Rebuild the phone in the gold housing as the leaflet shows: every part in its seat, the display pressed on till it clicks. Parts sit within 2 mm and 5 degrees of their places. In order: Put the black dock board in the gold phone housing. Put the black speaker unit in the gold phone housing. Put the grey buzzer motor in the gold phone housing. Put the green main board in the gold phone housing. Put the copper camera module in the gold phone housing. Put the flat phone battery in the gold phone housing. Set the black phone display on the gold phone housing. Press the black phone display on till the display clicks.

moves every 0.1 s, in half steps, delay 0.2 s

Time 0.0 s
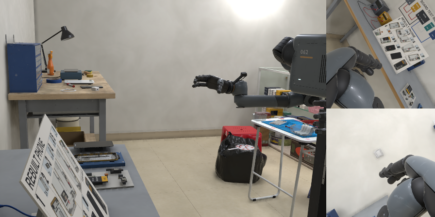C511 R554548645451515414417461541096t517487622i529606624m506607625r482607621e684561671 L617549507409515540535474590096t517513622i529394624m506393625r482393621e757528518

hold
R500494500 L500494500
R500480500e500482500 L500482500e500482500
R500468500e499466497 L500468500e500466500
R500466500e500462496 L500464500e500462500
R500474500e501472498 L500474500e500472500
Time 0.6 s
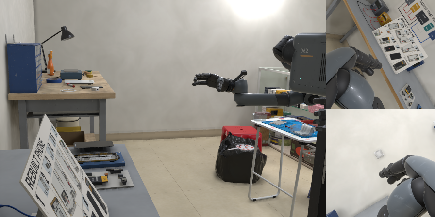C511 R554545645451515414417461541096t517487622i529606624m506607625r482607621e684560672 L617546507409515540535474590096t517513622i529394624m506393625r482393621e757527518

hold
hold
hold
hold
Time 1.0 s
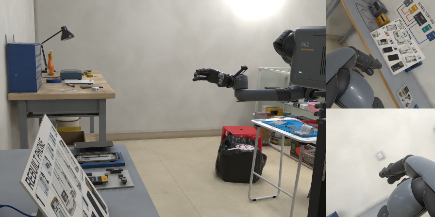C511 R554541645451515414417461541096t517487622i529606624m506607625r482607621e684553671 L617541507409515540535474590096t517513622i529394624m506393625r482393621e757521518

hold
B503500496
B510500486
B520499471
R494502499 L492502498 B529499456
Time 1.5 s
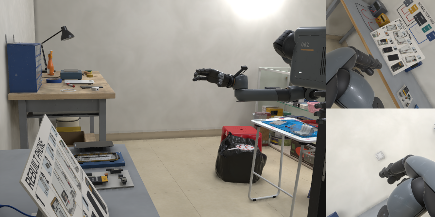C511 R554541645451515414417461541096t517487622i529606624m506607625r482607621e684554671 L617541507409515540535474590096t517513622i529394624m506393625r482393621e756521518

B537498446
B544498438
R497502501 B549497431
R499502502 B551497428
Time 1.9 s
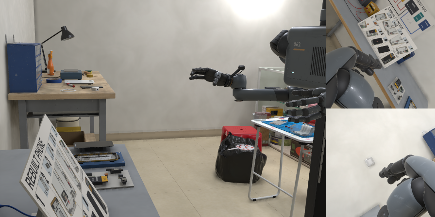C511 R549541655441515421423461551096t517487622i529606624m506607625r482607621e681554665 L595541510415515550546474585096t517513622i529394624m506393625r482393621e734521504

B551496427
B550497430
B546497436
L502498502 B541498444
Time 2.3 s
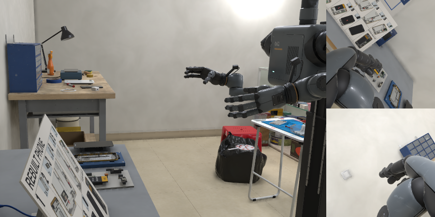C511 R542541673425515436436461566096t517487622i529606624m506607625r482607621e674554655 L555541522428515568563474573096t517513622i529394623m506393625r482393621e690521486

B534498453
B525499466
R504498500 B515499480
L508498497 B507499494
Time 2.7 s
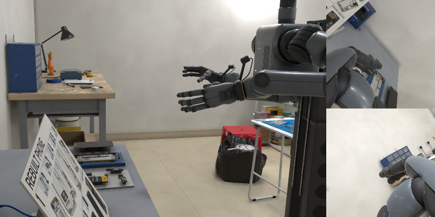C511 R539541690415515450448461576096t517487622i529606624m506607625r482607621e666554648 L525541538441515579575474561096t517513622i529394623m506393625r482393621e652521479

R504496498 B507499506
R502498498 B516500516
B529500527
R486504499 L488504499 B540501536
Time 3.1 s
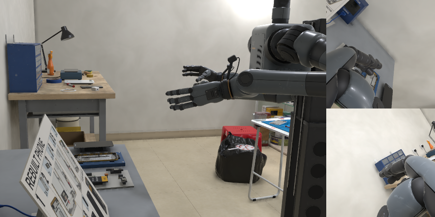C511 R538541692413515453451461578096t517487622i529606623m506607625r482607621e662554647 L520541542444515581577474558096t517513622i529394623m506393625r482393621e644521478

B549502545
L496502498 B556502552
B561503555
R500500498 B563503558
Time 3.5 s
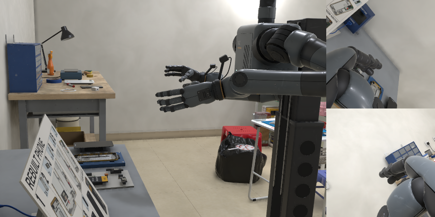C511 R512541683418515444443461573096t517487622i529606623m506607625r482607621e640554650 L508541531436515575571474566096t517513622i529394623m506393625r482393621e639521480

B564504559
B563504557
B559503553
R502498499 B553503546
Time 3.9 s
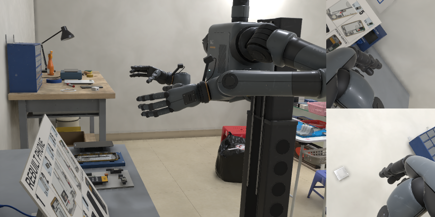C511 R471541662429515431432461562096t517487622i529606623m506607625r482607621e603554651 L493541512424515563559474577096t517513622i529394623m506393625r482393621e630521483

B545502539
B536502531
B525501520
R507498505 B514501510
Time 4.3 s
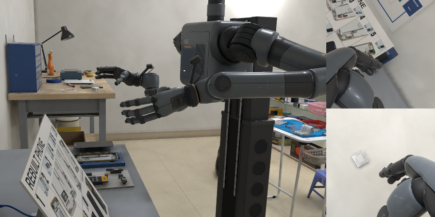C511 R438541637440515422423461551096t517487622i529606623m506607625r482607621e571554647 L483541492416515551547474584096t517513622i529394623m506393625r482393621e623520485

L503498503
hold
hold
hold
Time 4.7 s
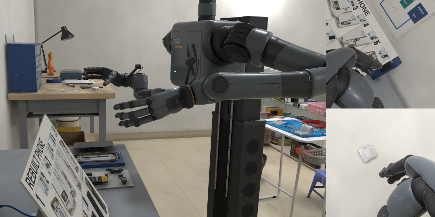C511 R429541630443515419421461548096t517487622i529606623m506607625r482607621e562554644 L480541486414515548543474586096t517513622i529394623m506393625r482393621e620521485

hold
hold
hold
hold
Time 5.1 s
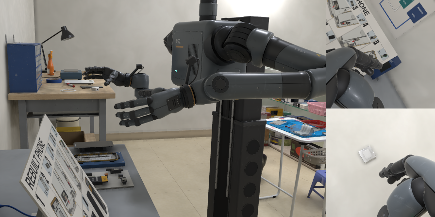C511 R430541630443515419422461549096t517487622i529606623m506607625r482607621e562554644 L480541487414515548543474586096t517513622i529394623m506393625r482393621e620521485

B500500500 E500509
E498532
E497561
E495581
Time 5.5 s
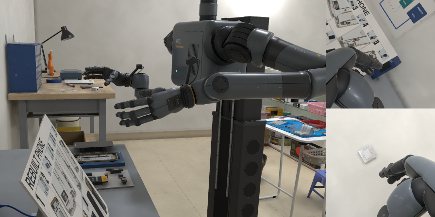C511 R430541630443515419422461549096t517487622i529606623m506607625r482607621e562554644 L480541487414515548543474586096t517513622i529394623m506393625r482393621e620521485

E496580
E497557
hold
hold
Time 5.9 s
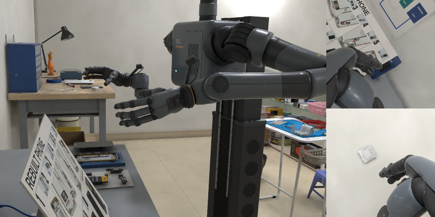C511 R430541630443515419422461549096t517487622i529606623m506607625r482607621e562554644 L480541487414515548543474586096t517513622i529394623m506393625r482393621e620521485

hold
hold
hold
hold
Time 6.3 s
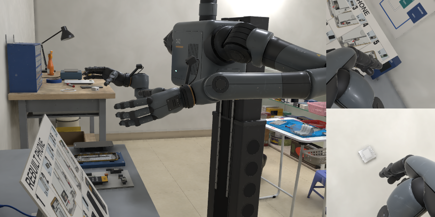C511 R430541630443515419422461549096t517487622i529606623m506607625r482607621e562554644 L480541487414515548543474586096t517513622i529394623m506393625r482393621e620521485

hold
Rm500496500
Rm500476498r501485501
Rm500450481r504457493
Ri500499500m500445457r505439466
Rm500466457r503452449
Rm500488474
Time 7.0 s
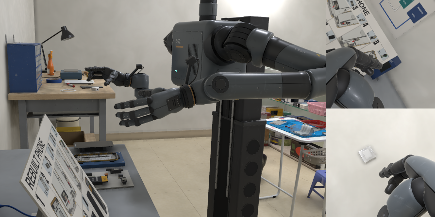C511 R430541630443515419422461549082t517487622i529606624m506567614r485575619e562554644 L480541487414515548543474586096t517513622i529394623m506393625r482393621e620521485

Rm500497492
Rm500499495r500499494
Rt500501500i499496501r500501495
R500506487505492504500t500507502i499488502
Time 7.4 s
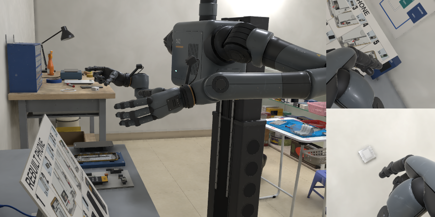C511 R430541630443515419422461549071t517487622i529605624m506544578r487539571e562554644 L480541487414515548543474586096t517513622i529394623m506393625r482393621e620521485

R501514468512484507500t500512502i499484499
R502522448519474511500t500514501i499487496
R504528431524464515500i499489489e468500552
R507536417531456520500i499489486e456496575
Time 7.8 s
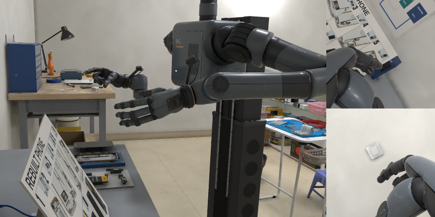C511 R430542627447517417420457542059t517493623i528593625m506544575r487540567e561554645 L480541487414515548543474586096t517513622i529394623m506393625r482393621e620521485

R509544410537452522500t500503495i499489489
R513544407538450524500t500508490i499490495
R516546408538448524500t500511485i499490499
R519548413538448524500t500510488i499495500
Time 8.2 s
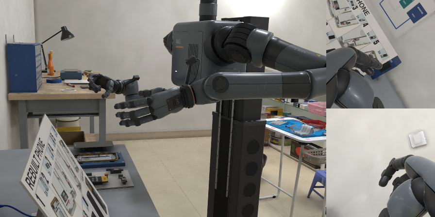C511 R433552606475534409421438499038t517505622i527575609m506544575r487540567e552555657 L480541487414515548543474586096t517513622i529394623m506393625r482393621e620521484

R522548416540450525500t500509493i500495500e415502541
R522548421540450525500t500510498i500496500e409500533
R523550425539450527500t500511499
R522552429541450528500t500503499i499495498
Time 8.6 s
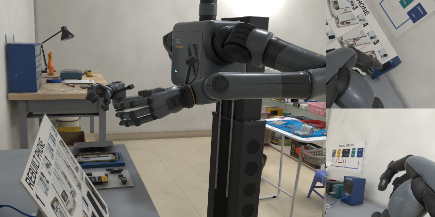C511 R439564587499557418444432453021t517518608i526567609m506544575r487540567e534557667 L480541487414515548543474586096t517513622i529394623m506393625r482393621e620521485

R521552435542452526500t500497500i500499500
R519552441542454526500t500501500
R519552443544454527500
R517552447544454525500t500504500i500501500e385484482
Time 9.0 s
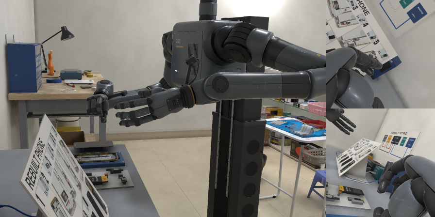C511 R444576573512581442481444419014t517523607i525563609m506544575r487540567e512555673 L480541487414515548543474586096t517513622i529394623m506393625r482393621e620521485

R515552452545454523500t501505498i500495497m500500499r500500499e389486466
R511548459543458522500t500501500i500501500m500499500r500500501e399486457
R505542468539466521500t500501500r500500501e415488454
R504532476532474516500i500503501m500500501
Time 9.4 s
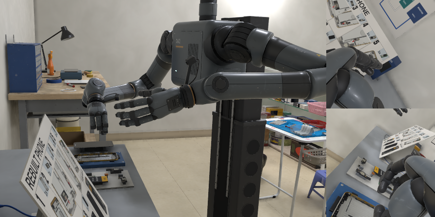C511 R448589564509597476521475405008t518528607i525562608m506544574r487540566e487552669 L480541487414515548543474586096t517513622i529394623m506393625r482393621e620521485

R504522484523480513500
R501510492514490507500
hold
hold
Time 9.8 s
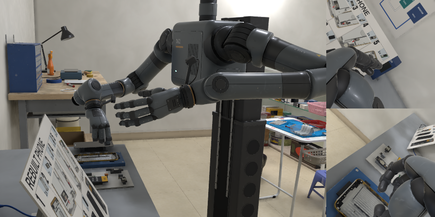C511 R448596560500600499539499408009t518529607i526564609m506544575r487540567e473549660 L480541487414515548543474586096t517513622i529394623m506393625r482393621e620521485

hold
R500500500
R502500494
R509496482
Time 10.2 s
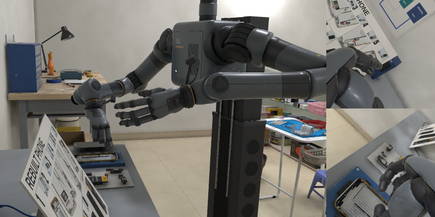C511 R448596560500600500539500408009t518529607i526564609m506544575r487540567e471549659 L480541487414515548543474586096t517513622i529394623m506393625r482393621e620521485

R517494466500504500500
R524496447500508500500
R532498429500510500500
R537498416500514500500
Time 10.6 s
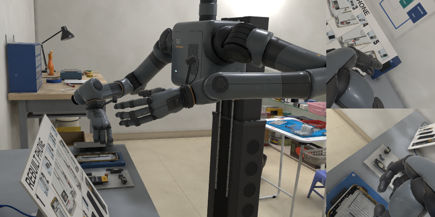C511 R450595554500600500537500407009t518528607i526564609m506544575r487540567e470550657 L480541487414515548543474586096t517513622i529394623m506393625r482393621e620521485

R540500406498518499500
R543500405497520501500
R545500406497520501500e505526427
R543500405497520501500
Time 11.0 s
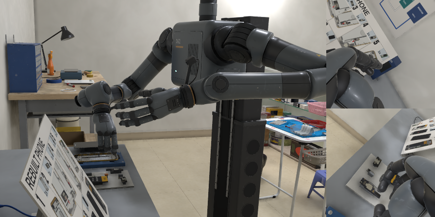C511 R459595535500600500526500404009t518528607i526564609m506544575r487540567e467555645 L480541487414515548543474586096t517513622i529394623m506393625r482393621e620521485

R541504411499518502500
R535514421500516500500
R529524438498512499500
R517530466497506501500
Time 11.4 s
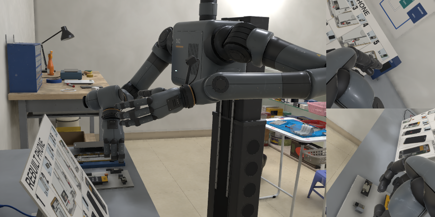C511 R468596515500600499513499401009t518528607i526564609m506544575r487540567e468559628 L480541487414515548543474586096t517513622i529394623m506393625r482393621e620521485

R507528488499504502500
R501516498
R500506500
hold
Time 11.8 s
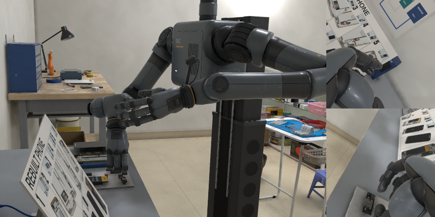C511 R471601508499600499507499400009t518528607i526564609m506544575r487540567e471561620 L480541487414515548543474586096t517513622i529394623m506393625r482393621e620521485

hold
R502510501498500499500
R502522501
R501528503
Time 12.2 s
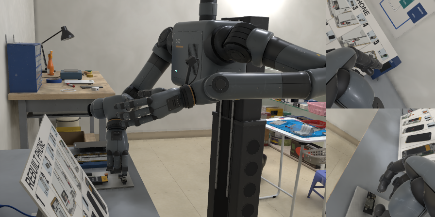C511 R471602508499600499507499400009t518528607i526564609m506544575r487540567e471562620 L480541487414515548543474586096t517513622i529394623m506393625r482393621e620521485

R502526501
R502516501
hold
hold
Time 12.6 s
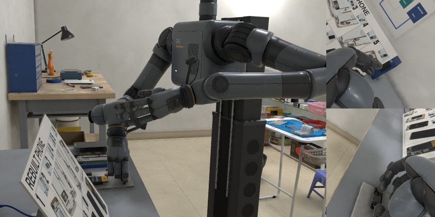C511 R471607508500600498508498400009t518529607i526564608m506544575r487540567e473563621 L480541487414515548543474586096t517513622i529394623m506393625r482393621e620521485

Rt500505500i500496501
hold
Ri500496501
Rt500498500i500496501
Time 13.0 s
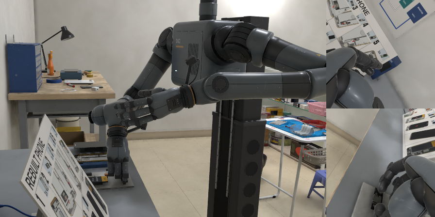C511 R471607508500600498508498400006t518530607i525562608m506544575r487540567e473563621 L480541487414515548543474586096t517513622i529394623m506393625r482393621e620521485

Ri500496501
Rt500500499i500499500m500500499r500500499
Rt501504498i500500499m500500497r500500497
Rt501505498
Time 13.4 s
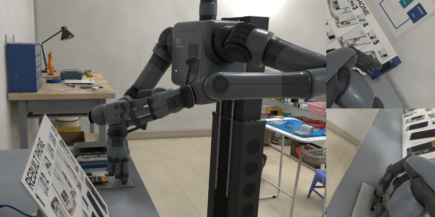C511 R471607508500600498508498400005t517529608i525557609m506544575r487540567e473563621 L480541487414515548543474586096t517513622i529394623m506393625r482393621e620521485

Rt501506499i500498500m500500497r500500497
Rm500500497r500500497
Rm500500497r500500497
Ri500497499m500500497r500500497
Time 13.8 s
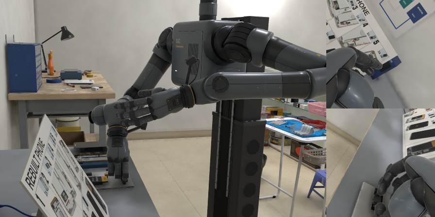C511 R471607508500600498508498400004t517531607i525558608m506544572r487540564e473563621 L480541487414515548543474586096t517513622i529394623m506393625r482393621e620521485

hold
R498502499m500500497r500501497
R498498499
R497490503
R497480509m500501498r500501499
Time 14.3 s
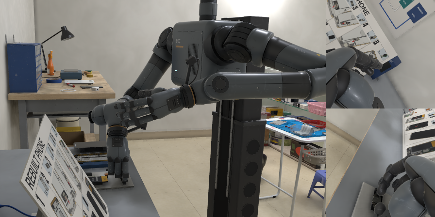C511 R471607508500600498508498400004t517531608i525558609m506544568r487541560e473563621 L480541487414515548543474586096t517513622i529394623m506393625r482393621e620521485

R494478528
R487484553
R479490575
R475496591
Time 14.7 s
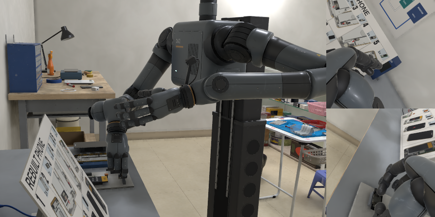C511 R471604510500600498507498400004t517531608i525559609m506545565r487542558e472562624 L480541487414515548543474586096t517513622i529394623m506393625r482393621e620521485

R474500599e504480593
R474500599e506474594
R475500599e512470590
R473500599
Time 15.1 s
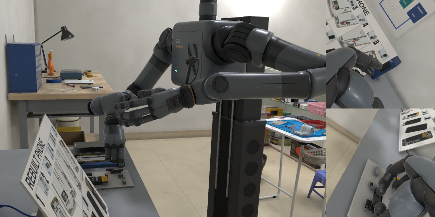C511 R465602530499600498507498400004t517531608i525559609m506545565r487542558e473560642 L480541487414515548544474586096t517513622i529394623m506393625r482393621e620521484

R475502593
R478506584
R483512564
R488518538
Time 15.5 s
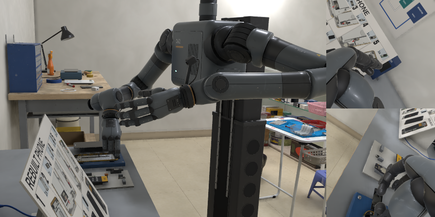C511 R460602551499600498507498400004t517531608i525559609m506545565r487542558e478553661 L480541487414515548544474586096t517513622i529394623m506393625r482393621e620521484

R494518517
R498510506
hold
hold
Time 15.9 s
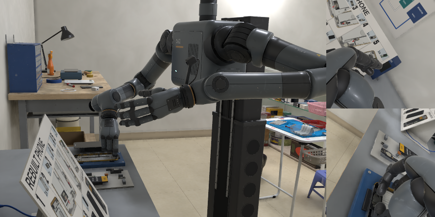C511 R457606561500600498507498400004t517531608i525559609m506545565r487542558e481549668 L480541487414515548543474586096t517513622i529394623m506393625r482393621e620521484

R500500500501500498500
R500502500502502494500
R499502497503502492500
R499502497503502492500
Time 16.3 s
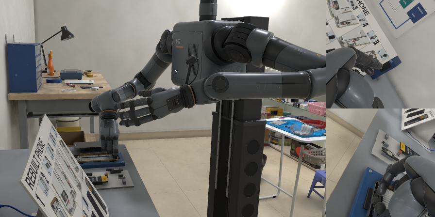C511 R457606561501600499507499400004t517531608i525559609m506545565r487542558e481549668 L480541487414515548543474586096t517513622i529394623m506393625r482393621e620521485

R500506500
R499506502
R499504502
hold
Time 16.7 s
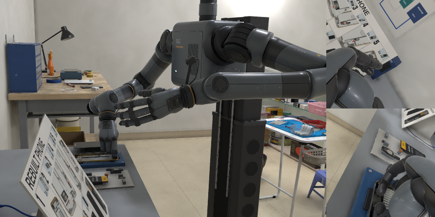C511 R457607561505600500506500400004t517531608i525559609m506545565r487542558e480550667 L480541487414515548543474586096t517513622i529394623m506393625r482393621e620521485

hold
Rt500503499
Rt500501499i500499499
Rt500499500i500501500
Ri500502500
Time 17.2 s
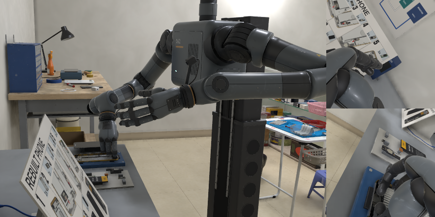C511 R457607561505600500506500400004t517531608i525559609m506545565r487542558e480550667 L480541487414515548543474586096t517513622i529394623m506393625r482393621e620521485

Rt500498500i500503500
Rt500499500
R500498500
R501484498
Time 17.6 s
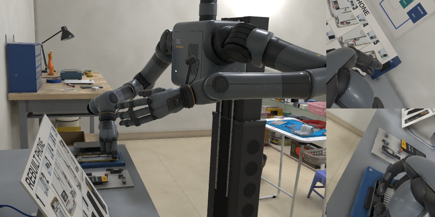C511 R457607561505600500506500400006t517530608i525560609m506545565r487542558e480550667 L480541487414515548543474586096t517513622i529394623m506393625r482393621e620521485

R499470497i500501500m500499502r500499502
R490470492m500499505r500499505
R481480487m500499507r500499505
R487490489t500501500m500500506r500499505
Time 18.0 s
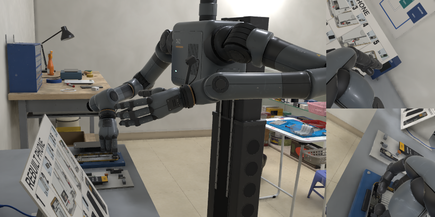C511 R457604561505600500506500400007t517530608i525562609m506545565r487542558e480549667 L480541487414515548543474586096t517513622i529394623m506393625r482393621e620521485

Rm500500505r500499504
hold
R500498500r500500502
hold
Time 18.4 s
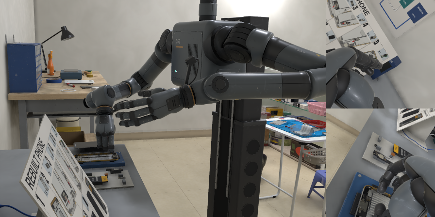C511 R455601559505600500506500400006t517530608i525562609m506544573r487540565e477549665 L480541487414515548543474586096t517513622i529394623m506393625r482393621e620521485

Rt510505502i501509505m500500505r500500501
Rt532520501i503530510m500508528r500498513
Rt545537491i506562499m500548549r499522544
Rt538551476i507565485m500592532r495571548
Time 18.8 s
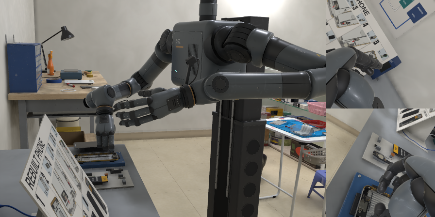C511 R455601559505600500506500400006t520531608i526564610m506544576r487540567e477549665 L480541487414515548543474586096t517513622i529394623m506393625r482393621e620521485

Rt511553466i505542482m500593501r491600516
Rt494538473i502516489m500558481
Rt490518488i501506495m500520486
Rt494503500i499494506m500499500r499507494
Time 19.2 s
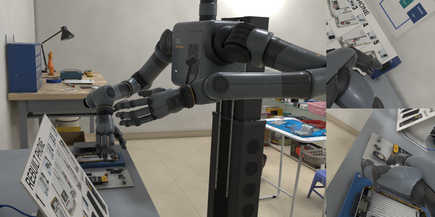C511 R455601559505600500506500400032t571583588i532635604m506628621r482605620e477549665 L480541487414515548543474586096t517513622i529394623m506393625r482393621e620521485

Rt496488509i496466523m500465516r502483511
Rt490473512i493434527m500417505r506437515
Rt479461508i492423515m500409470r508408484
Rt467455497i494442501m500439452r506426452
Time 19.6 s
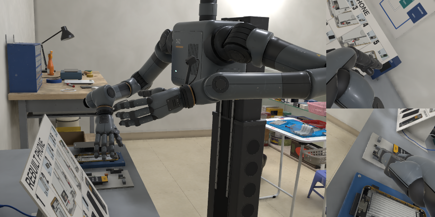C511 R455601559505600500506500400017t560598579i532628610m506636615r479635606e477549665 L480541487414515548543474586096t517513622i529394623m506393625r482393621e620521485

Rr502466452
Rt485482496i499490497
Rt492495494i500503501m500499495r500500493
Rt493497496i500504501m500500498
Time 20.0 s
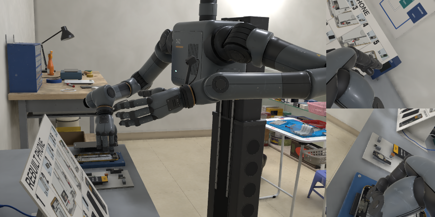C511 R455601559505600500506500400000t534550588i523545623m506545580r487540574e477549665 L480541487414515548543474586096t517513622i529394623m506393625r482393621e620521485

R501500503496500501500t493497496i500506502
R504500506489500502500t493497496
R507502509482498502500t493497496i501509504
R507504509478498501500t494497496i501510504
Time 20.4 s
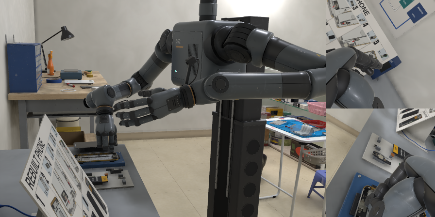C511 R455601559505600500506499400000t534545586i523538620m506544575r487540567e478549666 L480541487414515548543474586096t517513622i529394623m506393625r482393621e620521485

R504506508482500502500
R502512505489500502500t494497497
R502512501t494497496i501512505
R500508500
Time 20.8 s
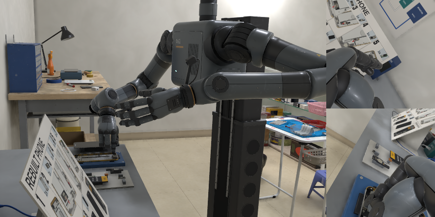C511 R456602560504599485507485401000t534543585i523536619m506544575r487540567e485549670 L480541487414515548544474586096t517513622i529394623m506393625r482393621e620521484

R500504500t495497497i501513505
R502502501t495496496
Rt495497496
R502500501t496498497
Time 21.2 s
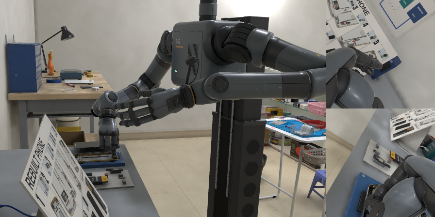C511 R456604561503599483507483402000t534543585i523536619m506544575r487540567e487550670 L480541487414515548543474586096t517513622i529394623m506393625r482393621e620521485

Rt499498498i501507502
Rt499498498
Ri501507502
Ri501507502
Rt499499498
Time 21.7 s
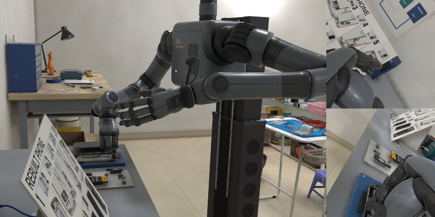C511 R457604561503599483507483402000t529541582i523547624m506544575r487540567e487550671 L480541487414515548543474586096t517513622i529394623m506393625r482393621e620521485

R500496500t499500498i500505502
R500492500t498501498
R497484501i500501500
R492474504t498502498i500497499
R490470505t497502499
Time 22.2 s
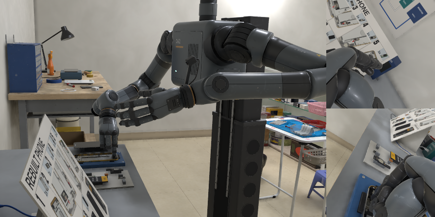C511 R457602561503599483507483402000t528541582i524552625m506544575r487540567e487550671 L480541487414515548543474586096t517513622i529394623m506393625r482393621e620521485

R492472504498500499500i500498499
R497482503t498501499
hold
Rt499501500i500497499
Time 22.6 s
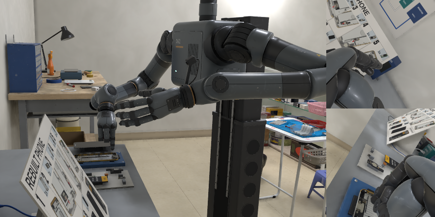C511 R455596562503598483507482402000t525543581i524548624m506544575r487540567e485548672 L480541487414515548543474586096t517513622i529394623m506393625r482393621e620521485

hold
hold
Rt500501506i501507503
Rt498493526i502526506
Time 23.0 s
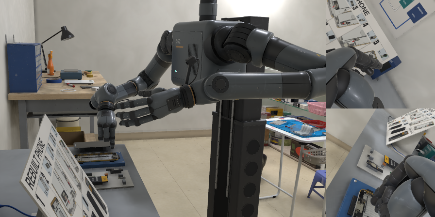C511 R455596562503598483507482402000t524544581i523546623m506544575r487540567e485547672 L480541487414515548543474586096t517513622i529394623m506393625r482393621e620521485

Rt495470541i504546504
Rt495451534i505549498
Rt495451515i503534495
Rt498471501
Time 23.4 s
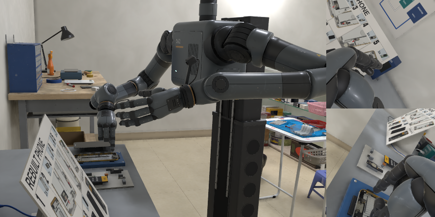C511 R455596562503598483507482402017t520528616i526580629m506544575r487540567e485547672 L480541487414515548543474586096t517513622i529394623m506393625r482393621e620521485

Rt499487497
hold
hold
R503496486502500501500t500507501i500499500
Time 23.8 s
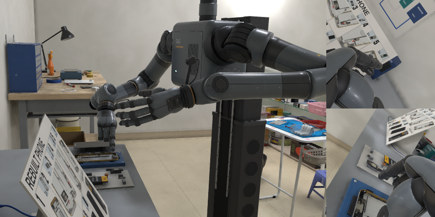C511 R455596562503598483507482402067t517489622i529602625m506544575r487540567e485547672 L480541487414515548543474586096t517513622i529394623m506393625r482393621e620521485

R507494469504500501500t500514502i499494500
R514494445506500502500t500516499i499490500
R520496427510500502500t500514492i499491499
R524498411514500503500t500513486i499492493
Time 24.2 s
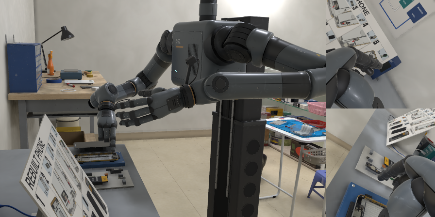C511 R456596557503599484507484402056t517498623i528596626m506544575r487540567e483548670 L480541487414515548543474586096t517513622i529394623m506393625r482393621e620521485

R525500403516500504500t500511487i499490487
R525506409513500505500t500510492i499489485
R522512423511500504500t500510496i499490490
R515520448t500510499i499489496
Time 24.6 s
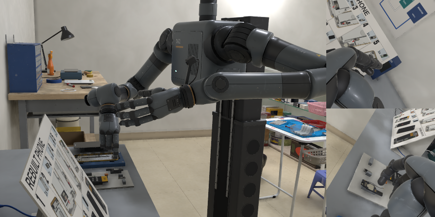C511 R461596538500600495507495400031t517515610i527582616m506544575r487540567e473554653 L480541487414515548543474586096t517513622i529394623m506393625r482393621e620521485

R508524473502500501500t500510499i499490499
R503518492502500501500t500503500i500497500
Rt501503499i500496498m500500498r500500499
Rt500494500i500498500m500500499r500499500
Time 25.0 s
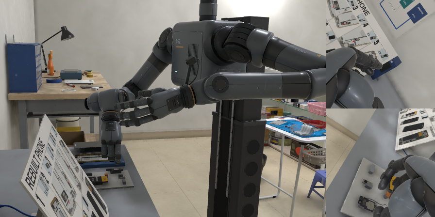C511 R464600528499600499507500400013t517527607i526569609m506544575r487540567e470558640 L480541487414515548543474586096t517513622i529394623m506393625r482393621e620521485

Rt500499500i500495500m500500501r500499500
Rt500501500m500500501r500500501
hold
Rt500502500i500499500r500501500
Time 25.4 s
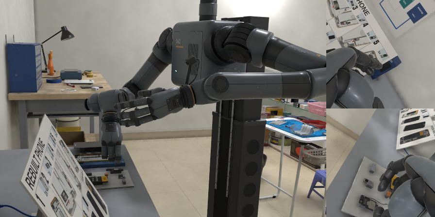C511 R464600528499600500507500400013t517525607i526565609m506544575r487540567e470558639 L480541487414515548543474586096t517513622i529394623m506393625r482393621e620521485

Rt501510497i499490496m500500498r500500498
R500510500t500502500i500500501m500499500r500500499
R500522500t500506498i499495498m500500499r500500499
R500528500498500499500t499497502i500505502m500500501r500500501
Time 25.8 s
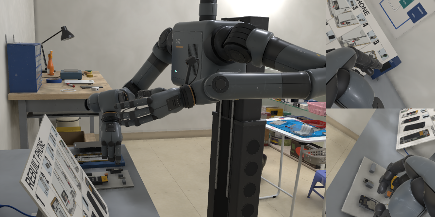C511 R463601528499600500507500400003t518532606i525559607m506544574r487540566e470558639 L480541487414515548543474586096t517513622i529394623m506393625r482393621e620521485

R500528500
R499520502
hold
Rt500499500
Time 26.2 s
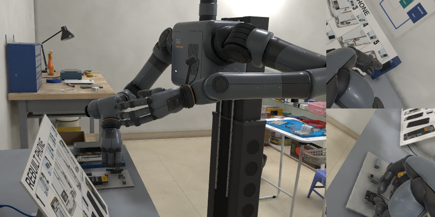C511 R463607528499600499507499400006t517531608i525563609m506544575r487540567e471559639 L480541487414515548543474586096t517513622i529394623m506393625r482393621e620521485

hold
Rt500503500i500498500
Rt500506500i499495500
Rt500505500
Rt500499500i500499500
Rt501500498i500498498m500500499r500500499
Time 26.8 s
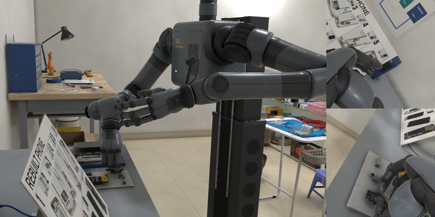C511 R463607528499600499508499400004t517532608i525562609m506544575r487540567e472560640 L480541487414515548543474586096t517513622i529394623m506393625r482393621e620521485

Rt501501498m500500497r500500497
Rt501503499i500497499
Rm500500497r500500497
Rm500500497r500500497
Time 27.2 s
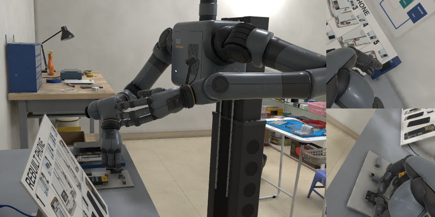C511 R463607528499600499508499400004t517531607i525560608m506544574r487540566e472560640 L480541487414515548543474586096t517513622i529394623m506393625r482393621e620521485

Rm500500497r500500497
Rm500500497
Rm500500497r500501498
R500498500
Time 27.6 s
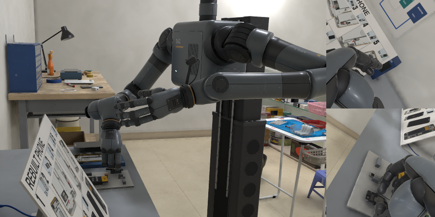C511 R463607528499600499508499400004t517532608i525560609m506544570r487540562e472560640 L480541487414515548543474586096t517513622i529394623m506393625r482393621e620521485

R500496500
R499488502
R499478508
R492476529504500501500
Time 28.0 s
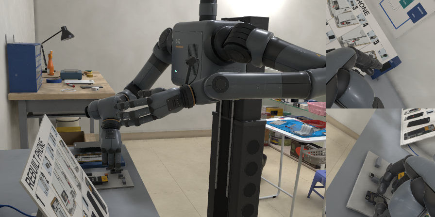C511 R463606528499600499508499400004t517532608i525560609m506544567r487541560e472559640 L480541487414515548543474586096t517513622i529394623m506393625r482393621e620521485

R485482554506500502500
R479492575508500501500e496472558
R476496589510500502500
R473498592512500502500
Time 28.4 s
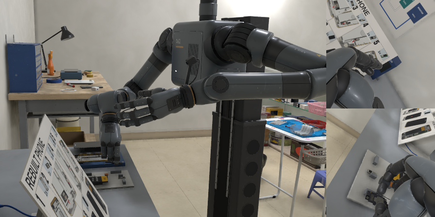C511 R462602533498600501508501400004t517532608i525560609m506544567r487541560e471557645 L480541486414515548543474586096t517513622i529394623m506393625r482393621e620521485

R475502591514500503500
R478504584512500502500
R480506573510500502500
R483514551
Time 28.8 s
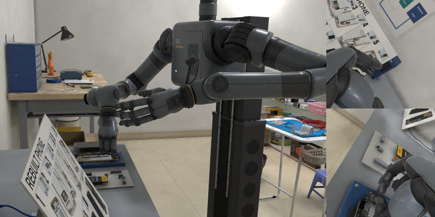C511 R456602555496599509507510401003t517532608i525560609m506544567r487541560e472549660 L480541487414515548544474586096t517513622i529394623m506393625r482393621e620521484

R492520527
R496514511
R499506504502502501500
hold
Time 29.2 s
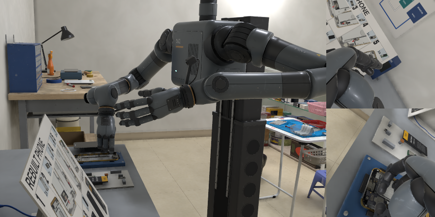C511 R453604567496599513507514401003t517532608i525560609m506544567r487541560e475545667 L480541487414515548543474586096t517513622i529394623m506393625r482393621e620521484

hold
R499500497502500494500
R499502497504502489500
R499502496504502489500
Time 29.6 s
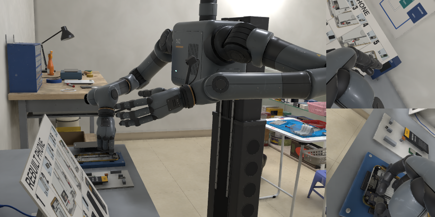C511 R453605567495599514506515401003t517532608i525560609m506544567r487541560e475545667 L480541487414515548543474586096t517513622i529394623m506393625r482393621e620521485

R499502496504502489500
R501504498
R499508502
Rt500504499
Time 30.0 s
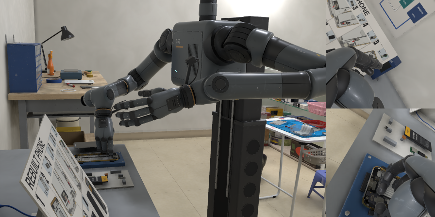C511 R453606566503599517506517402003t517532608i525560609m506544567r487541560e473546664 L480541487414515548543474586096t517513622i529394623m506393625r482393621e620521485

hold
hold
R500500500498502499500
R500498500
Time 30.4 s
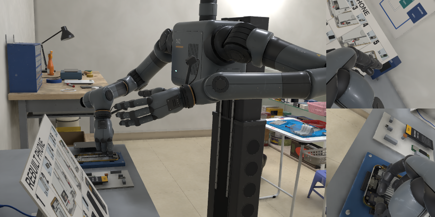C511 R453607567504598518506517402003t517532608i525560609m506544567r487541560e473547664 L480541487414515548543474586096t517513622i529394623m506393625r482393621e620521485

hold
R500502500
hold
hold
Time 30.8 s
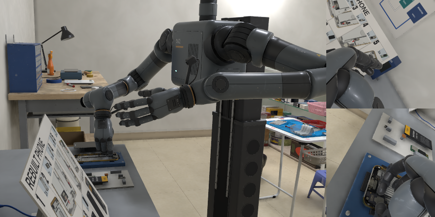C511 R453607567505598517505516402003t516532608i525560609m506544567r487541560e473547665 L480541487414515548543474586096t517513622i529394623m506393625r482393621e620521485

hold
R501498503501504496500
R499496502503506492500
R500500500502504494500
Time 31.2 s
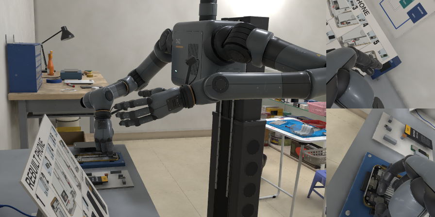C511 R453607566505598517505517402003t516532608i525560609m506544567r487541560e474547665 L480541487414515548543474586096t517513622i529394623m506393625r482393621e620521485

hold
R500502500
hold
hold
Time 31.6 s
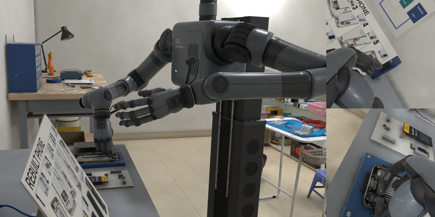C511 R453607567509598518503518402003t516532608i525560609m506544567r487541560e473547664 L480541487414515548543474586096t517513622i529394623m506393625r482393621e620521485

Rt501502499
Rt500501500i500499500
Rt500499500i500501500
Rt500498500i500502500
Rt500497500i500503500
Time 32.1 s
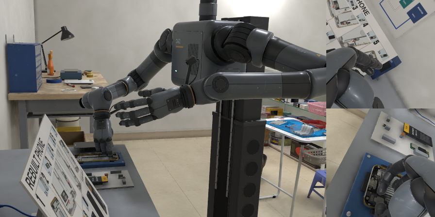C511 R453607567509598518503518402003t517532608i525560609m506544567r487541560e473547664 L480541487414515548543474586096t517513622i529394623m506393625r482393621e620521485

Rt500498500m500500502r500500502
R500498500m500500505r500499504
R500484500m500500506r500499505
R498470499t501500500m500500505r500499504
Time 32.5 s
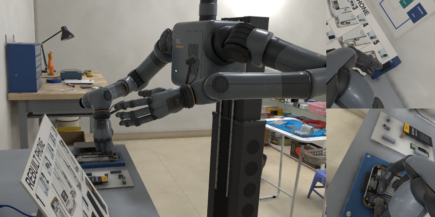C511 R453607567509598518503518402007t516530608i525563609m506544567r487541560e473547664 L480541487414515548543474586096t517513622i529394623m506393625r482393621e620521485

R490472492m500500503r500500503
R484480486t501501499m500500502
R487490489
R495496496
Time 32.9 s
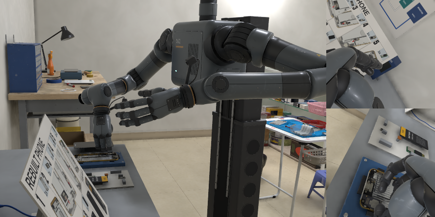C511 R452602566509598518503518402007t517529608i525563609m506544574r487540566e472546664 L480541487414515548543474586096t517513622i529394623m506393625r482393621e620521485

hold
hold
hold
Rt512504503i501509504m500500506r500500502
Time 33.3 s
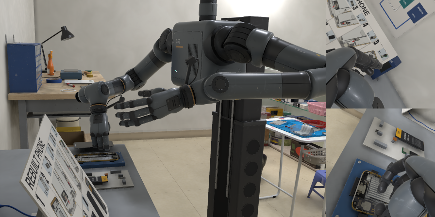C511 R450601565509598518503518402006t517530607i525563609m506544575r487540566e470546662 L480541487414515548543474586096t517513622i529394623m506393625r482393621e620521485

Rt534521501i503535509m500511531r500499516
Rt545539490i506559501m500553549r499526546
R500500500t536553475i507566482m500596527r494576545
Rt506554466m500595493r492596516
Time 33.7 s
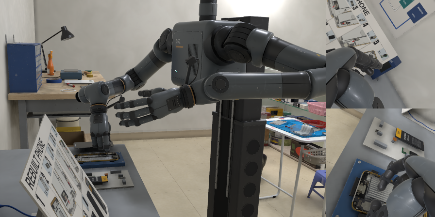C511 R450601565509598518503518402008t532535611i526576616m506544586r487539571e470546662 L480541487414515548543474586096t517513622i529394623m506393625r482393621e620521485

Rt491537474m500558475r493577483
Rt492515490i500503497m500535484r497528486
Rt496501501i499489511m500522490r499506495
R501506479t497486510i496461526m500487500r502481512 L498504487
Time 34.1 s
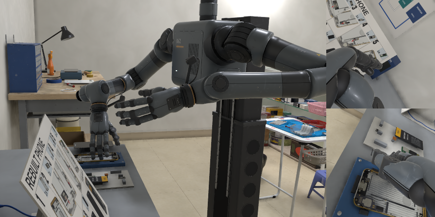C511 R450600567509598518502518402013t564597578i533641599m506613626r479632608e471545664 L480541488414515548544474586096t517513622i529394623m506393625r482393621e619521484

R502506482503498499500t488472512i493430527m500444483r506431511
Rt477460507i492423513m500436458r508407478
Rt470459498i495446500m500452451r505429453
R498500506t477471494i498476496 L500498506
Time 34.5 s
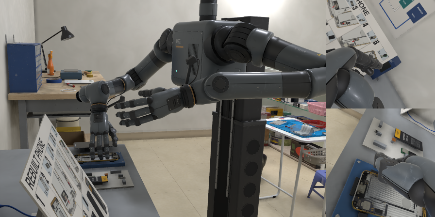C511 R450601564509598518503517402000t557588585i529603624m506592625r482611617e470546662 L480541486414515548543474586096t517513622i529394623m506393625r482393621e620521484

Rt487486495i499493498 L498500506
R499500502500502500500t492496495i500498500m500499496r500499493
Rt496498497i500497499r500500496
R501500503496500501500t497498498m500500499r500500497
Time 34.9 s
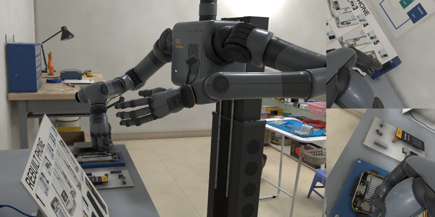C511 R450601565509598518504518402000t528547583i524551625m506544577r487540571e470546662 L480541487413515548543474586096t517513622i529394623m506393625r482393621e620521485

R504500506491498501500t498498499
R507500509484498503500i500497499
R507500509480498503500 L503498499
R507500509475498504500
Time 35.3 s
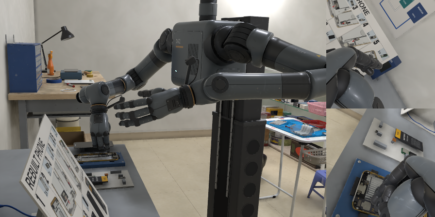C511 R450601565509598515503515401000t524545580i524548624m506543575r487540567e472546664 L480541487414515548543474586096t517513622i529394623m506393625r482393621e619522485

R509502512471496504500e546496538
R508502513471498504500i500501500e545496533
R505504510475498504500
R504510506483498505500i500500501
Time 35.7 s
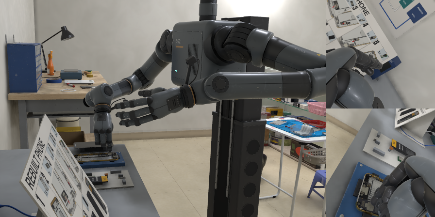C511 R452601567506600497506496400000t524544581i523545623m506543575r487540567e480545671 L480541487414515548544474586096t517513622i529394623m506393625r482393621e620521484

R501514503490500503500i500499500
R500512500
R500508500i500499500
R502508501i500501501
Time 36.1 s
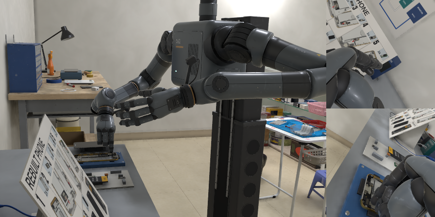C511 R453603568503599483507483402000t524544581i523546623m506543575r487540567e488546675 L480541487414515548544474586096t517513622i529394623m506393625r482393621e620521484

R501508503i500502501
Ri500503501
L498502499
R500502500i500502501
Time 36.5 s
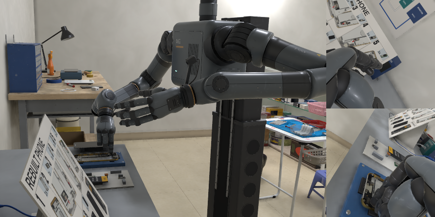C511 R453603568503598483507482402000t523543581i523545623m506543575r487540567e488547675 L480541487414515548543474586096t517513622i529394623m506393625r482393621e620521484

R500494500
R497482501i500502501
R492472504i500499500
R492470505
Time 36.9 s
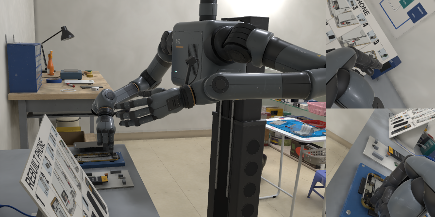C511 R453603568503598483507483402000t524544581i524548624m506543575r487540567e488546675 L480541487414515548543474586096t517513622i529394623m506393625r482393621e620521485

R492472505
R495482502
hold
hold
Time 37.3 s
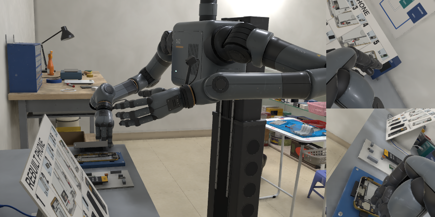C511 R451597569503599483507483402000t524544581i523547624m506543575r487540567e486544676 L480541487414515548543474586096t517513622i529394623m506393625r482393621e620521485

hold
R504498489
R510494474
R517494453
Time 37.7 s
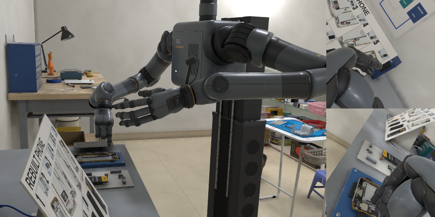C511 R451596569503599483507483402000t524544581i523547624m506543575r487540567e486543676 L480541487414515548543474586096t517513622i529394623m506393625r482393621e620521485

R525498437
R531500422
R534500412
R535500409
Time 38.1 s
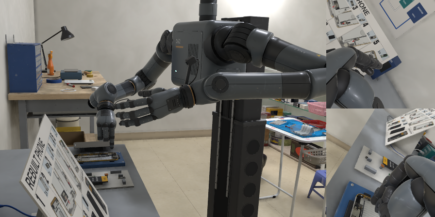C511 R456595557503599483507483402000t524544581i523547624m506543575r487540567e482547671 L480541487414515548543474586096t517513622i529394623m506393625r482393621e620521485

R536498407
R535498409
R535500410
R532504418
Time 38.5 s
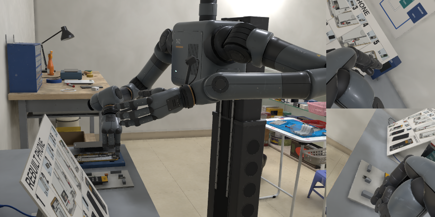C511 R463595537503598483507483402000t524544581i523547624m506543575r487540567e476555656 L480541487414515548543474586096t517513622i529394623m506393625r482393621e620521485

R527508431
R519514454
R511518474
R503512491
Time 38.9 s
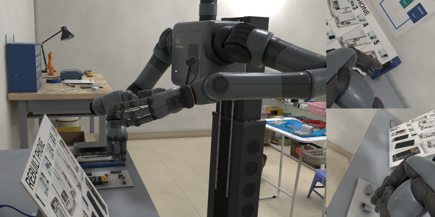C511 R469596521503598483507483402000t524544581i523547624m506543575r487540567e474561640 L480541487414515548543474586096t517513622i529394623m506393625r482393621e620521485

hold
hold
R500500500
R500502500
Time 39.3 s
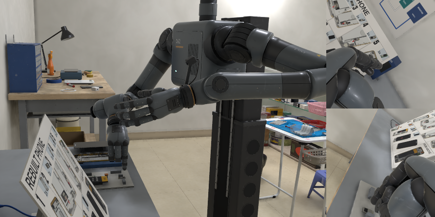C511 R471599518503598483507483402000t524544581i523547624m506543575r487540567e474562637 L480541487414515548543474586096t517513622i529394623m506393625r482393621e620521485

R500512500
R500524500
R500532500
R502530501
R502518501
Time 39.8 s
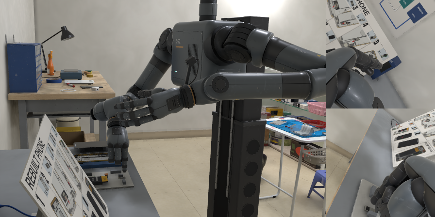C511 R471602518503598483507482402000t524544581i523547624m506543575r487540567e475563637 L480541487414515548543474586096t517513622i529394623m506393625r482393621e620521485

R499506502
hold
hold
R504502499
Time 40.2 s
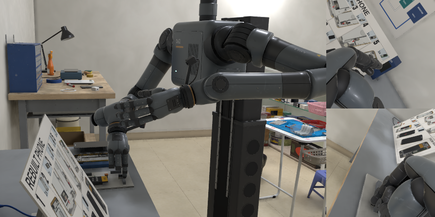C511 R471606518503598483507482402000t524544581i523547624m506543575r487540567e476563637 L480541487414515548543474586096t517513622i529394623m506393625r482393621e620521485

R508502501i500499500
R513502500
R515502499
R515502499
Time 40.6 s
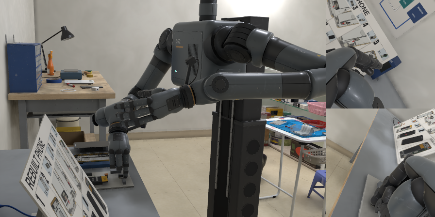C511 R472606518503598483507482402000t524544581i523547624m506543575r487540567e477564637 L480541487414515548543474586096t517513622i529394623m506393625r482393621e620521485

R513502500
hold
R502500501
R502496501
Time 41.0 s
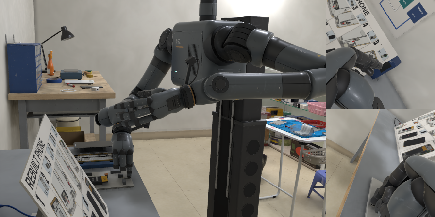C511 R474606518503598482507482402000t524543581i523547624m506543575r487540567e478564637 L480541487414515548543474586096t517513622i529394623m506393625r482393621e620521485

R500490500i500501500
R494482498
R491476495
R489472494
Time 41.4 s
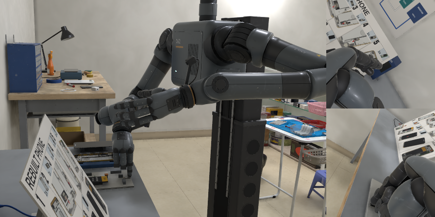C511 R475605518503598483507482402000t524543581i523547624m506543575r487540567e478564637 L480541487414515548543474586096t517513622i529394623m506393625r482393621e620521485

R489472494
hold
R498496499
hold
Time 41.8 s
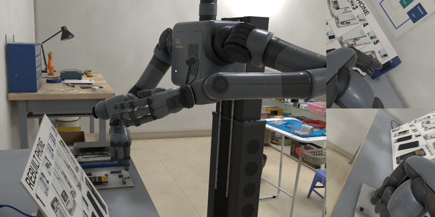C511 R473599517503598483507482402000t523543581i523547624m506543575r487540567e476563636 L480541487414515548543474586096t517513622i529394623m506393625r482393621e620521485

hold
Ri500502501
Rt500502506i501510503
Rt498494526i503528505
Rt495470541i504543503
Rt494447533i504546498
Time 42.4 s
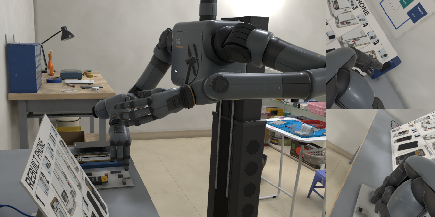C511 R472599517503598483507482402000t524544582i524550625m506543575r487540567e476563636 L480541487414515548543474586096t517513622i529394623m506393625r482393621e620521485

Rt496452515i503534495
hold
Rt500488498
hold
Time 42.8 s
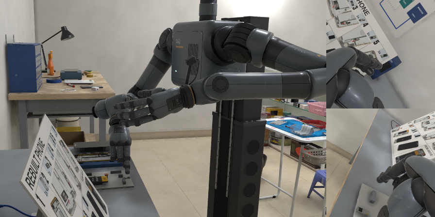C511 R472599517503598483507482402055t518499624i528598626m506543575r487540567e476563636 L480541487414515548543474586096t517513622i529394623m506393625r482393621e620521485

hold
hold
R503496503504500501500t500502501i500497501
R507494505510500502500t499508502i499492502
R506502502516500504500t499511502i499489501
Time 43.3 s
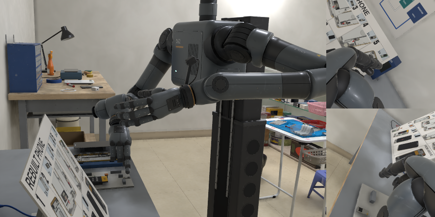C511 R472599517503598483507482402071t517487622i529605624m506543575r487540567e476563636 L480541487414515548543474586096t517513622i529394623m506393625r482393621e620521485

R504514499519500505500t500513501i499488500
R503518499518500504500i499490496
R501516498514500503500i499489490
Ri500488485
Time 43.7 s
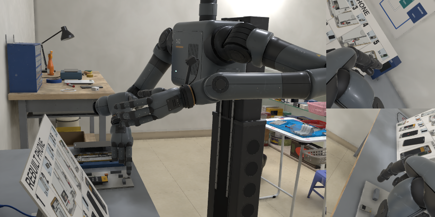C511 R473600518501600493507493400055t517497624i528593625m506543575r487540567e474563632 L480541487414515548543474586096t517513622i529394623m506393625r482393621e620521485

Rt499501496i499490488
R499500502t499506491i499490494
Rt500512484i499490498
Rt501510486i499488499
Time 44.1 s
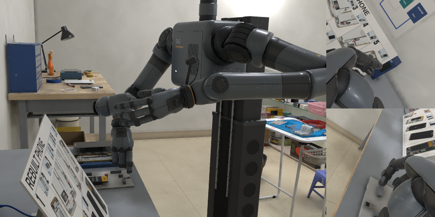C511 R473602518499600499507499400040t517503623i527577611m506543575r487540567e473562630 L480541487414515548543474586096t517513622i529394623m506393625r482393621e620521485

Rt500509492i499492500
Rt500510498
Rt500512500i500497500
Rt500510500
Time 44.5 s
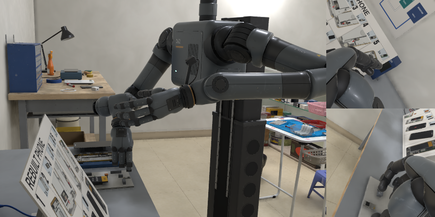C511 R473602518499600499507499400021t517516608i526564609m506543575r487540567e473562630 L480541487414515548543474586096t517513622i529394623m506393625r482393621e620521485

Rt500507500i500499500
Rt500502498i499493497m500500499r500500499
R500506500t500498499i500499500m500501500r500500499
R500514500t500501500r500500501
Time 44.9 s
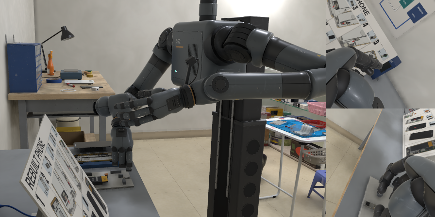C511 R473602518499600499507499400007t517529608i525562609m506543575r487540567e473562630 L480541487414515548543474586096t517513622i529394623m506393625r482393621e620521485

R500524500t501504499i500498499m500500499r500500499
R500530500t500500501i500502500m500499500r500500501
R500528500t500501500e500500500
R500520500m500500501
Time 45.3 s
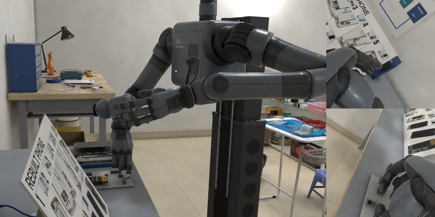C511 R473605518499600499507499400005t518530607i525559608m506544575r487540567e473563630 L480541487414515548543474586096t517513622i529394623m506393625r482393621e620521485

R500510500i500501501
R502504501502500501500
hold
hold
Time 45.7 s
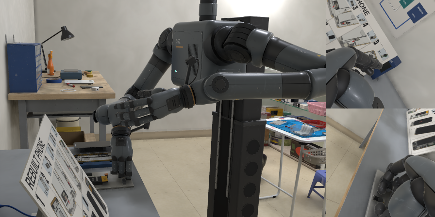C511 R473609518499600499507499400005t518531607i525561609m506544575r487540567e474563630 L480541487414515548543474586096t517513622i529394623m506393625r482393621e620521485

Rt500501500i500498500
Rt500505500i500495500
hold
Ri500495500
Rt500503500i500495500
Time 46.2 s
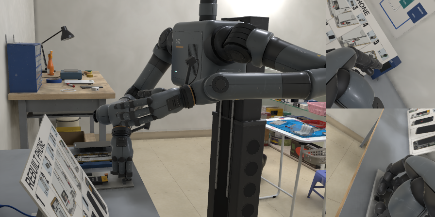C511 R473610518499600500507500400002t518533607i525559609m506544575r487540567e474563630 L480541487414515548543474586096t517513622i529394623m506393625r482393621e620521485

Ri500495500
Rt500500499i500498498r500500499
Rt501502498i500498497m500500497r500500497
hold
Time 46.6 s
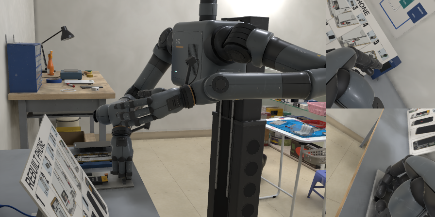C511 R473609518499600500507500400000t517536608i525555610m506544575r487540567e474563630 L480541487414515548543474586096t517513622i529394623m506393625r482393621e620521485

Rt501504499i500496499m500500497r500500497
Rm500500497r500500497
Rm500500497r500500497
Rm500500497r500500497
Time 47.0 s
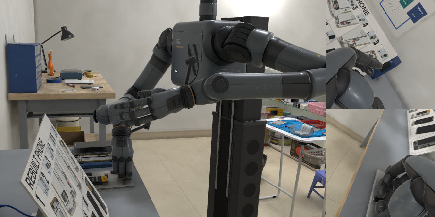C511 R473610518499600500507500400000t517535607i525555609m506544572r487540564e474563630 L480541487414515548543474586096t517513622i529394623m506393625r482393621e620521485

hold
hold
R500496500m500500498r500501499
R497484501
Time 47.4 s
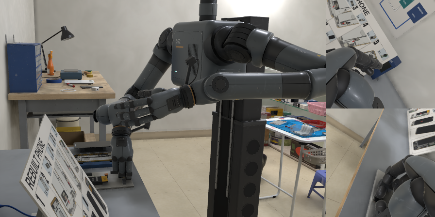C511 R473609518499600500507500400000t517535608i525554610m506544568r487540560e474563630 L480541487414515548543474586096t517513622i529394623m506393625r482393621e620521485

R497472503
R488468521
R472470547502498501500
R459480570504498501500
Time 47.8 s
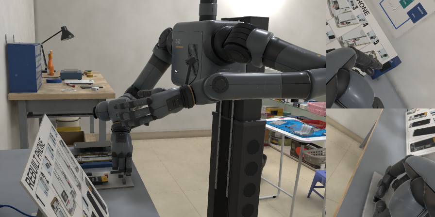C511 R473605518499600500507500400000t517535608i525554610m506544567r487541560e473562630 L480541487414515548543474586096t517513622i529394623m506393625r482393621e620521485

R453492583506500502500
R448498590506500500500
R446500589506500500500e496464571
R446500589508500501500
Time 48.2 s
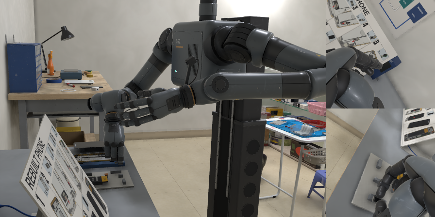C511 R464602535498600503507503400000t517535608i525554610m506544567r487541560e471559642 L480541487414515548544474586096t517513622i529394623m506393625r482393621e620521484

R449500588508500501500
R454504581506500500500
R459508572504500501500
R470514553504500501500
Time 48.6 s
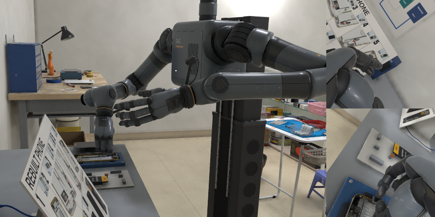C511 R452602554497600508507508401000t517535608i525554610m506544567r487541560e471551657 L480541487414515548544474586096t517513622i529394623m506393625r482393621e619521485

R483520530
R491516512
hold
hold
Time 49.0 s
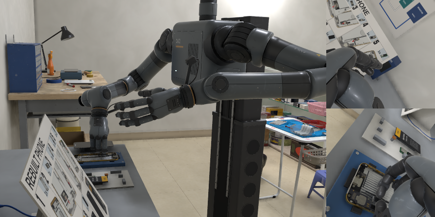C511 R447605564497599510507510401000t517535608i525554610m506544567r487541560e474547664 L480541487414515548543474586096t517513622i529394623m506393625r482393621e619521484

hold
R503502499
R503504497501502498500
R501506498
R500506500
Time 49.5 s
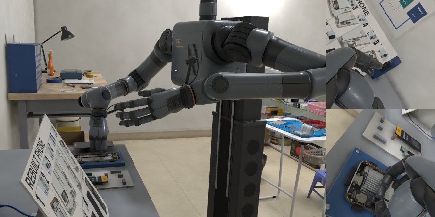C511 R446605564497599510507510401000t517535608i525554610m506544567r487541560e474547664 L480541487414515548543474586096t517513622i529394623m506393625r482393621e620521485

R500504500
R500502500
hold
hold
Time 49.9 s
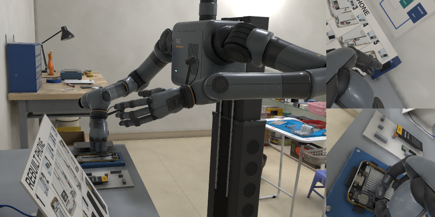C511 R447607564498599510507511401000t517535608i525554610m506544567r487541560e474547664 L480541487414515548543474586096t517513622i529394623m506393625r482393621e620521485

R500498500
R499498502499500497500
hold
R500502500500502500500
R500502500
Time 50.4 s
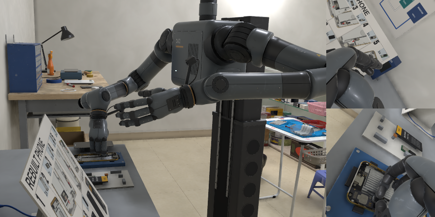C511 R447607564498599510507510401000t517535608i525554610m506544567r487541560e474547664 L480541487414515548543474586096t517513622i529394623m506393625r482393621e620521485

hold
hold
R500498500500498500500
hold
hold
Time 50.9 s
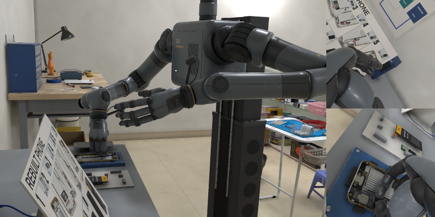C511 R447607564498599510506510401000t517535608i525554610m506544567r487541560e474548664 L480541487414515548543474586096t517513622i529394623m506393625r482393621e620521485

R500502500
hold
hold
hold
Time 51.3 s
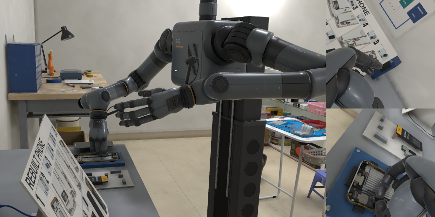C511 R447607564498599510507510401000t517535608i525554610m506544567r487541560e474548664 L480541487414515548543474586096t517513622i529394623m506393625r482393621e620521485

Rt501502499i500498499
Rt500501500i500499500
Rt500499500i500501500
Rt500498500i500502500
Rt500497500i500503500
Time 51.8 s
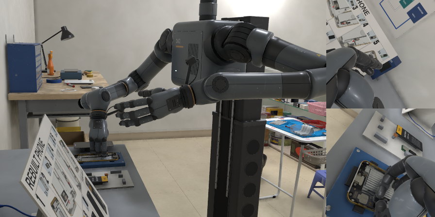C511 R447607564498599510507510401000t517535608i525554610m506544567r487541560e474548664 L480541487414515548543474586096t517513622i529394623m506393625r482393621e620521485

Rt500499500i500503500m500500503r500499503
hold
Rt500502500m500500503
R500492500i500500499m500500504r500500503
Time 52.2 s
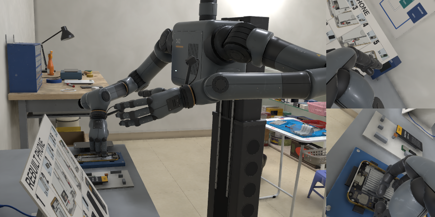C511 R447607564498599510507510401001t517533608i525557610m506544568r487540561e474548664 L480541487414515548543474586096t517513622i529394623m506393625r482393621e620521485

R498476499m500500504r500500503
R493470495t500501499r500500503
R488476487m500500502r500500502
R486484486
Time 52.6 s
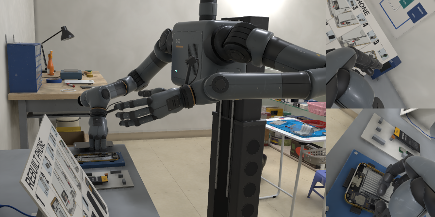C511 R446604564498599510507510401000t517535608i525557609m506544573r487540565e474547664 L480541487414515548543474586096t517513622i529394623m506393625r482393621e620521485

R492492493m500500501r500500501
hold
R500500500
hold
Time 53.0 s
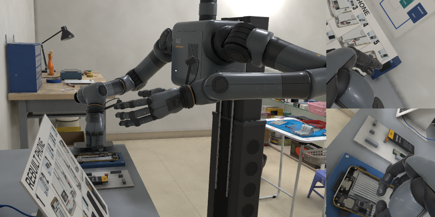C511 R444601562498599510507510401000t517535607i525557609m506544574r487540566e471546662 L480541487414515548543474586096t517513622i529394623m506393625r482393621e620521485

Rt502501501i500503502m500500501
Rt521511502i501517509m500502514r500500505
Rt539526497i504549509m500525542r500506529
Rt543541484i507568495m500575545r497544552
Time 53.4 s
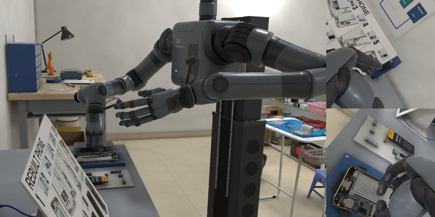C511 R444601562498599510507510401000t519536608i525559610m506544576r487540567e471547662 L480541487414515548543474586096t517513622i529394623m506393625r482393621e620521485

Rt526550471i507563479m500604510r493588535
Rt502544469m500582483r492592501
Rt490528480m500552473r494557481
Rt495508494i500498502m500507494
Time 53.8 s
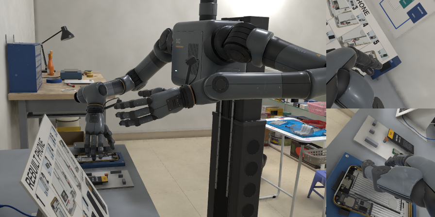C511 R444600562498600510506510401029t570583589i532634605m506623623r482604621e471546662 L480541487414515548544474586096t517513622i529394623m506393625r482393621e619521485

Rt499494505i497477519m500478515r500502498
Rt494480511i494447529m500431520r503467516
Rt483468511i492426521m500405486r507419506
Rt471458503i493431506m500423457r507409466
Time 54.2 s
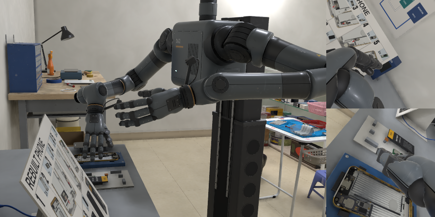C511 R444601562498599510507510401018t562596580i531627612m506635616r479637604e471547662 L480541486414515548543474586096t517513622i529394623m506393625r482393621e620521485

Rt471464496r504441449
Rt479476494m500492479
Rt490490496i500498499m500498493
Rt491495494m500500495r500500496
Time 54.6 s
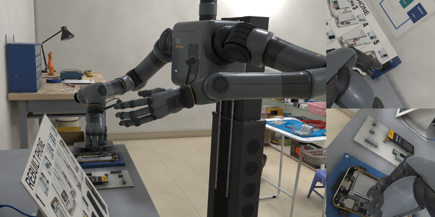C511 R444601562498599510507510401000t535553587i523544623m506545581r487541574e471546662 L480541487414515548543474586096t517513622i529394623m506393625r482393621e620521485

R501500503497500501500t492495495i501510504
R502500505494500500500i501510504m500500498
R505500508488500498500t493494495
R507500511480500497500
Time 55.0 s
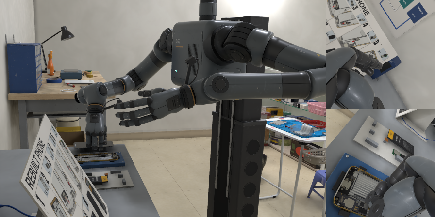C511 R444601562498600509507509401000t535549587i522535618m506544575r487541567e472546663 L480541487414515548543474586096t517513622i529394623m506393625r482393621e620521485

R508502514474500495500t494494495i501512506
R507502515474500495500i501514507
R506506513478500496500t494494495
R504512508484500498500t495493495i501515507
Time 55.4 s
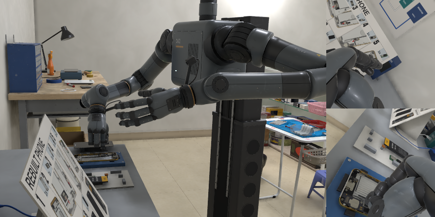C511 R446601564501600493507493400000t535547586i522531615m506544575r487541567e478547668 L480541487414515548544474586096t517513622i529394623m506393625r482393621e619521484

R501514503i501515507
R502510501496500499500t495492495i501517508
R500506500498500499500i501517509
Rt495493495i501519510
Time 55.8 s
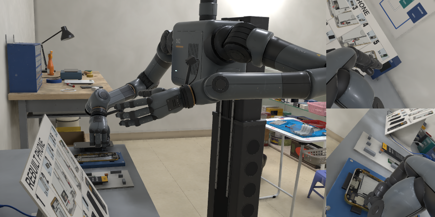C511 R447603565503599483507483402000t535546586i522529613m506544575r487541567e485549670 L480541487414515548543474586096t517513622i529394623m506393625r482393621e619521484

Rt497498497i501508504
R499502502t498500498i501506503
Ri500503502
Rt498501499
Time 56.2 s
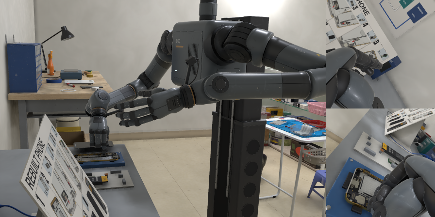C511 R447603565503598483507482402000t530541581i523546623m506544575r487541567e486549670 L480541487414515548543474586096t517513622i529394623m506393625r482393621e620521485

Ri500501500
Rt498502499i500499500
Rt498502499i500501500
Rt497501499i500499500
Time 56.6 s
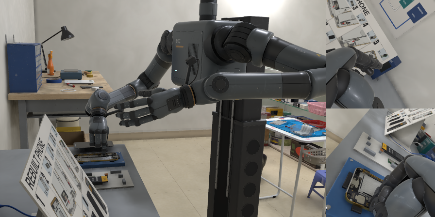C511 R446603565503598483507482402000t528541581i524548624m506544575r487541567e486549670 L480541487414515548543474586096t517513622i529394623m506393625r482393621e620521485

Rt498501499i500501500
hold
R499502502
Rt500501499i500502501
hold
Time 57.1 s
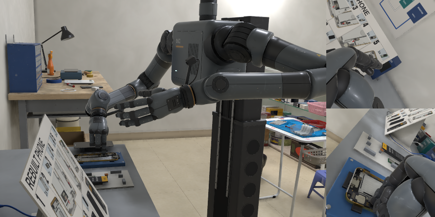C511 R446603565503598483507482402000t525543581i523547624m506544575r487541567e486549670 L480541487414515548543474586096t517513622i529394623m506393625r482393621e620521485

hold
Ri500501500
hold
hold
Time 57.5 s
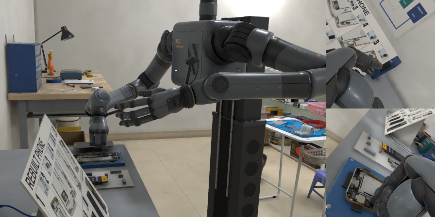C511 R446603565503598483507482402000t525543581i524548624m506544575r487541567e486549670 L480541487414515548543474586096t517513622i529394623m506393625r482393621e620521485

Ri500502501
hold
hold
Ri500501500
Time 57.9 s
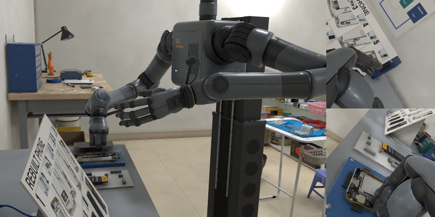C511 R446603565503598483507483402000t525543581i523547624m506544575r487541567e486549670 L480541487414515548543474586096t517513622i529394623m506393625r482393621e620521485

hold
Ri500499500
Ri500501500
Ri500501500
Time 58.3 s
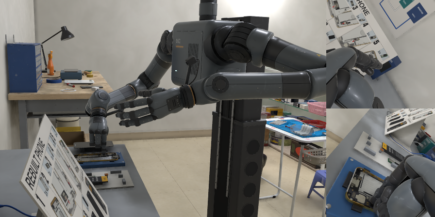C511 R446603565503598483507483402000t525543581i524547624m506544575r487541567e486549670 L480541487414515548543474586096t517513622i529394623m506393625r482393621e620521485

R501502503t499501499i500499500
hold
Rt499501500i500498499
hold
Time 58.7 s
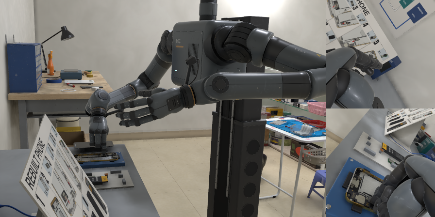C511 R446603565503598483507482402000t525544581i524548624m506544575r487541567e486549671 L480541487414515548543474586096t517513622i529394623m506393625r482393621e620521485

Ri500499500
Ri500503501
Ri500502501
Ri500501500
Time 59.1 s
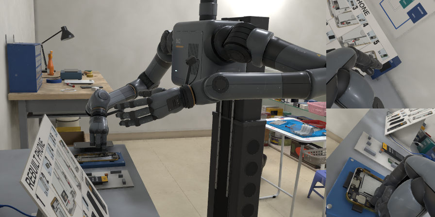C511 R447603566503598483507482402000t524544581i523546623m506544575r487541567e486549671 L480541487414515548543474586096t517513622i529394623m506393625r482393621e620521485

Ri500501500
R497502501
Ri500503501
Ri500504501
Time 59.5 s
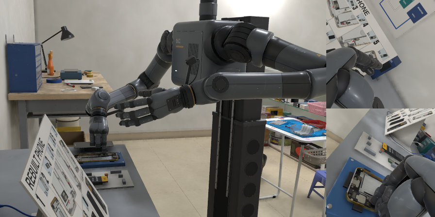C511 R447603566503598483507483402000t524544581i523547623m506544575r487541567e486549671 L480541487414515548543474586096t517513622i529394623m506393625r482393621e620521485

Ri500499499
R497502501i500502501
Ri500495499
R499502502i500495498
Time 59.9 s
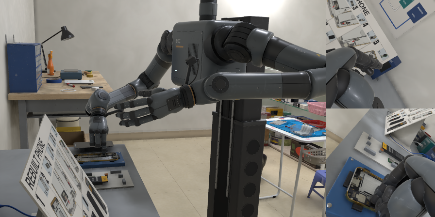C511 R446603566503598483507482402000t524544581i524549623m506544575r487541567e486549671 L480541487414515548543474586096t517513622i529394623m506393625r482393621e620521485

Ri500496498
Ri500496498
Ri500498499
hold
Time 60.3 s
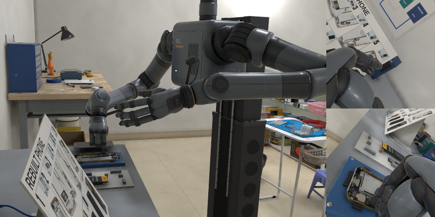C511 R446603566503598483507483402000t524544581i523544622m506544575r487541567e486549671 L480541487414515548543474586096t517513622i529394623m506393625r482393621e620521485

Ri500497499
hold
Ri500496498
Ri500496498
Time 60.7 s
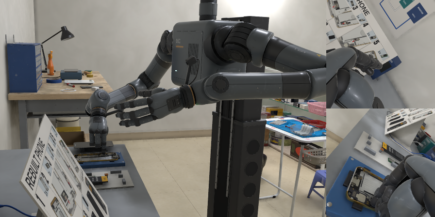C511 R446603566503598483507483402000t524544581i523543622m506544575r487541567e486549671 L480541487414515548543474586096t517513622i529394623m506393625r482393621e620521485

Ri500496498
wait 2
R497500501i500501501
Ri500503501
Ri500504502
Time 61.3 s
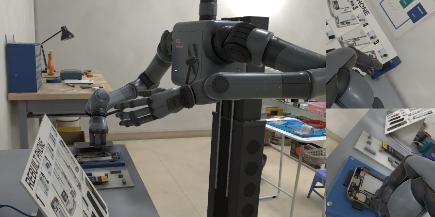C511 R446604566503598483507483402000t524544581i523540620m506544575r487541567e486549671 L480541487414515548543474586096t517513622i529394623m506393625r482393621e620521485

R499502502
R497502501i500503501
R497502501
R497502501i500502500
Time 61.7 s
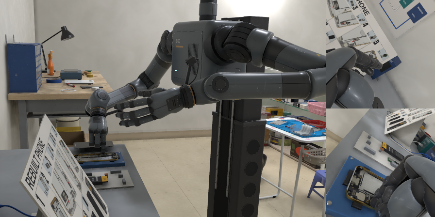C511 R446603566503598483507483402000t524544581i523543622m506544575r487541567e486549671 L480541487414515548543474586096t517513622i529394623m506393625r482393621e619521485

Ri500503501
R499502504i500503501
Ri500503501
Ri500497499
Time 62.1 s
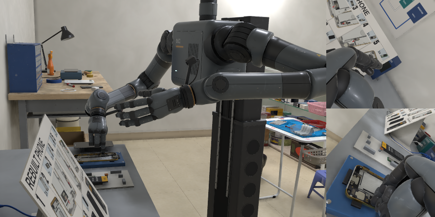C511 R445603567503598483507483402000t524544581i523545622m506544575r487541567e486549671 L480541487414515548543474586096t517513622i529394623m506393625r482393621e620521485

Ri500500501
Ri500495498
Ri500497499
Ri500496498
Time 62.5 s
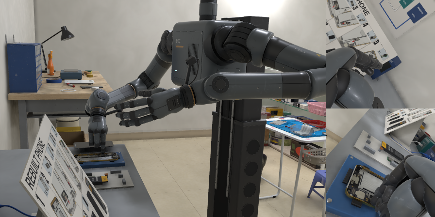C511 R445603567503598483507483402000t524544581i523545622m506544575r487541567e486549671 L480541487414515548543474586096t517513622i529394623m506393625r482393621e620521485

R500506500
R500508500
Ri500498499
R499504502
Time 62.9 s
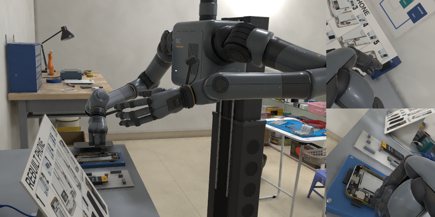C511 R445604567503598483507482402000t524544581i523542621m506544575r487541567e486549671 L480541487414515548543474586096t517513622i529394623m506393625r482393621e620521485

R499498502
R497490501
R495478502i500498499
R494470504i500503502
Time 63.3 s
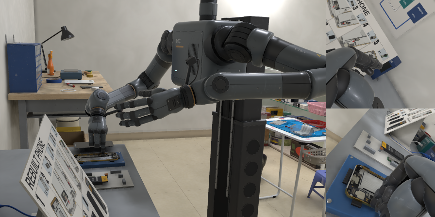C511 R445603567503598483507483402000t524544581i523541621m506544575r487541567e486549671 L480541487414515548543474586096t517513622i529394623m506393625r482393621e620521485

R494470504i500505503
R492474504i500505502
R495486502
hold
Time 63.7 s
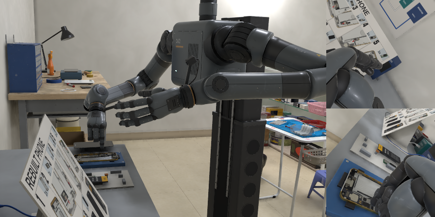C511 R444598568503598483507483402000t524544581i523546623m506544575r487541567e484547673 L480541487414515548543474586096t517513622i529394623m506393625r482393621e619521485

Ri500501500
hold
Ri500502501
Rt499500511i501512503
Rt497490531i503532505
Rt495464541i504542502
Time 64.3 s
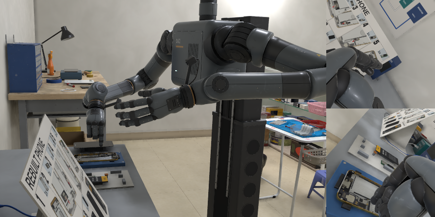C511 R443596568503598483507483402000t524544581i524548624m506544575r487541567e484546673 L480541487414515548543474586096t517513622i529394623m506393625r482393621e619521485

Rt495447529i505546497
Rt496455511
Ri502517496
Rt500490498
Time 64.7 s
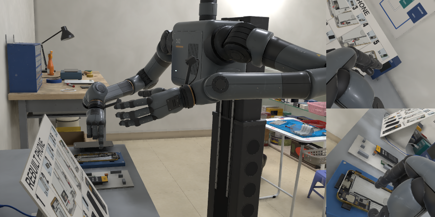C511 R443596568503598483507483402036t519513623i527588628m506544575r487541567e484546673 L480541487414515548543474586096t517513622i529394623m506393625r482393621e620521485

Rt500496499
R499498497500498500500t500508501i500497501
R499496485499492502500t500511501i499491501
R498494470501484503500t500510501i499488501
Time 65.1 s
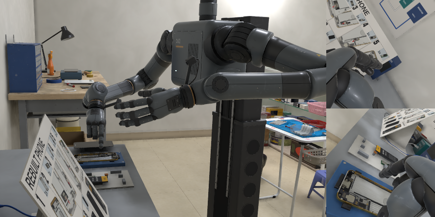C511 R443596568503598483507483402070t517487622i529605624m506544575r487541567e484546673 L480541487414515548543474586096t517513622i529394623m506393625r482393621e620521485

R498494448501468503500t500509499i499488499
R499496434503452503500t500511493i499490493
R498498425502440505500t500513486i499488487
R496498422502434507500t500511494i499493498
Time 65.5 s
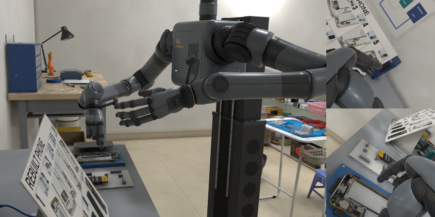C511 R443595562504599484521483404051t517500623i528592625m506544575r487541567e478548666 L480541487414515548543474586096t517513622i529394623m506393625r482393621e619521485

R498498425504430508500t501515498i499485498m500500498r500500498
R499498427504430508500t500500496i500498494m500500501r500499500
R498498429502430507500t500505498i500494496m500500499r500500499
R500498430502430507500t501514496i499487495m500500497r500500497
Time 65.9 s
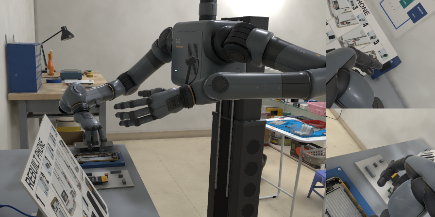C511 R443595545506599489565488425028t517516615i527578619m506544574r487541566e461549643 L480541487414515548543474586096t517513622i529394623m506393625r482393621e620521485

R500500425504430508500t500497500i501504500m500500501r500500501
R498504423504432508500t500503499i500497497m500500499r500500499
R500512425502440507500t499489497i501510496m500500502r500500502
R501524439502450507500t500492498i501507498
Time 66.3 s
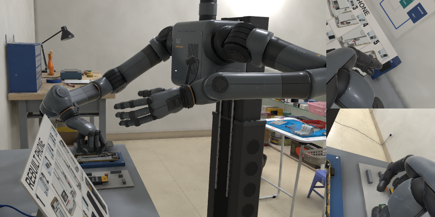C511 R442595530505600495595494469014t518525611i526567613m506544573r487540564e451542613 L480541487414515548543474586096t517513622i529394623m506393625r482393621e620521485

R501530462502464505500
R499530485501480504500t500496500m500500501r500500501
R497518497499492504500
R497506501499498502500
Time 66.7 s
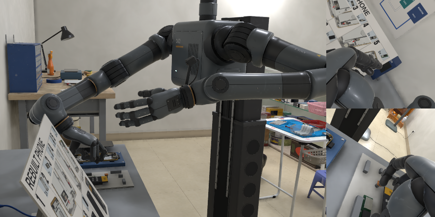C511 R442600517503600499600497508030t518514610i527578610m506544574r487540566e456531584 L480541486413515548543474586096t517513622i529394623m506393625r482393621e620521485

hold
hold
R498516499501500503500
R497530501505500504500
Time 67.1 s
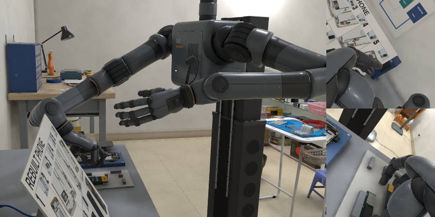C511 R442602516501600499599499512032t518513610i527579610m506544575r487540567e458531581 L480541487414515548543474586096t517513622i529394623m506393625r482393621e620521485

R500538500
R500536500501500503500
R502522501
hold
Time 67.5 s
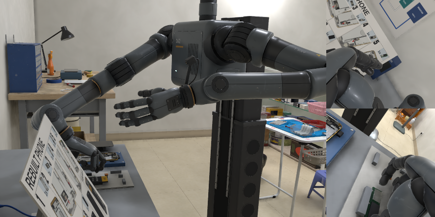C511 R441607517500600501599500512032t518513610i527579610m506544575r487540567e463529574 L480541487414515548543474586096t517513622i529394623m506393625r482393621e619521485

R499506502500500500500
Rt499500501
hold
Rt500503500i500497499
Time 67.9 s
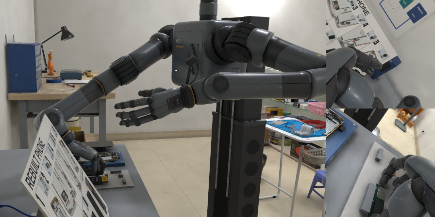C511 R441610517498600501599502512031t518514608i527579610m506544575r487540567e466528570 L480541487414515548543474586096t517513622i529394623m506393625r482393621e620521485

Rt500505499i500495499
Ri500498499
Rt500501500i500499500
Rt500504499i500496499m500500498r500500498
Rm500500497r500500497
Rm500500497
Rm500500497r500500497
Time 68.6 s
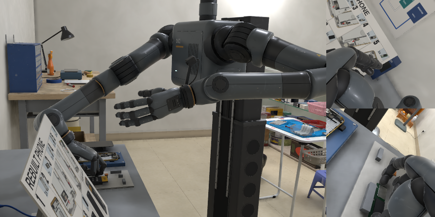C511 R441610516498600501599502512029t517516608i527579610m506544575r487540566e466528570 L480541487414515548543474586096t517513622i529394623m506393625r482393621e620521485

hold
Rm500500497r500500497
hold
R500502500m500500497r500501498
R500500500e491510514
R500494500e480512525
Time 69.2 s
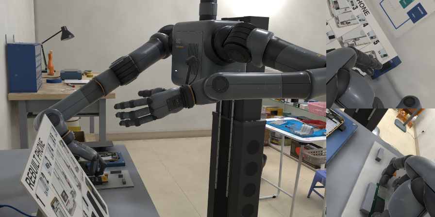C511 R441610517499600501599501512029t517516608i527579610m506544569r487540561e466528570 L480541487414515548543474586096t517513622i529394623m506393625r482393621e620521485

R497482501
R497472503
R496470524
R494470547500502500500e440514595
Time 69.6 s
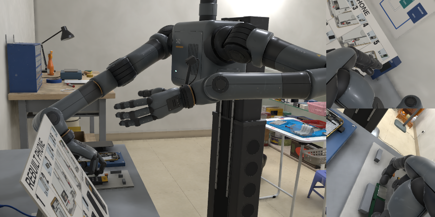C511 R441608516499600501599501512029t517516608i527579610m506544567r487541560e463529574 L480541487414515548543474586096t517513622i529394623m506393625r482393621e620521485

R491480571
R491492590501502498500
R489496596
R487498593501504498500
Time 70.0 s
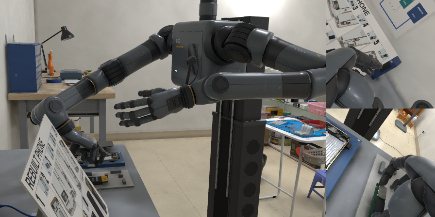C511 R440602525498600501599502511029t517516608i527579610m506544567r487541560e451532593 L480541487414515548543474586096t517513622i529394623m506393625r482393621e620521485

R487500593
R488502591501502498500
R489504583501502498500
R491508567
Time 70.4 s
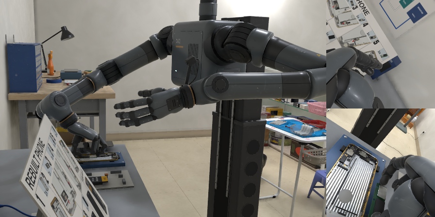C511 R438602546498600501600502509029t517516608i527579610m506544567r487541560e446534616 L480541487414515548544474586096t517513622i529394623m506393625r482393621e619521484

R492514544
R496518522
R499512508
hold
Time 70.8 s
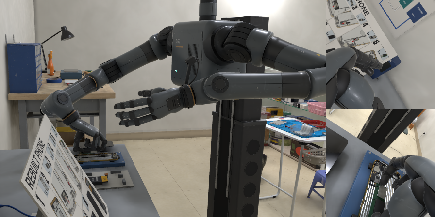C511 R436604561499600501600501508029t517516608i527579610m506544567r487541560e447534629 L480541487414515548544474586096t517513622i529394623m506393625r482393621e619521484

hold
R501502498506498502500
R501504498509494503500
R501508498
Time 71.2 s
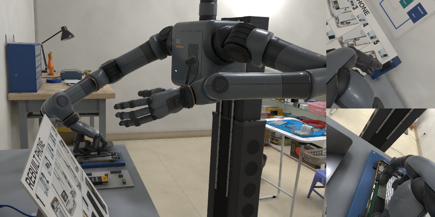C511 R435606562499600501600501508029t517516608i527579610m506544567r487541560e447535630 L480541487414515548543474586096t517513622i529394623m506393625r482393621e620521485

R500510500
hold
hold
hold
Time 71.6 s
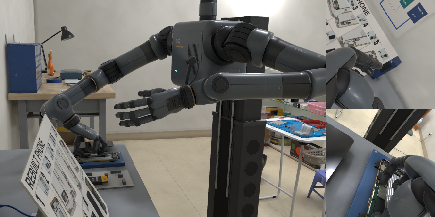C511 R435607562498600505599502510029t517516608i527579610m506544567r487541560e447535627 L480541486414515548543474586096t517513622i529394623m506393625r482393621e620521485

hold
R500498500
R500498500498498499500t501503500
hold
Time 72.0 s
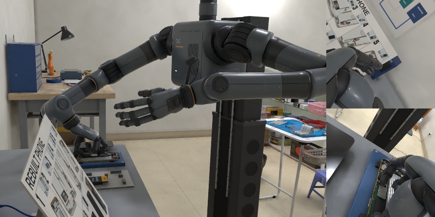C511 R436607562498600505599502510029t517516608i527579610m506544567r487541560e447535627 L480541487414515548543474586096t517513622i529394623m506393625r482393621e620521485

R500502500
hold
hold
hold
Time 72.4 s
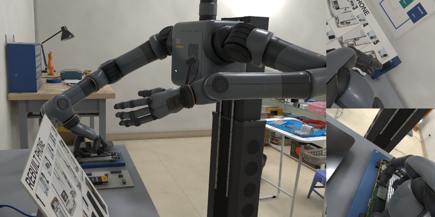C511 R436607562498600504599502511029t517516608i527579610m506544567r487541560e447535627 L480541487414515548543474586096t517513622i529394623m506393625r482393621e620521485

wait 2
Rt501502500i500498500
Rt500499500i500500501
Ri500501501
Rt500498501i500502503
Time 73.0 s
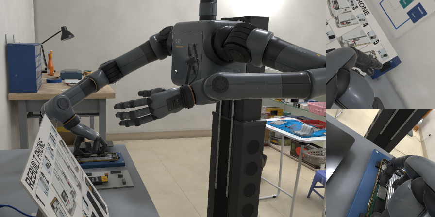C511 R436607562498600504599502511029t518516608i527579610m506544567r487541560e447535627 L480541487414515548543474586096t517513622i529394623m506393625r482393621e620521485

R499490502
R500474500i500502502
R494470494t500498501i500500499m500500502r500500501
R485478488i500499498m500500504r500499504
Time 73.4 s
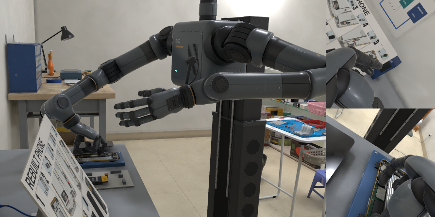C511 R436606562498600504599502511032t518514609i527581613m506544567r487541560e446534627 L480541487414515548543474586096t517513622i529394623m506393625r482393621e620521485

R485488488m500500506r500499505
R492494493m500500505r500499504
Rr500500503
Rm500500502
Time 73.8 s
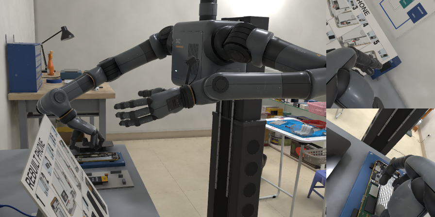C511 R433601560498600504599502511033t518512610i527580611m506544572r487540564e445532626 L480541487414515548543474586096t517513622i529394623m506393625r482393621e620521485

Rt500501499i500499499
R504498495500504500500t500507498i500494498
R507492486500508500500t500512498i499488498
R515490469500516500500t500511499i499489499
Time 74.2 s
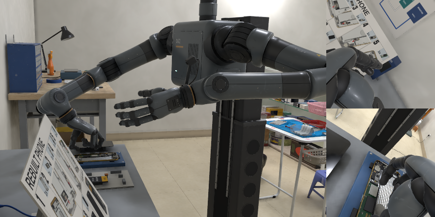C511 R433601560498600504599502511032t518513609i527579610m506544575r487540566e445532626 L480541487414515548543474586096t517513622i529394623m506393625r482393621e620521485

R525492454498526499500t500510499i499489499
R535496440498540499500t500507500i500495500
R539498429497554501500t500501500i500499500
R541500423497562501500t500500498i499493497m500500499r500500499e518532502
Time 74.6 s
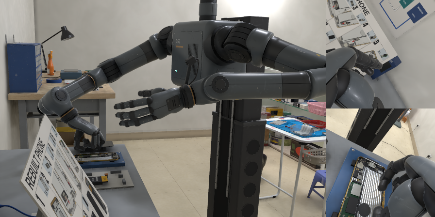C511 R436600553499600504600502499014t518525608i526567609m506544575r487540566e446533624 L480541487414515548543474586096t517513622i529394623m506393625r482393621e620521485

R542500426496564501500t500496500i500499500m500500501r500500501
R543500424496566501500t500502500m500500501
R541498421496566501500t501508498i500494498m500500499r500500499
R539500427496556501500t500502500i500501500m500500499r500500499
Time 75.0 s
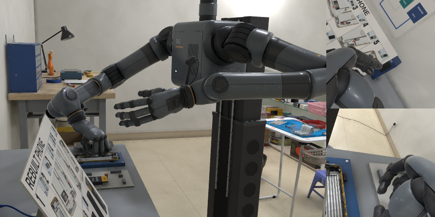C511 R447600535499600502587502450010t518526607i525562608m506544575r487540567e449539624 L480541487414515548543474586096t517513622i529394623m506393625r482393621e620521484

R536502436497544501500t500503499i500498499
R529504451497530501500t499498501i500504502m500500501r500500501
R519504466497518501500
R511504481498510499500
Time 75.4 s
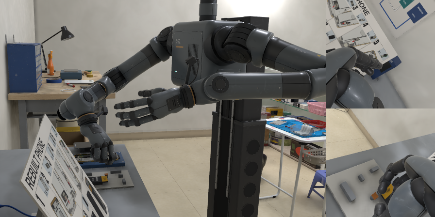C511 R455600520500600500562500421004t518531607i525561608m506544574r487540566e451543622 L480541487414515548543474586096t517513622i529394623m506393625r482393621e620521485

hold
hold
hold
hold
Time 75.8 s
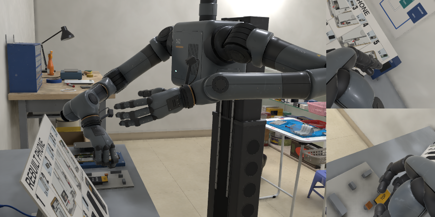C511 R457600516500600499556499417007t517530607i525563609m506544575r487540567e452544620 L480541487414515548543474586096t517513622i529394623m506393625r482393621e620521485

R500514500
R499528502501498503500
R501532503
R500528500
R500518500
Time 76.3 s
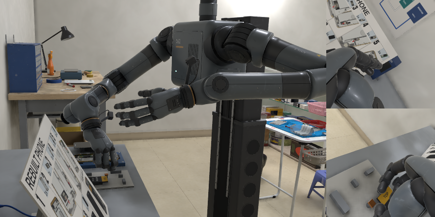C511 R457603517499600500557500418007t517530607i525563609m506544575r487540567e453545620 L480541487414515548543474586096t517513622i529394623m506393625r482393621e620521485

hold
hold
hold
Rt500505500i500495500
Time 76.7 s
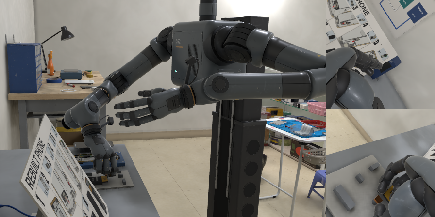C511 R457607516499600500557500418007t517530607i525563609m506544575r487540567e454546619 L480541487414515548543474586096t517513622i529394623m506393625r482393621e620521485

hold
Rt500505500i500495500
Ri500495500
Rt500502500i500495500
Rt500502500i500495500
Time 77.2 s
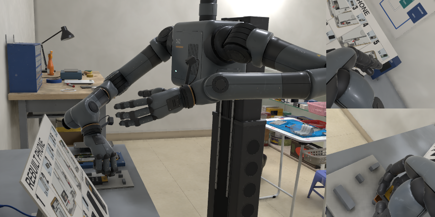C511 R457607516499600500557500418000t517534607i525558609m506544575r487540567e454546619 L480541487414515548543474586096t517513622i529394623m506393625r482393621e620521485

Rt500500499i500498498m500500499r500500499
Rt501501498i500497497m500500497r500500497
hold
Rt501504499i500496498m500500497r500500497
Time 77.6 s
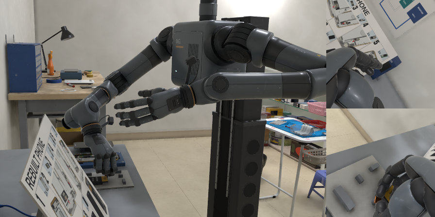C511 R457607516499600500557500418000t517534608i525555610m506544575r487540567e454546619 L480541487414515548543474586096t517513622i529394623m506393625r482393621e620521485

Rm500500497r500500497
R499500502m500500497r500500497
Rm500500497
Rm500500497r500501498
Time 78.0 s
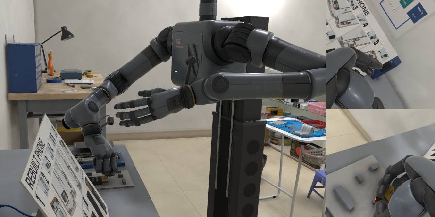C511 R457607516499600500557500418000t517534608i525556609m506544571r487540563e454546619 L480541487414515548543474586096t517513622i529394623m506393625r482393621e620521485

hold
R499498502
R499494502
R496484505500502500500
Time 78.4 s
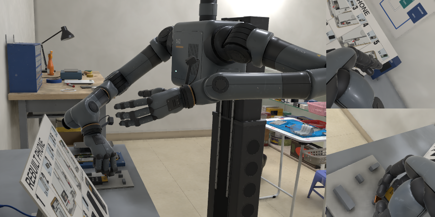C511 R457607516499600500557500418000t517535608i525556609m506544567r487541560e454546619 L480541487414515548543474586096t517513622i529394623m506393625r482393621e620521485

R490476511500504500500
R476476530502508501500
R459482549502514501500
R444492565504522501500
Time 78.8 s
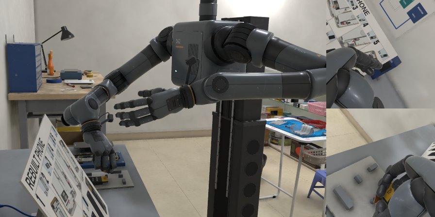C511 R456604518499600500556501417000t517535608i525556609m506544567r487541560e453545621 L480541487414515548543474586096t517513622i529394623m506393625r482393621e619521484

R438498576506528502500
R435500579505532504500
R435502579507534505500
R435500579508534503500
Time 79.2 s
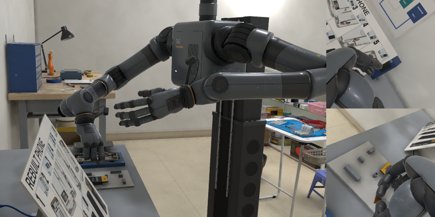C511 R445602531497600503542504409000t517535608i525556609m506544567r487541560e452541635 L480541487414515548544474586096t517513622i529394623m506393625r482393621e619521484

R437500575506530502500
R443504569506524502500
R451508559504520501500
R466514541502512501500
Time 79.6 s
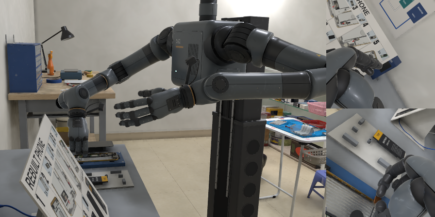C511 R430602549496600508518508402000t517535608i525556609m506544567r487541560e453536649 L480541487414515548544474586096t517513622i529394623m506393625r482393621e620521484

R481520523502506501500
R493514508
hold
hold
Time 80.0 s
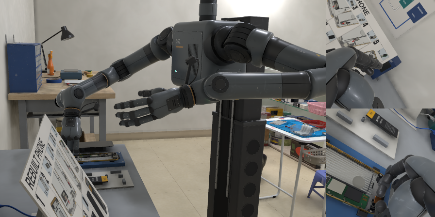C511 R422605558497599510508510401000t517535608i525556609m506544567r487541560e455535654 L480541487414515548543474586096t517513622i529394623m506393625r482393621e619521484

hold
R502502501
R502504501499500502500
R502508501
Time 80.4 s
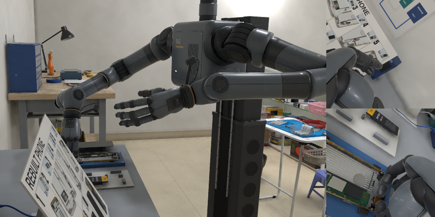C511 R422605558497599510508510401000t517535608i525556609m506544567r487541560e455535654 L480541487414515548543474586096t517513622i529394623m506393625r482393621e620521485

R500508500
R500506500
hold
hold
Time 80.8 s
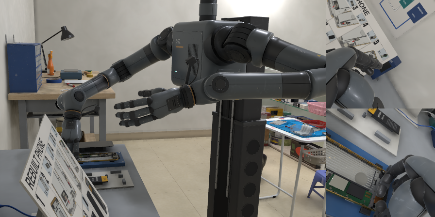C511 R423607558496599510507510401000t517535608i525556609m506544567r487541560e456536654 L480541487414515548543474586096t517513622i529394623m506393625r482393621e620521485

Rt500502499i500498499
Rt501500500i500499500
Rt500499500i500501500
Rt500498500i500502500
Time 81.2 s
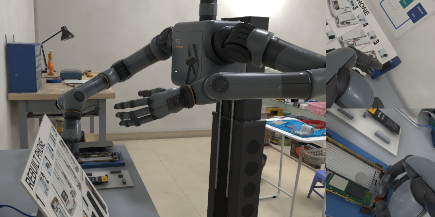C511 R423607558496599510507510401000t517535608i525556610m506544567r487541560e456536654 L480541487414515548543474586096t517513622i529394623m506393625r482393621e620521485

Rt500498500i500503500
Ri500502500
R500492500t500498501
R498476499
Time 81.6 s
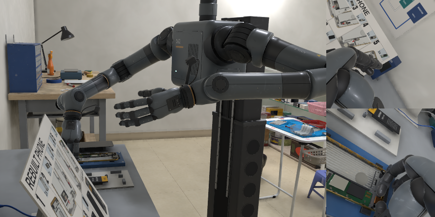C511 R423607558496599510507510401001t517533607i525558610m506544567r487541560e456536654 L480541487414515548543474586096t517513622i529394623m506393625r482393621e620521485

R494468494t500500501i500501500m500500503r500499502
R485474488t500501500m500500505r500499504
R484486486m500500506r500499505
R490494492t500501499r500500504
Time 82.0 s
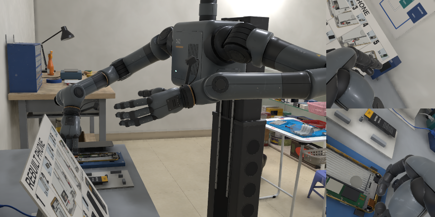C511 R422602557496599510507510401002t517532608i525559609m506544569r487541561e455534654 L480541487414515548543474586096t517513622i529394623m506393625r482393621e620521485

Rm500500503r500500503
hold
Ri500500499
R504496495t500495500i501505499
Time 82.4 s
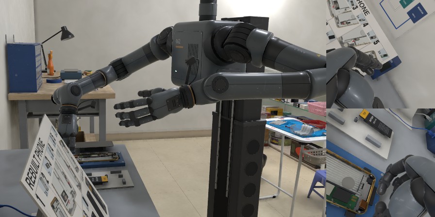C511 R420601556496599510507510401002t517533608i525559610m506544574r487540565e454534652 L480541487414515548543474586096t517513622i529394623m506393625r482393621e620521485

R509492482t500489501i501511500
R517492464498500499500t500487499i501516500
R528494446t500488500
R535496432496500499500t500492500
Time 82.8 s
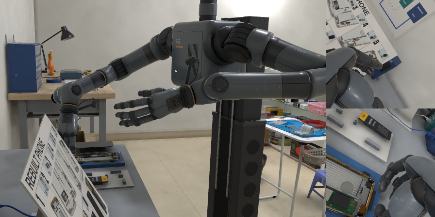C511 R421600553496599510507510401012t517526608i526567609m506544575r487540566e453534651 L480541487414515548543474586096t517513622i529394623m506393625r482393621e620521485

R540498419494500498500
R545500412494500498500i500501500
R545500410494500498500
R545500410492500497500
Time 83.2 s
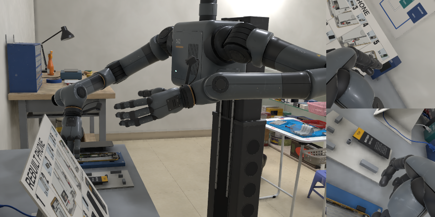C511 R429599537497600506508506401027t517516608i527576609m506544575r487540566e451536643 L480541487414515548543474586096t517513622i529394623m506393625r482393621e620521485

R545500410492500499500
R543500418494500500500
R537500426
R530502441496500499500
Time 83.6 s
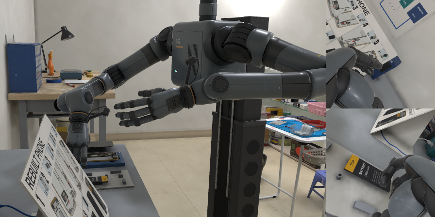C511 R439600517499600501508502400027t517516608i527576609m506544575r487540566e450540628 L480541487414515548543474586096t517513622i529394623m506393625r482393621e620521485

R521504459
R513504477
R505502491
hold
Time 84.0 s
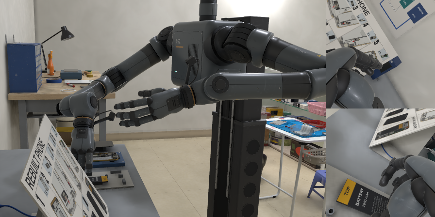C511 R445600506500600500508500400027t517516608i527576609m506544575r487540566e451542617 L480541486414515548543474586096t517513622i529394623m506393625r482393621e620521485

hold
R499512502
R500526500499502502500
R502532501
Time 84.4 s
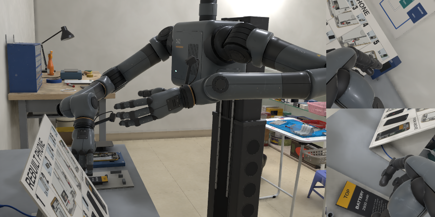C511 R446601505499600499508500400027t517516608i527576609m506544575r487540566e451542616 L480541487414515548543474586096t517513622i529394623m506393625r482393621e620521485

R499528502
R499518502
hold
hold
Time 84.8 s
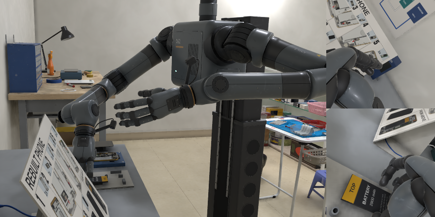C511 R446607505499600499507500400027t517516608i527576609m506544575r487540566e453544615 L480541487414515548543474586096t517513622i529394623m506393625r482393621e620521485

hold
Rt500505500i500495500
hold
Ri500495500
Rt500501500i500498500
Rt500500499
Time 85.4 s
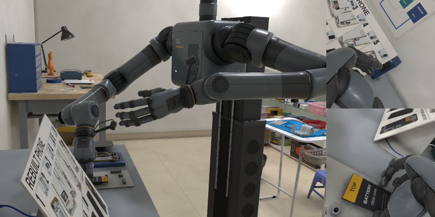C511 R446607505499600499507499400022t517519608i526573609m506544575r487540566e453545615 L480541487414515548543474586096t517513622i529394623m506393625r482393621e620521485

Rt501503499i500496499m500500497r500500497
hold
Rt500505499i499495498m500500497r500500497
Rm500500497r500500497
Rm500500497r500500497
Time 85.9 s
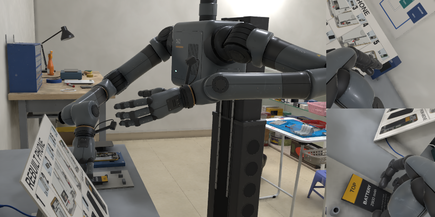C511 R446607505499600499507499400022t518519608i526572609m506544572r487540564e453544615 L480541487414515548543474586096t517513622i529394623m506393625r482393621e620521485

Rm500500497r500500497
R500498500m500500497r500500497
hold
R499490502500496500500m500500497r500501498
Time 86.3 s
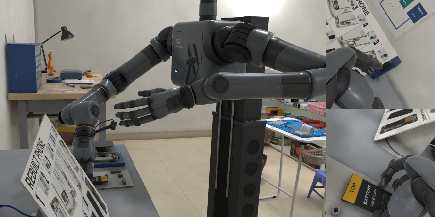C511 R446607505499600499507499400022t517519608i526572609m506544569r487540560e453544615 L480541487414515548543474586096t517513622i529394623m506393625r482393621e620521485

R501480504498490499500
R501476515498476499500
R499480532499458502500t501505499m500501498r500501499
R498486542499444502500
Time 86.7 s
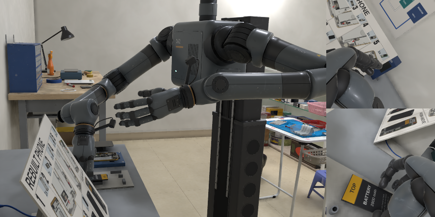C511 R446605506499600499511499401022t517519608i526572609m506544565r487541558e452544616 L480541487414515548543474586096t517513622i529394623m506393625r482393621e620521485

R499494544499432502500
R499498544499426502500
R499498542500424500500
R501498539500424500500
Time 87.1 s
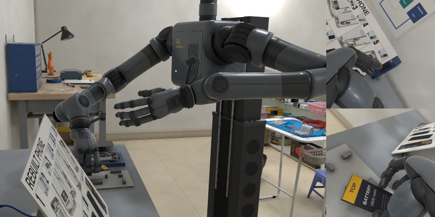C511 R445602514497600498549500413022t517519608i526572609m506545564r487542557e452543618 L480541487414515548543474586096t517513622i529394623m506393625r482393621e620521484

R500500536499426502500
R500500536501426503500
R500500536501424503500
R500498536501424503500
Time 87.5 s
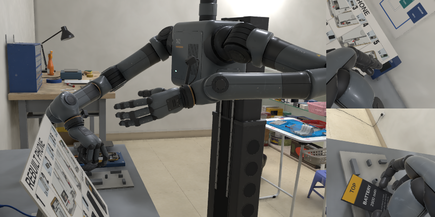C511 R445602523497600496588501453022t517519608i526572609m506545564r487542557e450540613 L480541487414515548543474586096t517513622i529394623m506393625r482393621e620521485

R500500536501424503500
R500500534501424503500
R500500534501426503500
R500500536501426503500
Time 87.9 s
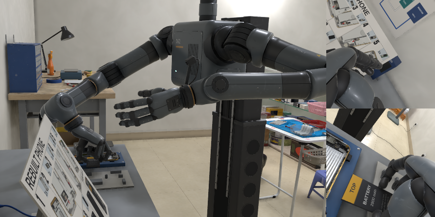C511 R445602530497600495600503508022t517519608i526572609m506545564r487542557e448535606 L480541487414515548543474586096t517513622i529394623m506393625r482393621e620521485

R499500538501424503500
R498500540503424503500e494484498
R499500538501426503500e489476502
R498500540501426504500e480462508
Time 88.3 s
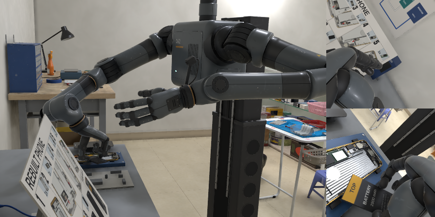C511 R445602537499600494584504555022t517519608i526572609m506545564r487542557e447531603 L480541487414515548543474586096t517513622i529394623m506393625r482393621e620521485

R499500544501426504500e479462516
R498502546501430503500
R498506546501438503500
R499510538502450501500
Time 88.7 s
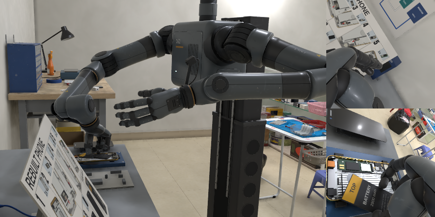C511 R444602546499600494540506591022t517519608i526572609m506545564r487542557e443524605 L480541487414515548543474586096t517513622i529394623m506393625r482393621e620521484

R499516525502466501500
R500516511500482500500
R501508504500494500500
hold
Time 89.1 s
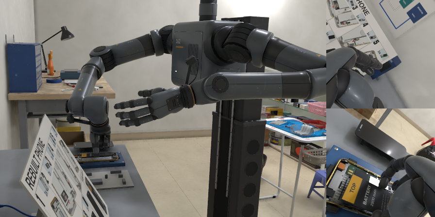C511 R444604555500600495496505600022t517519608i526572609m506545564r487542557e441520610 L480541487414515548544474586096t517513622i529394623m506393625r482393621e620521484

hold
hold
R498502499501500504500
R498504499502500507500
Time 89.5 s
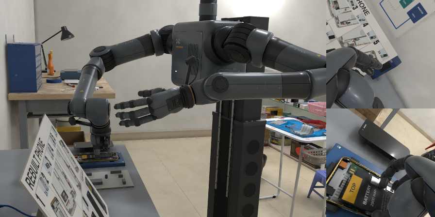C511 R444605556500600495493505600022t517519608i526572609m506545564r487542557e441520610 L480541487414515548543474586096t517513622i529394623m506393625r482393621e620521484

R500504500502500505500
R500506500
hold
hold
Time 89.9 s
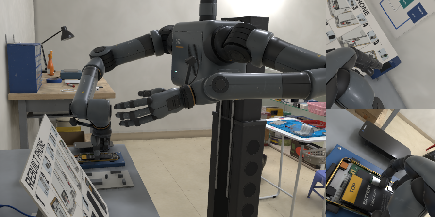C511 R444606556497600496493504600022t517519608i526572609m506545564r487542557e441520609 L480541487414515548543474586096t517513622i529394623m506393625r482393621e620521485

hold
hold
R503498499497500501500
hold
R500502500
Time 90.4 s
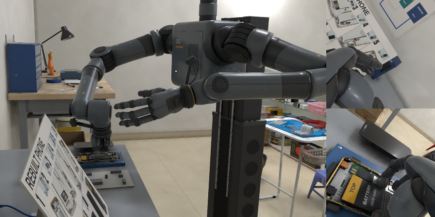C511 R444607556497600496493504600022t517519608i526572609m506545564r487542557e441521609 L480541487414515548543474586096t517513622i529394623m506393625r482393621e620521485

hold
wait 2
Rt500503499i500497499
Rt500499500i500499500
Ri500501500
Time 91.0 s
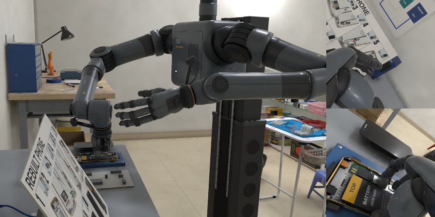C511 R444607556496600495492505600022t517519608i526572609m506545564r487542557e441521609 L480541487414515548543474586096t517513622i529394623m506393625r482393621e620521485

Rt500498500i500502500
Rt500498500i500503500
Rt500498500
R500490500
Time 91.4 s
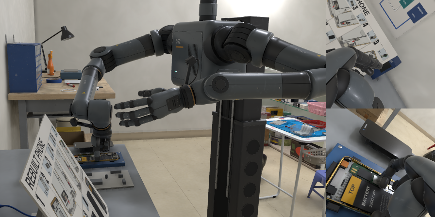C511 R444607556496600495492505600024t517518608i526573609m506545564r487542557e441521609 L480541487414515548543474586096t517513622i529394623m506393625r482393621e620521485

R500476500
R493470495m500499504r500499504
R485476488t500501500m500499507r500499505
R484486486m500499507r500499505
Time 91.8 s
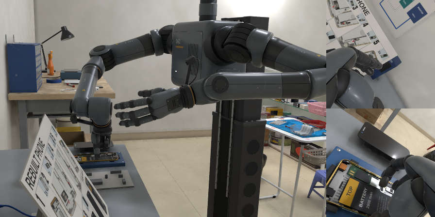C511 R444604555496600495492505600027t517516608i527575609m506545564r487542557e441520609 L480541487414515548543474586096t517513622i529394623m506393625r482393621e620521485

R492494493m500500506r500499505
Rm500500505r500499505
hold
hold
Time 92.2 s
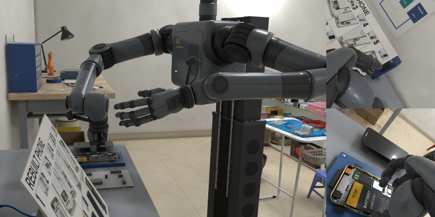C511 R441601553497600495493505600025t517517608i527575609m506543572r487540564e440518608 L480541487414515548543474586096t517513622i529394623m506393625r482393621e620521485

Rt500500501i500501502m500500501
Rt500496507i500508509m500501511
Rt500486514i501519515m500515535
Rt500475513i502524512m500538546
Rt500476506i502518505m500558535
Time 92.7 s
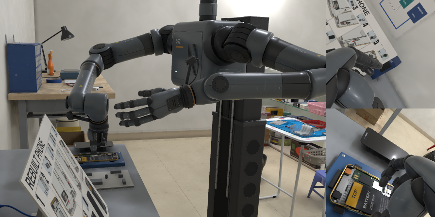C511 R441601553496600495492505600027t517516610i527578613m506543578r487540566e440518608 L480541487414515548543474586096t517513622i529394623m506393625r482393621e620521485

Rm500544514
Rt500493499i501505499m500527502
Rm500511499
hold
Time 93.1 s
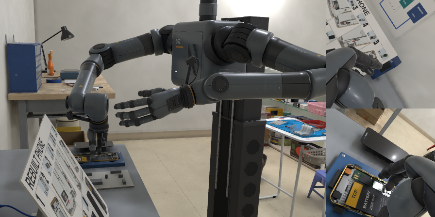C511 R441601554496600495492505600092t517490622i529603624m506596625r487540566e440518608 L480541487414515548543474586096t517513622i529394623m506393625r482393621e620521485

R500496500501504498500t500504502i500496501m500496500
R499488504501514498500i500495501e496484499
R496482511500528500500t500504501m500495500e494480506
R494480521500544500500t500504501i500502499m500499500e495492526
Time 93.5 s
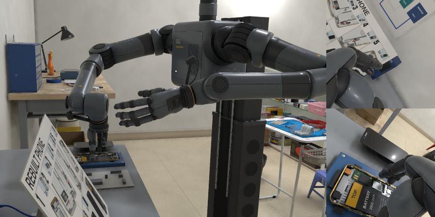C511 R441601553497600495494504600096t517488622i529603624m506605624r487540566e440518608 L480541487414515548543474586096t517513622i529394623m506393625r482393621e620521484

R495486530499558497500t500516503i500498500m500494500r500501499e496506539
R493490536499568497500t500503500i500503498m500498500r500501500
R491494537499574497500t500509502i500501500m500494500r500500499
R491498535499576497500t500493498i501509498m500501500r500500501
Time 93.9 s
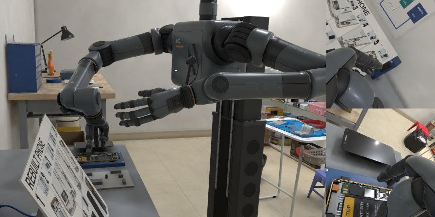C511 R441597558496600496525505597085t517496624i528595627m506600625r487540566e439516613 L480541486414515548543474586096t517513622i529394623m506393625r482393621e620521485

R493500531499574496500t500499500i501505499m500499500
R494500530499574496500t500512500i500498500m500494500r500500499
R493500531501574498500t501526500i499489502m500487499r500500497
R493500531499574497500t500494499i500503499m500504500r500500501
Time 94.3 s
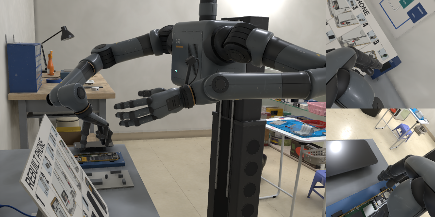C511 R439596565496600497574505567084t517498625i528599626m506597625r487541566e440519626 L480541487414515548543474586096t517513622i529394623m506393625r482393621e619521484

R493500530499574497500t500484498i501505498r500500502
R493500530499576497500e526510575
R493500531499576497500i500501499e533508580
R493500531499574497500
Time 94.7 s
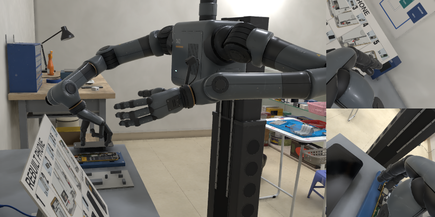C511 R438596572496600499599504516078t517502625i528597626m506596625r487540566e443520641 L480541487414515548544474586096t517513622i529394623m506393625r482393621e619521484

R493500531499574497500
R495500532499574497500
R494500534499574497500
R493500536499574497500
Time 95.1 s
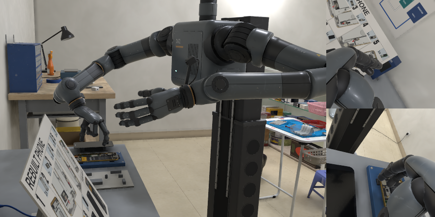C511 R436596579497600499591502459087t517495624i528598625m506599625r487541567e451520658 L480541487414515548544474586096t517513622i529394623m506393625r482393621e620521484

R493502538498572499500
R493504538498566499500
R494504534499554497500
R494504528498540499500
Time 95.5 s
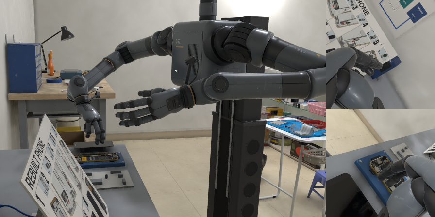C511 R435596586499600499555500416087t517495623i528598625m506599625r487541567e461514673 L480541487414515548544474586096t517513622i529394623m506393625r482393621e619521484

R495506519500526500500
hold
hold
R500500500
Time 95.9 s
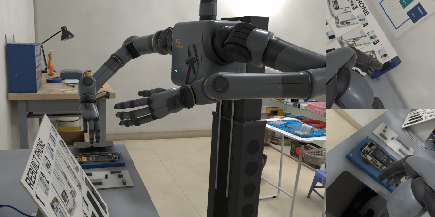C511 R434597592499600499525499403087t517495623i528598625m506599625r487541567e467509679 L480541487414515548544474586096t517513622i529394623m506393625r482393621e619521484

hold
R500504500
R500518500
R501528503
R501532503500502500500
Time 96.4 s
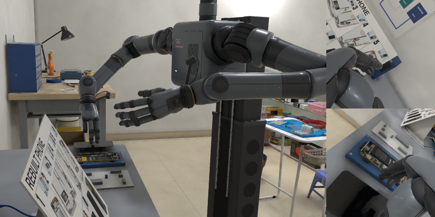C511 R433598593500600499525499403087t517495623i528598625m506599625r487541567e467509679 L480541487414515548543474586096t517513622i529394623m506393625r482393621e620521485

R499526502
R500512500
R503502499
hold
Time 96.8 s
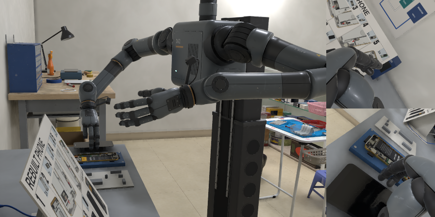C511 R433604593500600499524499403087t517495623i528598625m506599625r487541567e467513679 L480541487414515548543474586096t517513622i529394623m506393625r482393621e620521485

R500500500
Rt500505500i500496500m500496500
Rm500495500
Rt500505500i500496500m500495500
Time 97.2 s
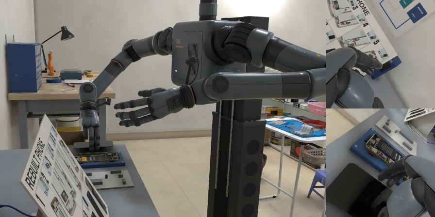C511 R434604593499600499524499403087t517495624i528598625m506599625r487541567e467513678 L480541487414515548543474586096t517513622i529394623m506393625r482393621e620521485

Rt500505500i500496500m500495500
Rt500505500i500496500m500495500
Rt500501500i500499500m500500499
Rt500505501m500499500r500500499
Rt500509501i500498500m500497500r500500497
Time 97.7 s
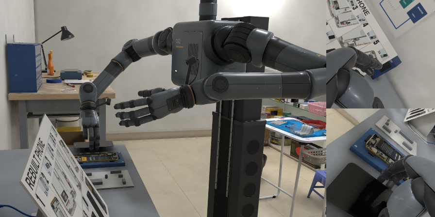C511 R434604593499600499524499403074t517501623i528592625m506592625r487541567e467513678 L480541487414515548543474586096t517513622i529394623m506393625r482393621e620521485

hold
Ri500496500m500495500r500500497
Rr500500497
Rr500500497
Rr500500497
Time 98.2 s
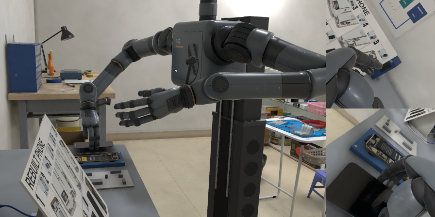C511 R434604593499600499524499403073t517503624i528593625m506593624r487541564e467513678 L480541487414515548543474586096t517513622i529394623m506393625r482393621e620521485

R500498500
R500496500r500501497
R501492496
R502484488
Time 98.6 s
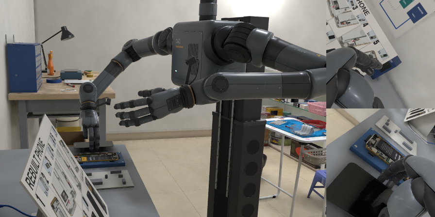C511 R434604593499600499524499403073t517502624i528592624m506592625r487541560e467513678 L480541487414515548543474586096t517513622i529394623m506393625r482393621e620521485

R507480470r500501498
R514486445
R520492422
R523496406
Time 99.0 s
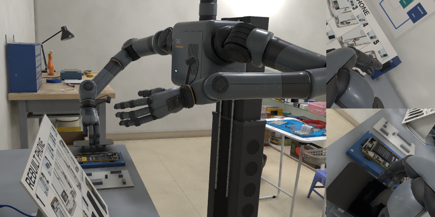C511 R434601590499600499524499403073t517502624i528592624m506592625r487542558e466512678 L480541487414515548543474586096t517513622i529394623m506393625r482393621e619521484

R525500401
R525500409
R519502424
R512508449
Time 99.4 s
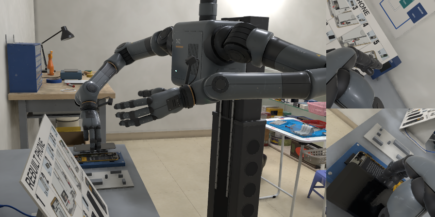C511 R439600571499600499524499403073t517502624i528592624m506592625r486542556e458518669 L480541487414515548543474586096t517513622i529394623m506393625r482393621e620521485

R508512473
R504506489
hold
hold
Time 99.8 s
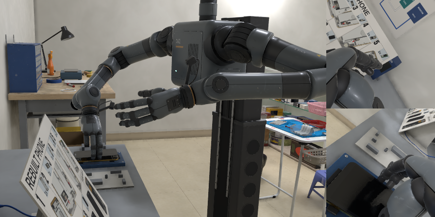C511 R442602558499600499524499403073t517502624i528592624m506592625r486542556e453522660 L480541486414515548543474586096t517513622i529394623m506393625r482393621e620521485

R501502503499500502500
R503504503496500505500
R503508503
R502510501
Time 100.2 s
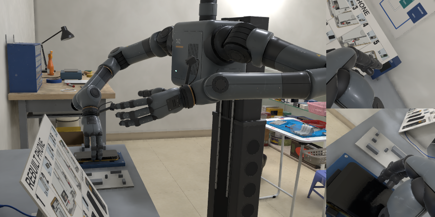C511 R442603558498600498524499403073t517502624i528592624m506592625r486542556e453522660 L480541487414515548543474586096t517513622i529394623m506393625r482393621e620521485

hold
R500502500
hold
hold
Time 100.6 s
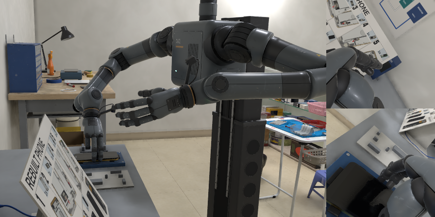C511 R443604558497600497524498403073t517502624i528592624m506592625r486542556e454523661 L480541487414515548543474586096t517513622i529394623m506393625r482393621e619521484

R498500499502500501500
R499500497504500501500
hold
R500502500
hold
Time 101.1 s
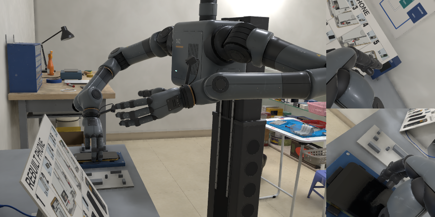C511 R442604558497600498524499403073t517502624i528592624m506592625r486542556e453522660 L480541487414515548543474586096t517513622i529394623m506393625r482393621e620521485

hold
Rt501506500m500497500
Rt500502500i500499500m500499500
R500502500t500499500i500501500m500501500
Rt500499500i500502500
Rt500498500i500502500m500502500
Rt500498500i500503500m500503500
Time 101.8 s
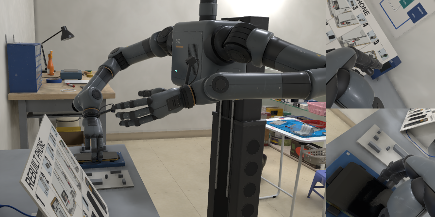C511 R442604558497600498524499403075t517501624i528593624m506593625r486542556e453523660 L480541487414515548543474586096t517513622i529394623m506393625r482393621e620521485

Rt500497500i500503500m500505500
hold
Rm500504500
Ri500501500
hold
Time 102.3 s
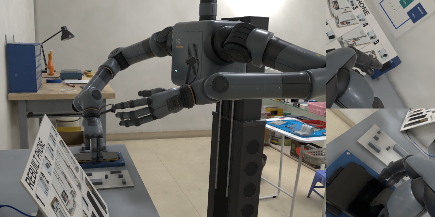C511 R442604558496600498524499403084t517497624i528597624m506598624r486542556e453523660 L480541487414515548543474586096t517513622i529394623m506393625r482393621e620521485

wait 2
R500492500
R500482500m500500501
R500478500m500499500r500499504
R501480498t500499500m500498500r500498506
R500488500r500498507
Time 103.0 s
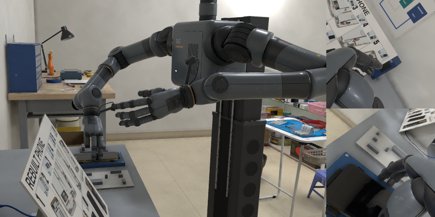C511 R442602558496600499524499403085t517497624i528598624m506599625r486542557e453521660 L480541487414515548543474586096t517513622i529394623m506393625r482393621e620521485

R500496500r500499505
Rr500500504
hold
Rt500503500i500496500m500497500r500500502
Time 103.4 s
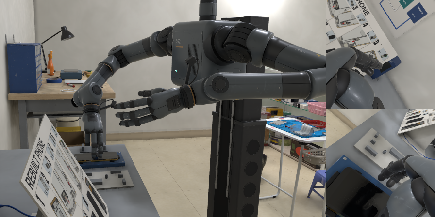C511 R443600558496600499524499403085t516496624i528598624m506598625r487540564e453520661 L480541487414515548543474586096t517513622i529394623m506393625r482393621e620521485

R500500500t500508500i499490500m500492500
R500500500501500498500t500512500i499487500m500488500
Rt500511500i499487500m500488500
Rt500511500i499488500m500488500
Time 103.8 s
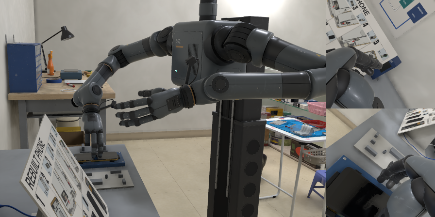C511 R443600558497600499524499403073t517502624i528591624m506592625r487540567e453520661 L480541487414515548543474586096t517513622i529394623m506393625r482393621e620521485

Rt500510500i499495500m500494500
R498502499501500498500t500503500i500496500m500495500
Rt500502500i500498500m500496500
Rt500499500i500499500m500499500
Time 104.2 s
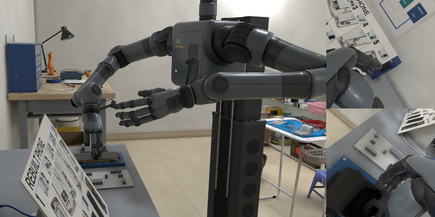C511 R442600558497600499524500403048t517515624i526578624m506580625r487540567e452520661 L480541487414515548543474586096t517513622i529394623m506393625r482393621e620521485

Rt501510499i500495500m500495499r500500499
R500502500501500498500t500501500i500499500m500499500r500501500
Rt500507499i500496500m500496499r500500499
R500502500t500498500i500502500m500501500r500500501
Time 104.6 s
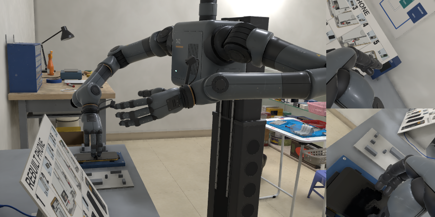C511 R442600558498600499524500403039t517519623i526575625m506575624r487540566e452520660 L480541487414515548543474586096t517513622i529394623m506393625r482393621e620521485

R500502500
R500504500501500498500
R500506500
R500508500
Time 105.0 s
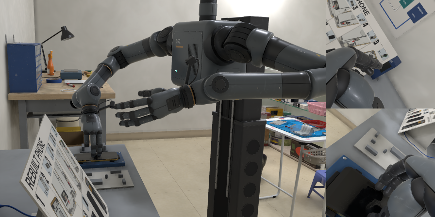C511 R442601558499600500524500403040t517519623i526576625m506575624r487540567e452521660 L480541487414515548543474586096t517513622i529394623m506393625r482393621e620521485

R499510502
R499512502
R499516502
R499518502
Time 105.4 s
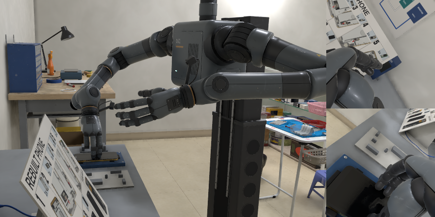C511 R442602558500600500524500403041t517518623i526576624m506576624r487540567e452522659 L480541487414515548543474586096t517513622i529394623m506393625r482393621e620521485

R499522502m500501501
R499524504
Rt500500501i500501501
Rm500502501
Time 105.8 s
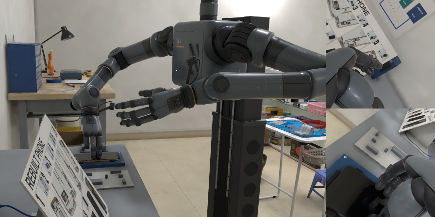C511 R442602558500600500524500403042t517517623i526575624m506575624r487540567e452522659 L480541487414515548544474586096t517513622i529394623m506393625r482393621e620521485

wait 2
R501508504t499498500i500504500m500505501
R501494504t499491500i501511500m500512501
R499478502t500483500i502518500m500519500
R500462500t500482500i502517500m500520499
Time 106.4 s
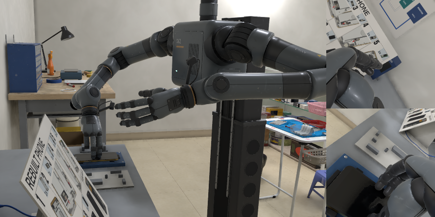C511 R442602558500600500524500403044t517517624i526578625m506578625r487540567e452522659 L480541487414515548543474586096t517513622i529394623m506393625r482393621e620521485

R501444503498500499500t501483500i501515500m500515499
R495428507496500499500t500486498i501511499m500512499
R486416516492500497500i501507499m500506500
R479416529492500497500t500496499m500503500
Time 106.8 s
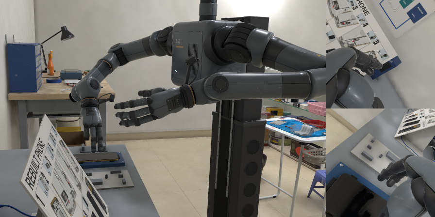C511 R442594558500600499524500403084t517497624i528598625m506599625r487540567e452518661 L480541487414515548543474586096t517513622i529394623m506393625r482393621e620521485

R468442546492500497500
R463474555494500498500
R466494547496500499500
R475500533
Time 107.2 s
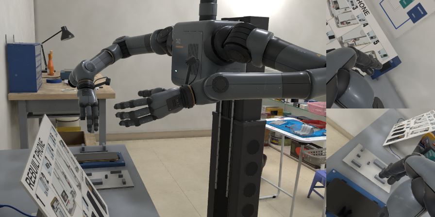C511 R437577566502600494523493403096t517489622i529604624m506605624r487540567e456509669 L480541487414515548544474586096t517513622i529394623m506393625r482393621e620521484

R488502517
R496502505500500500500
hold
R500500500
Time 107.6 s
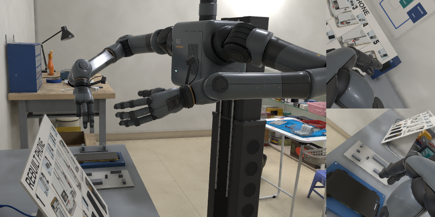C511 R432577572502600492524492403096t517489622i529605624m506605624r487540567e460508673 L480541487414515548543474586096t517513622i529394623m506393625r482393621e619521484

hold
hold
R500500500
hold
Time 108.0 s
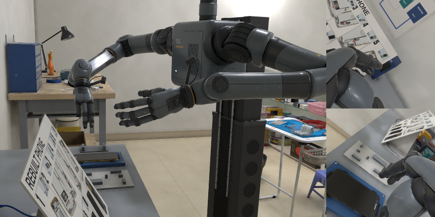C511 R432577572502600492523492403096t517489622i529605624m506605624r487540567e460508673 L480541487414515548543474586096t517513622i529394623m506393625r482393621e620521485

hold
hold
hold
hold
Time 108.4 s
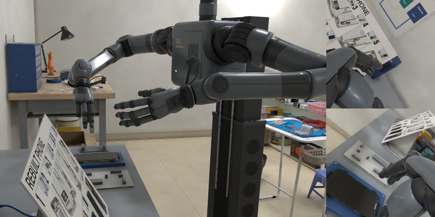C511 R432577572502600492523492403096t517489622i529605624m506605624r487540567e460508673 L480541487414515548543474586096t517513622i529394623m506393625r482393621e620521485

done
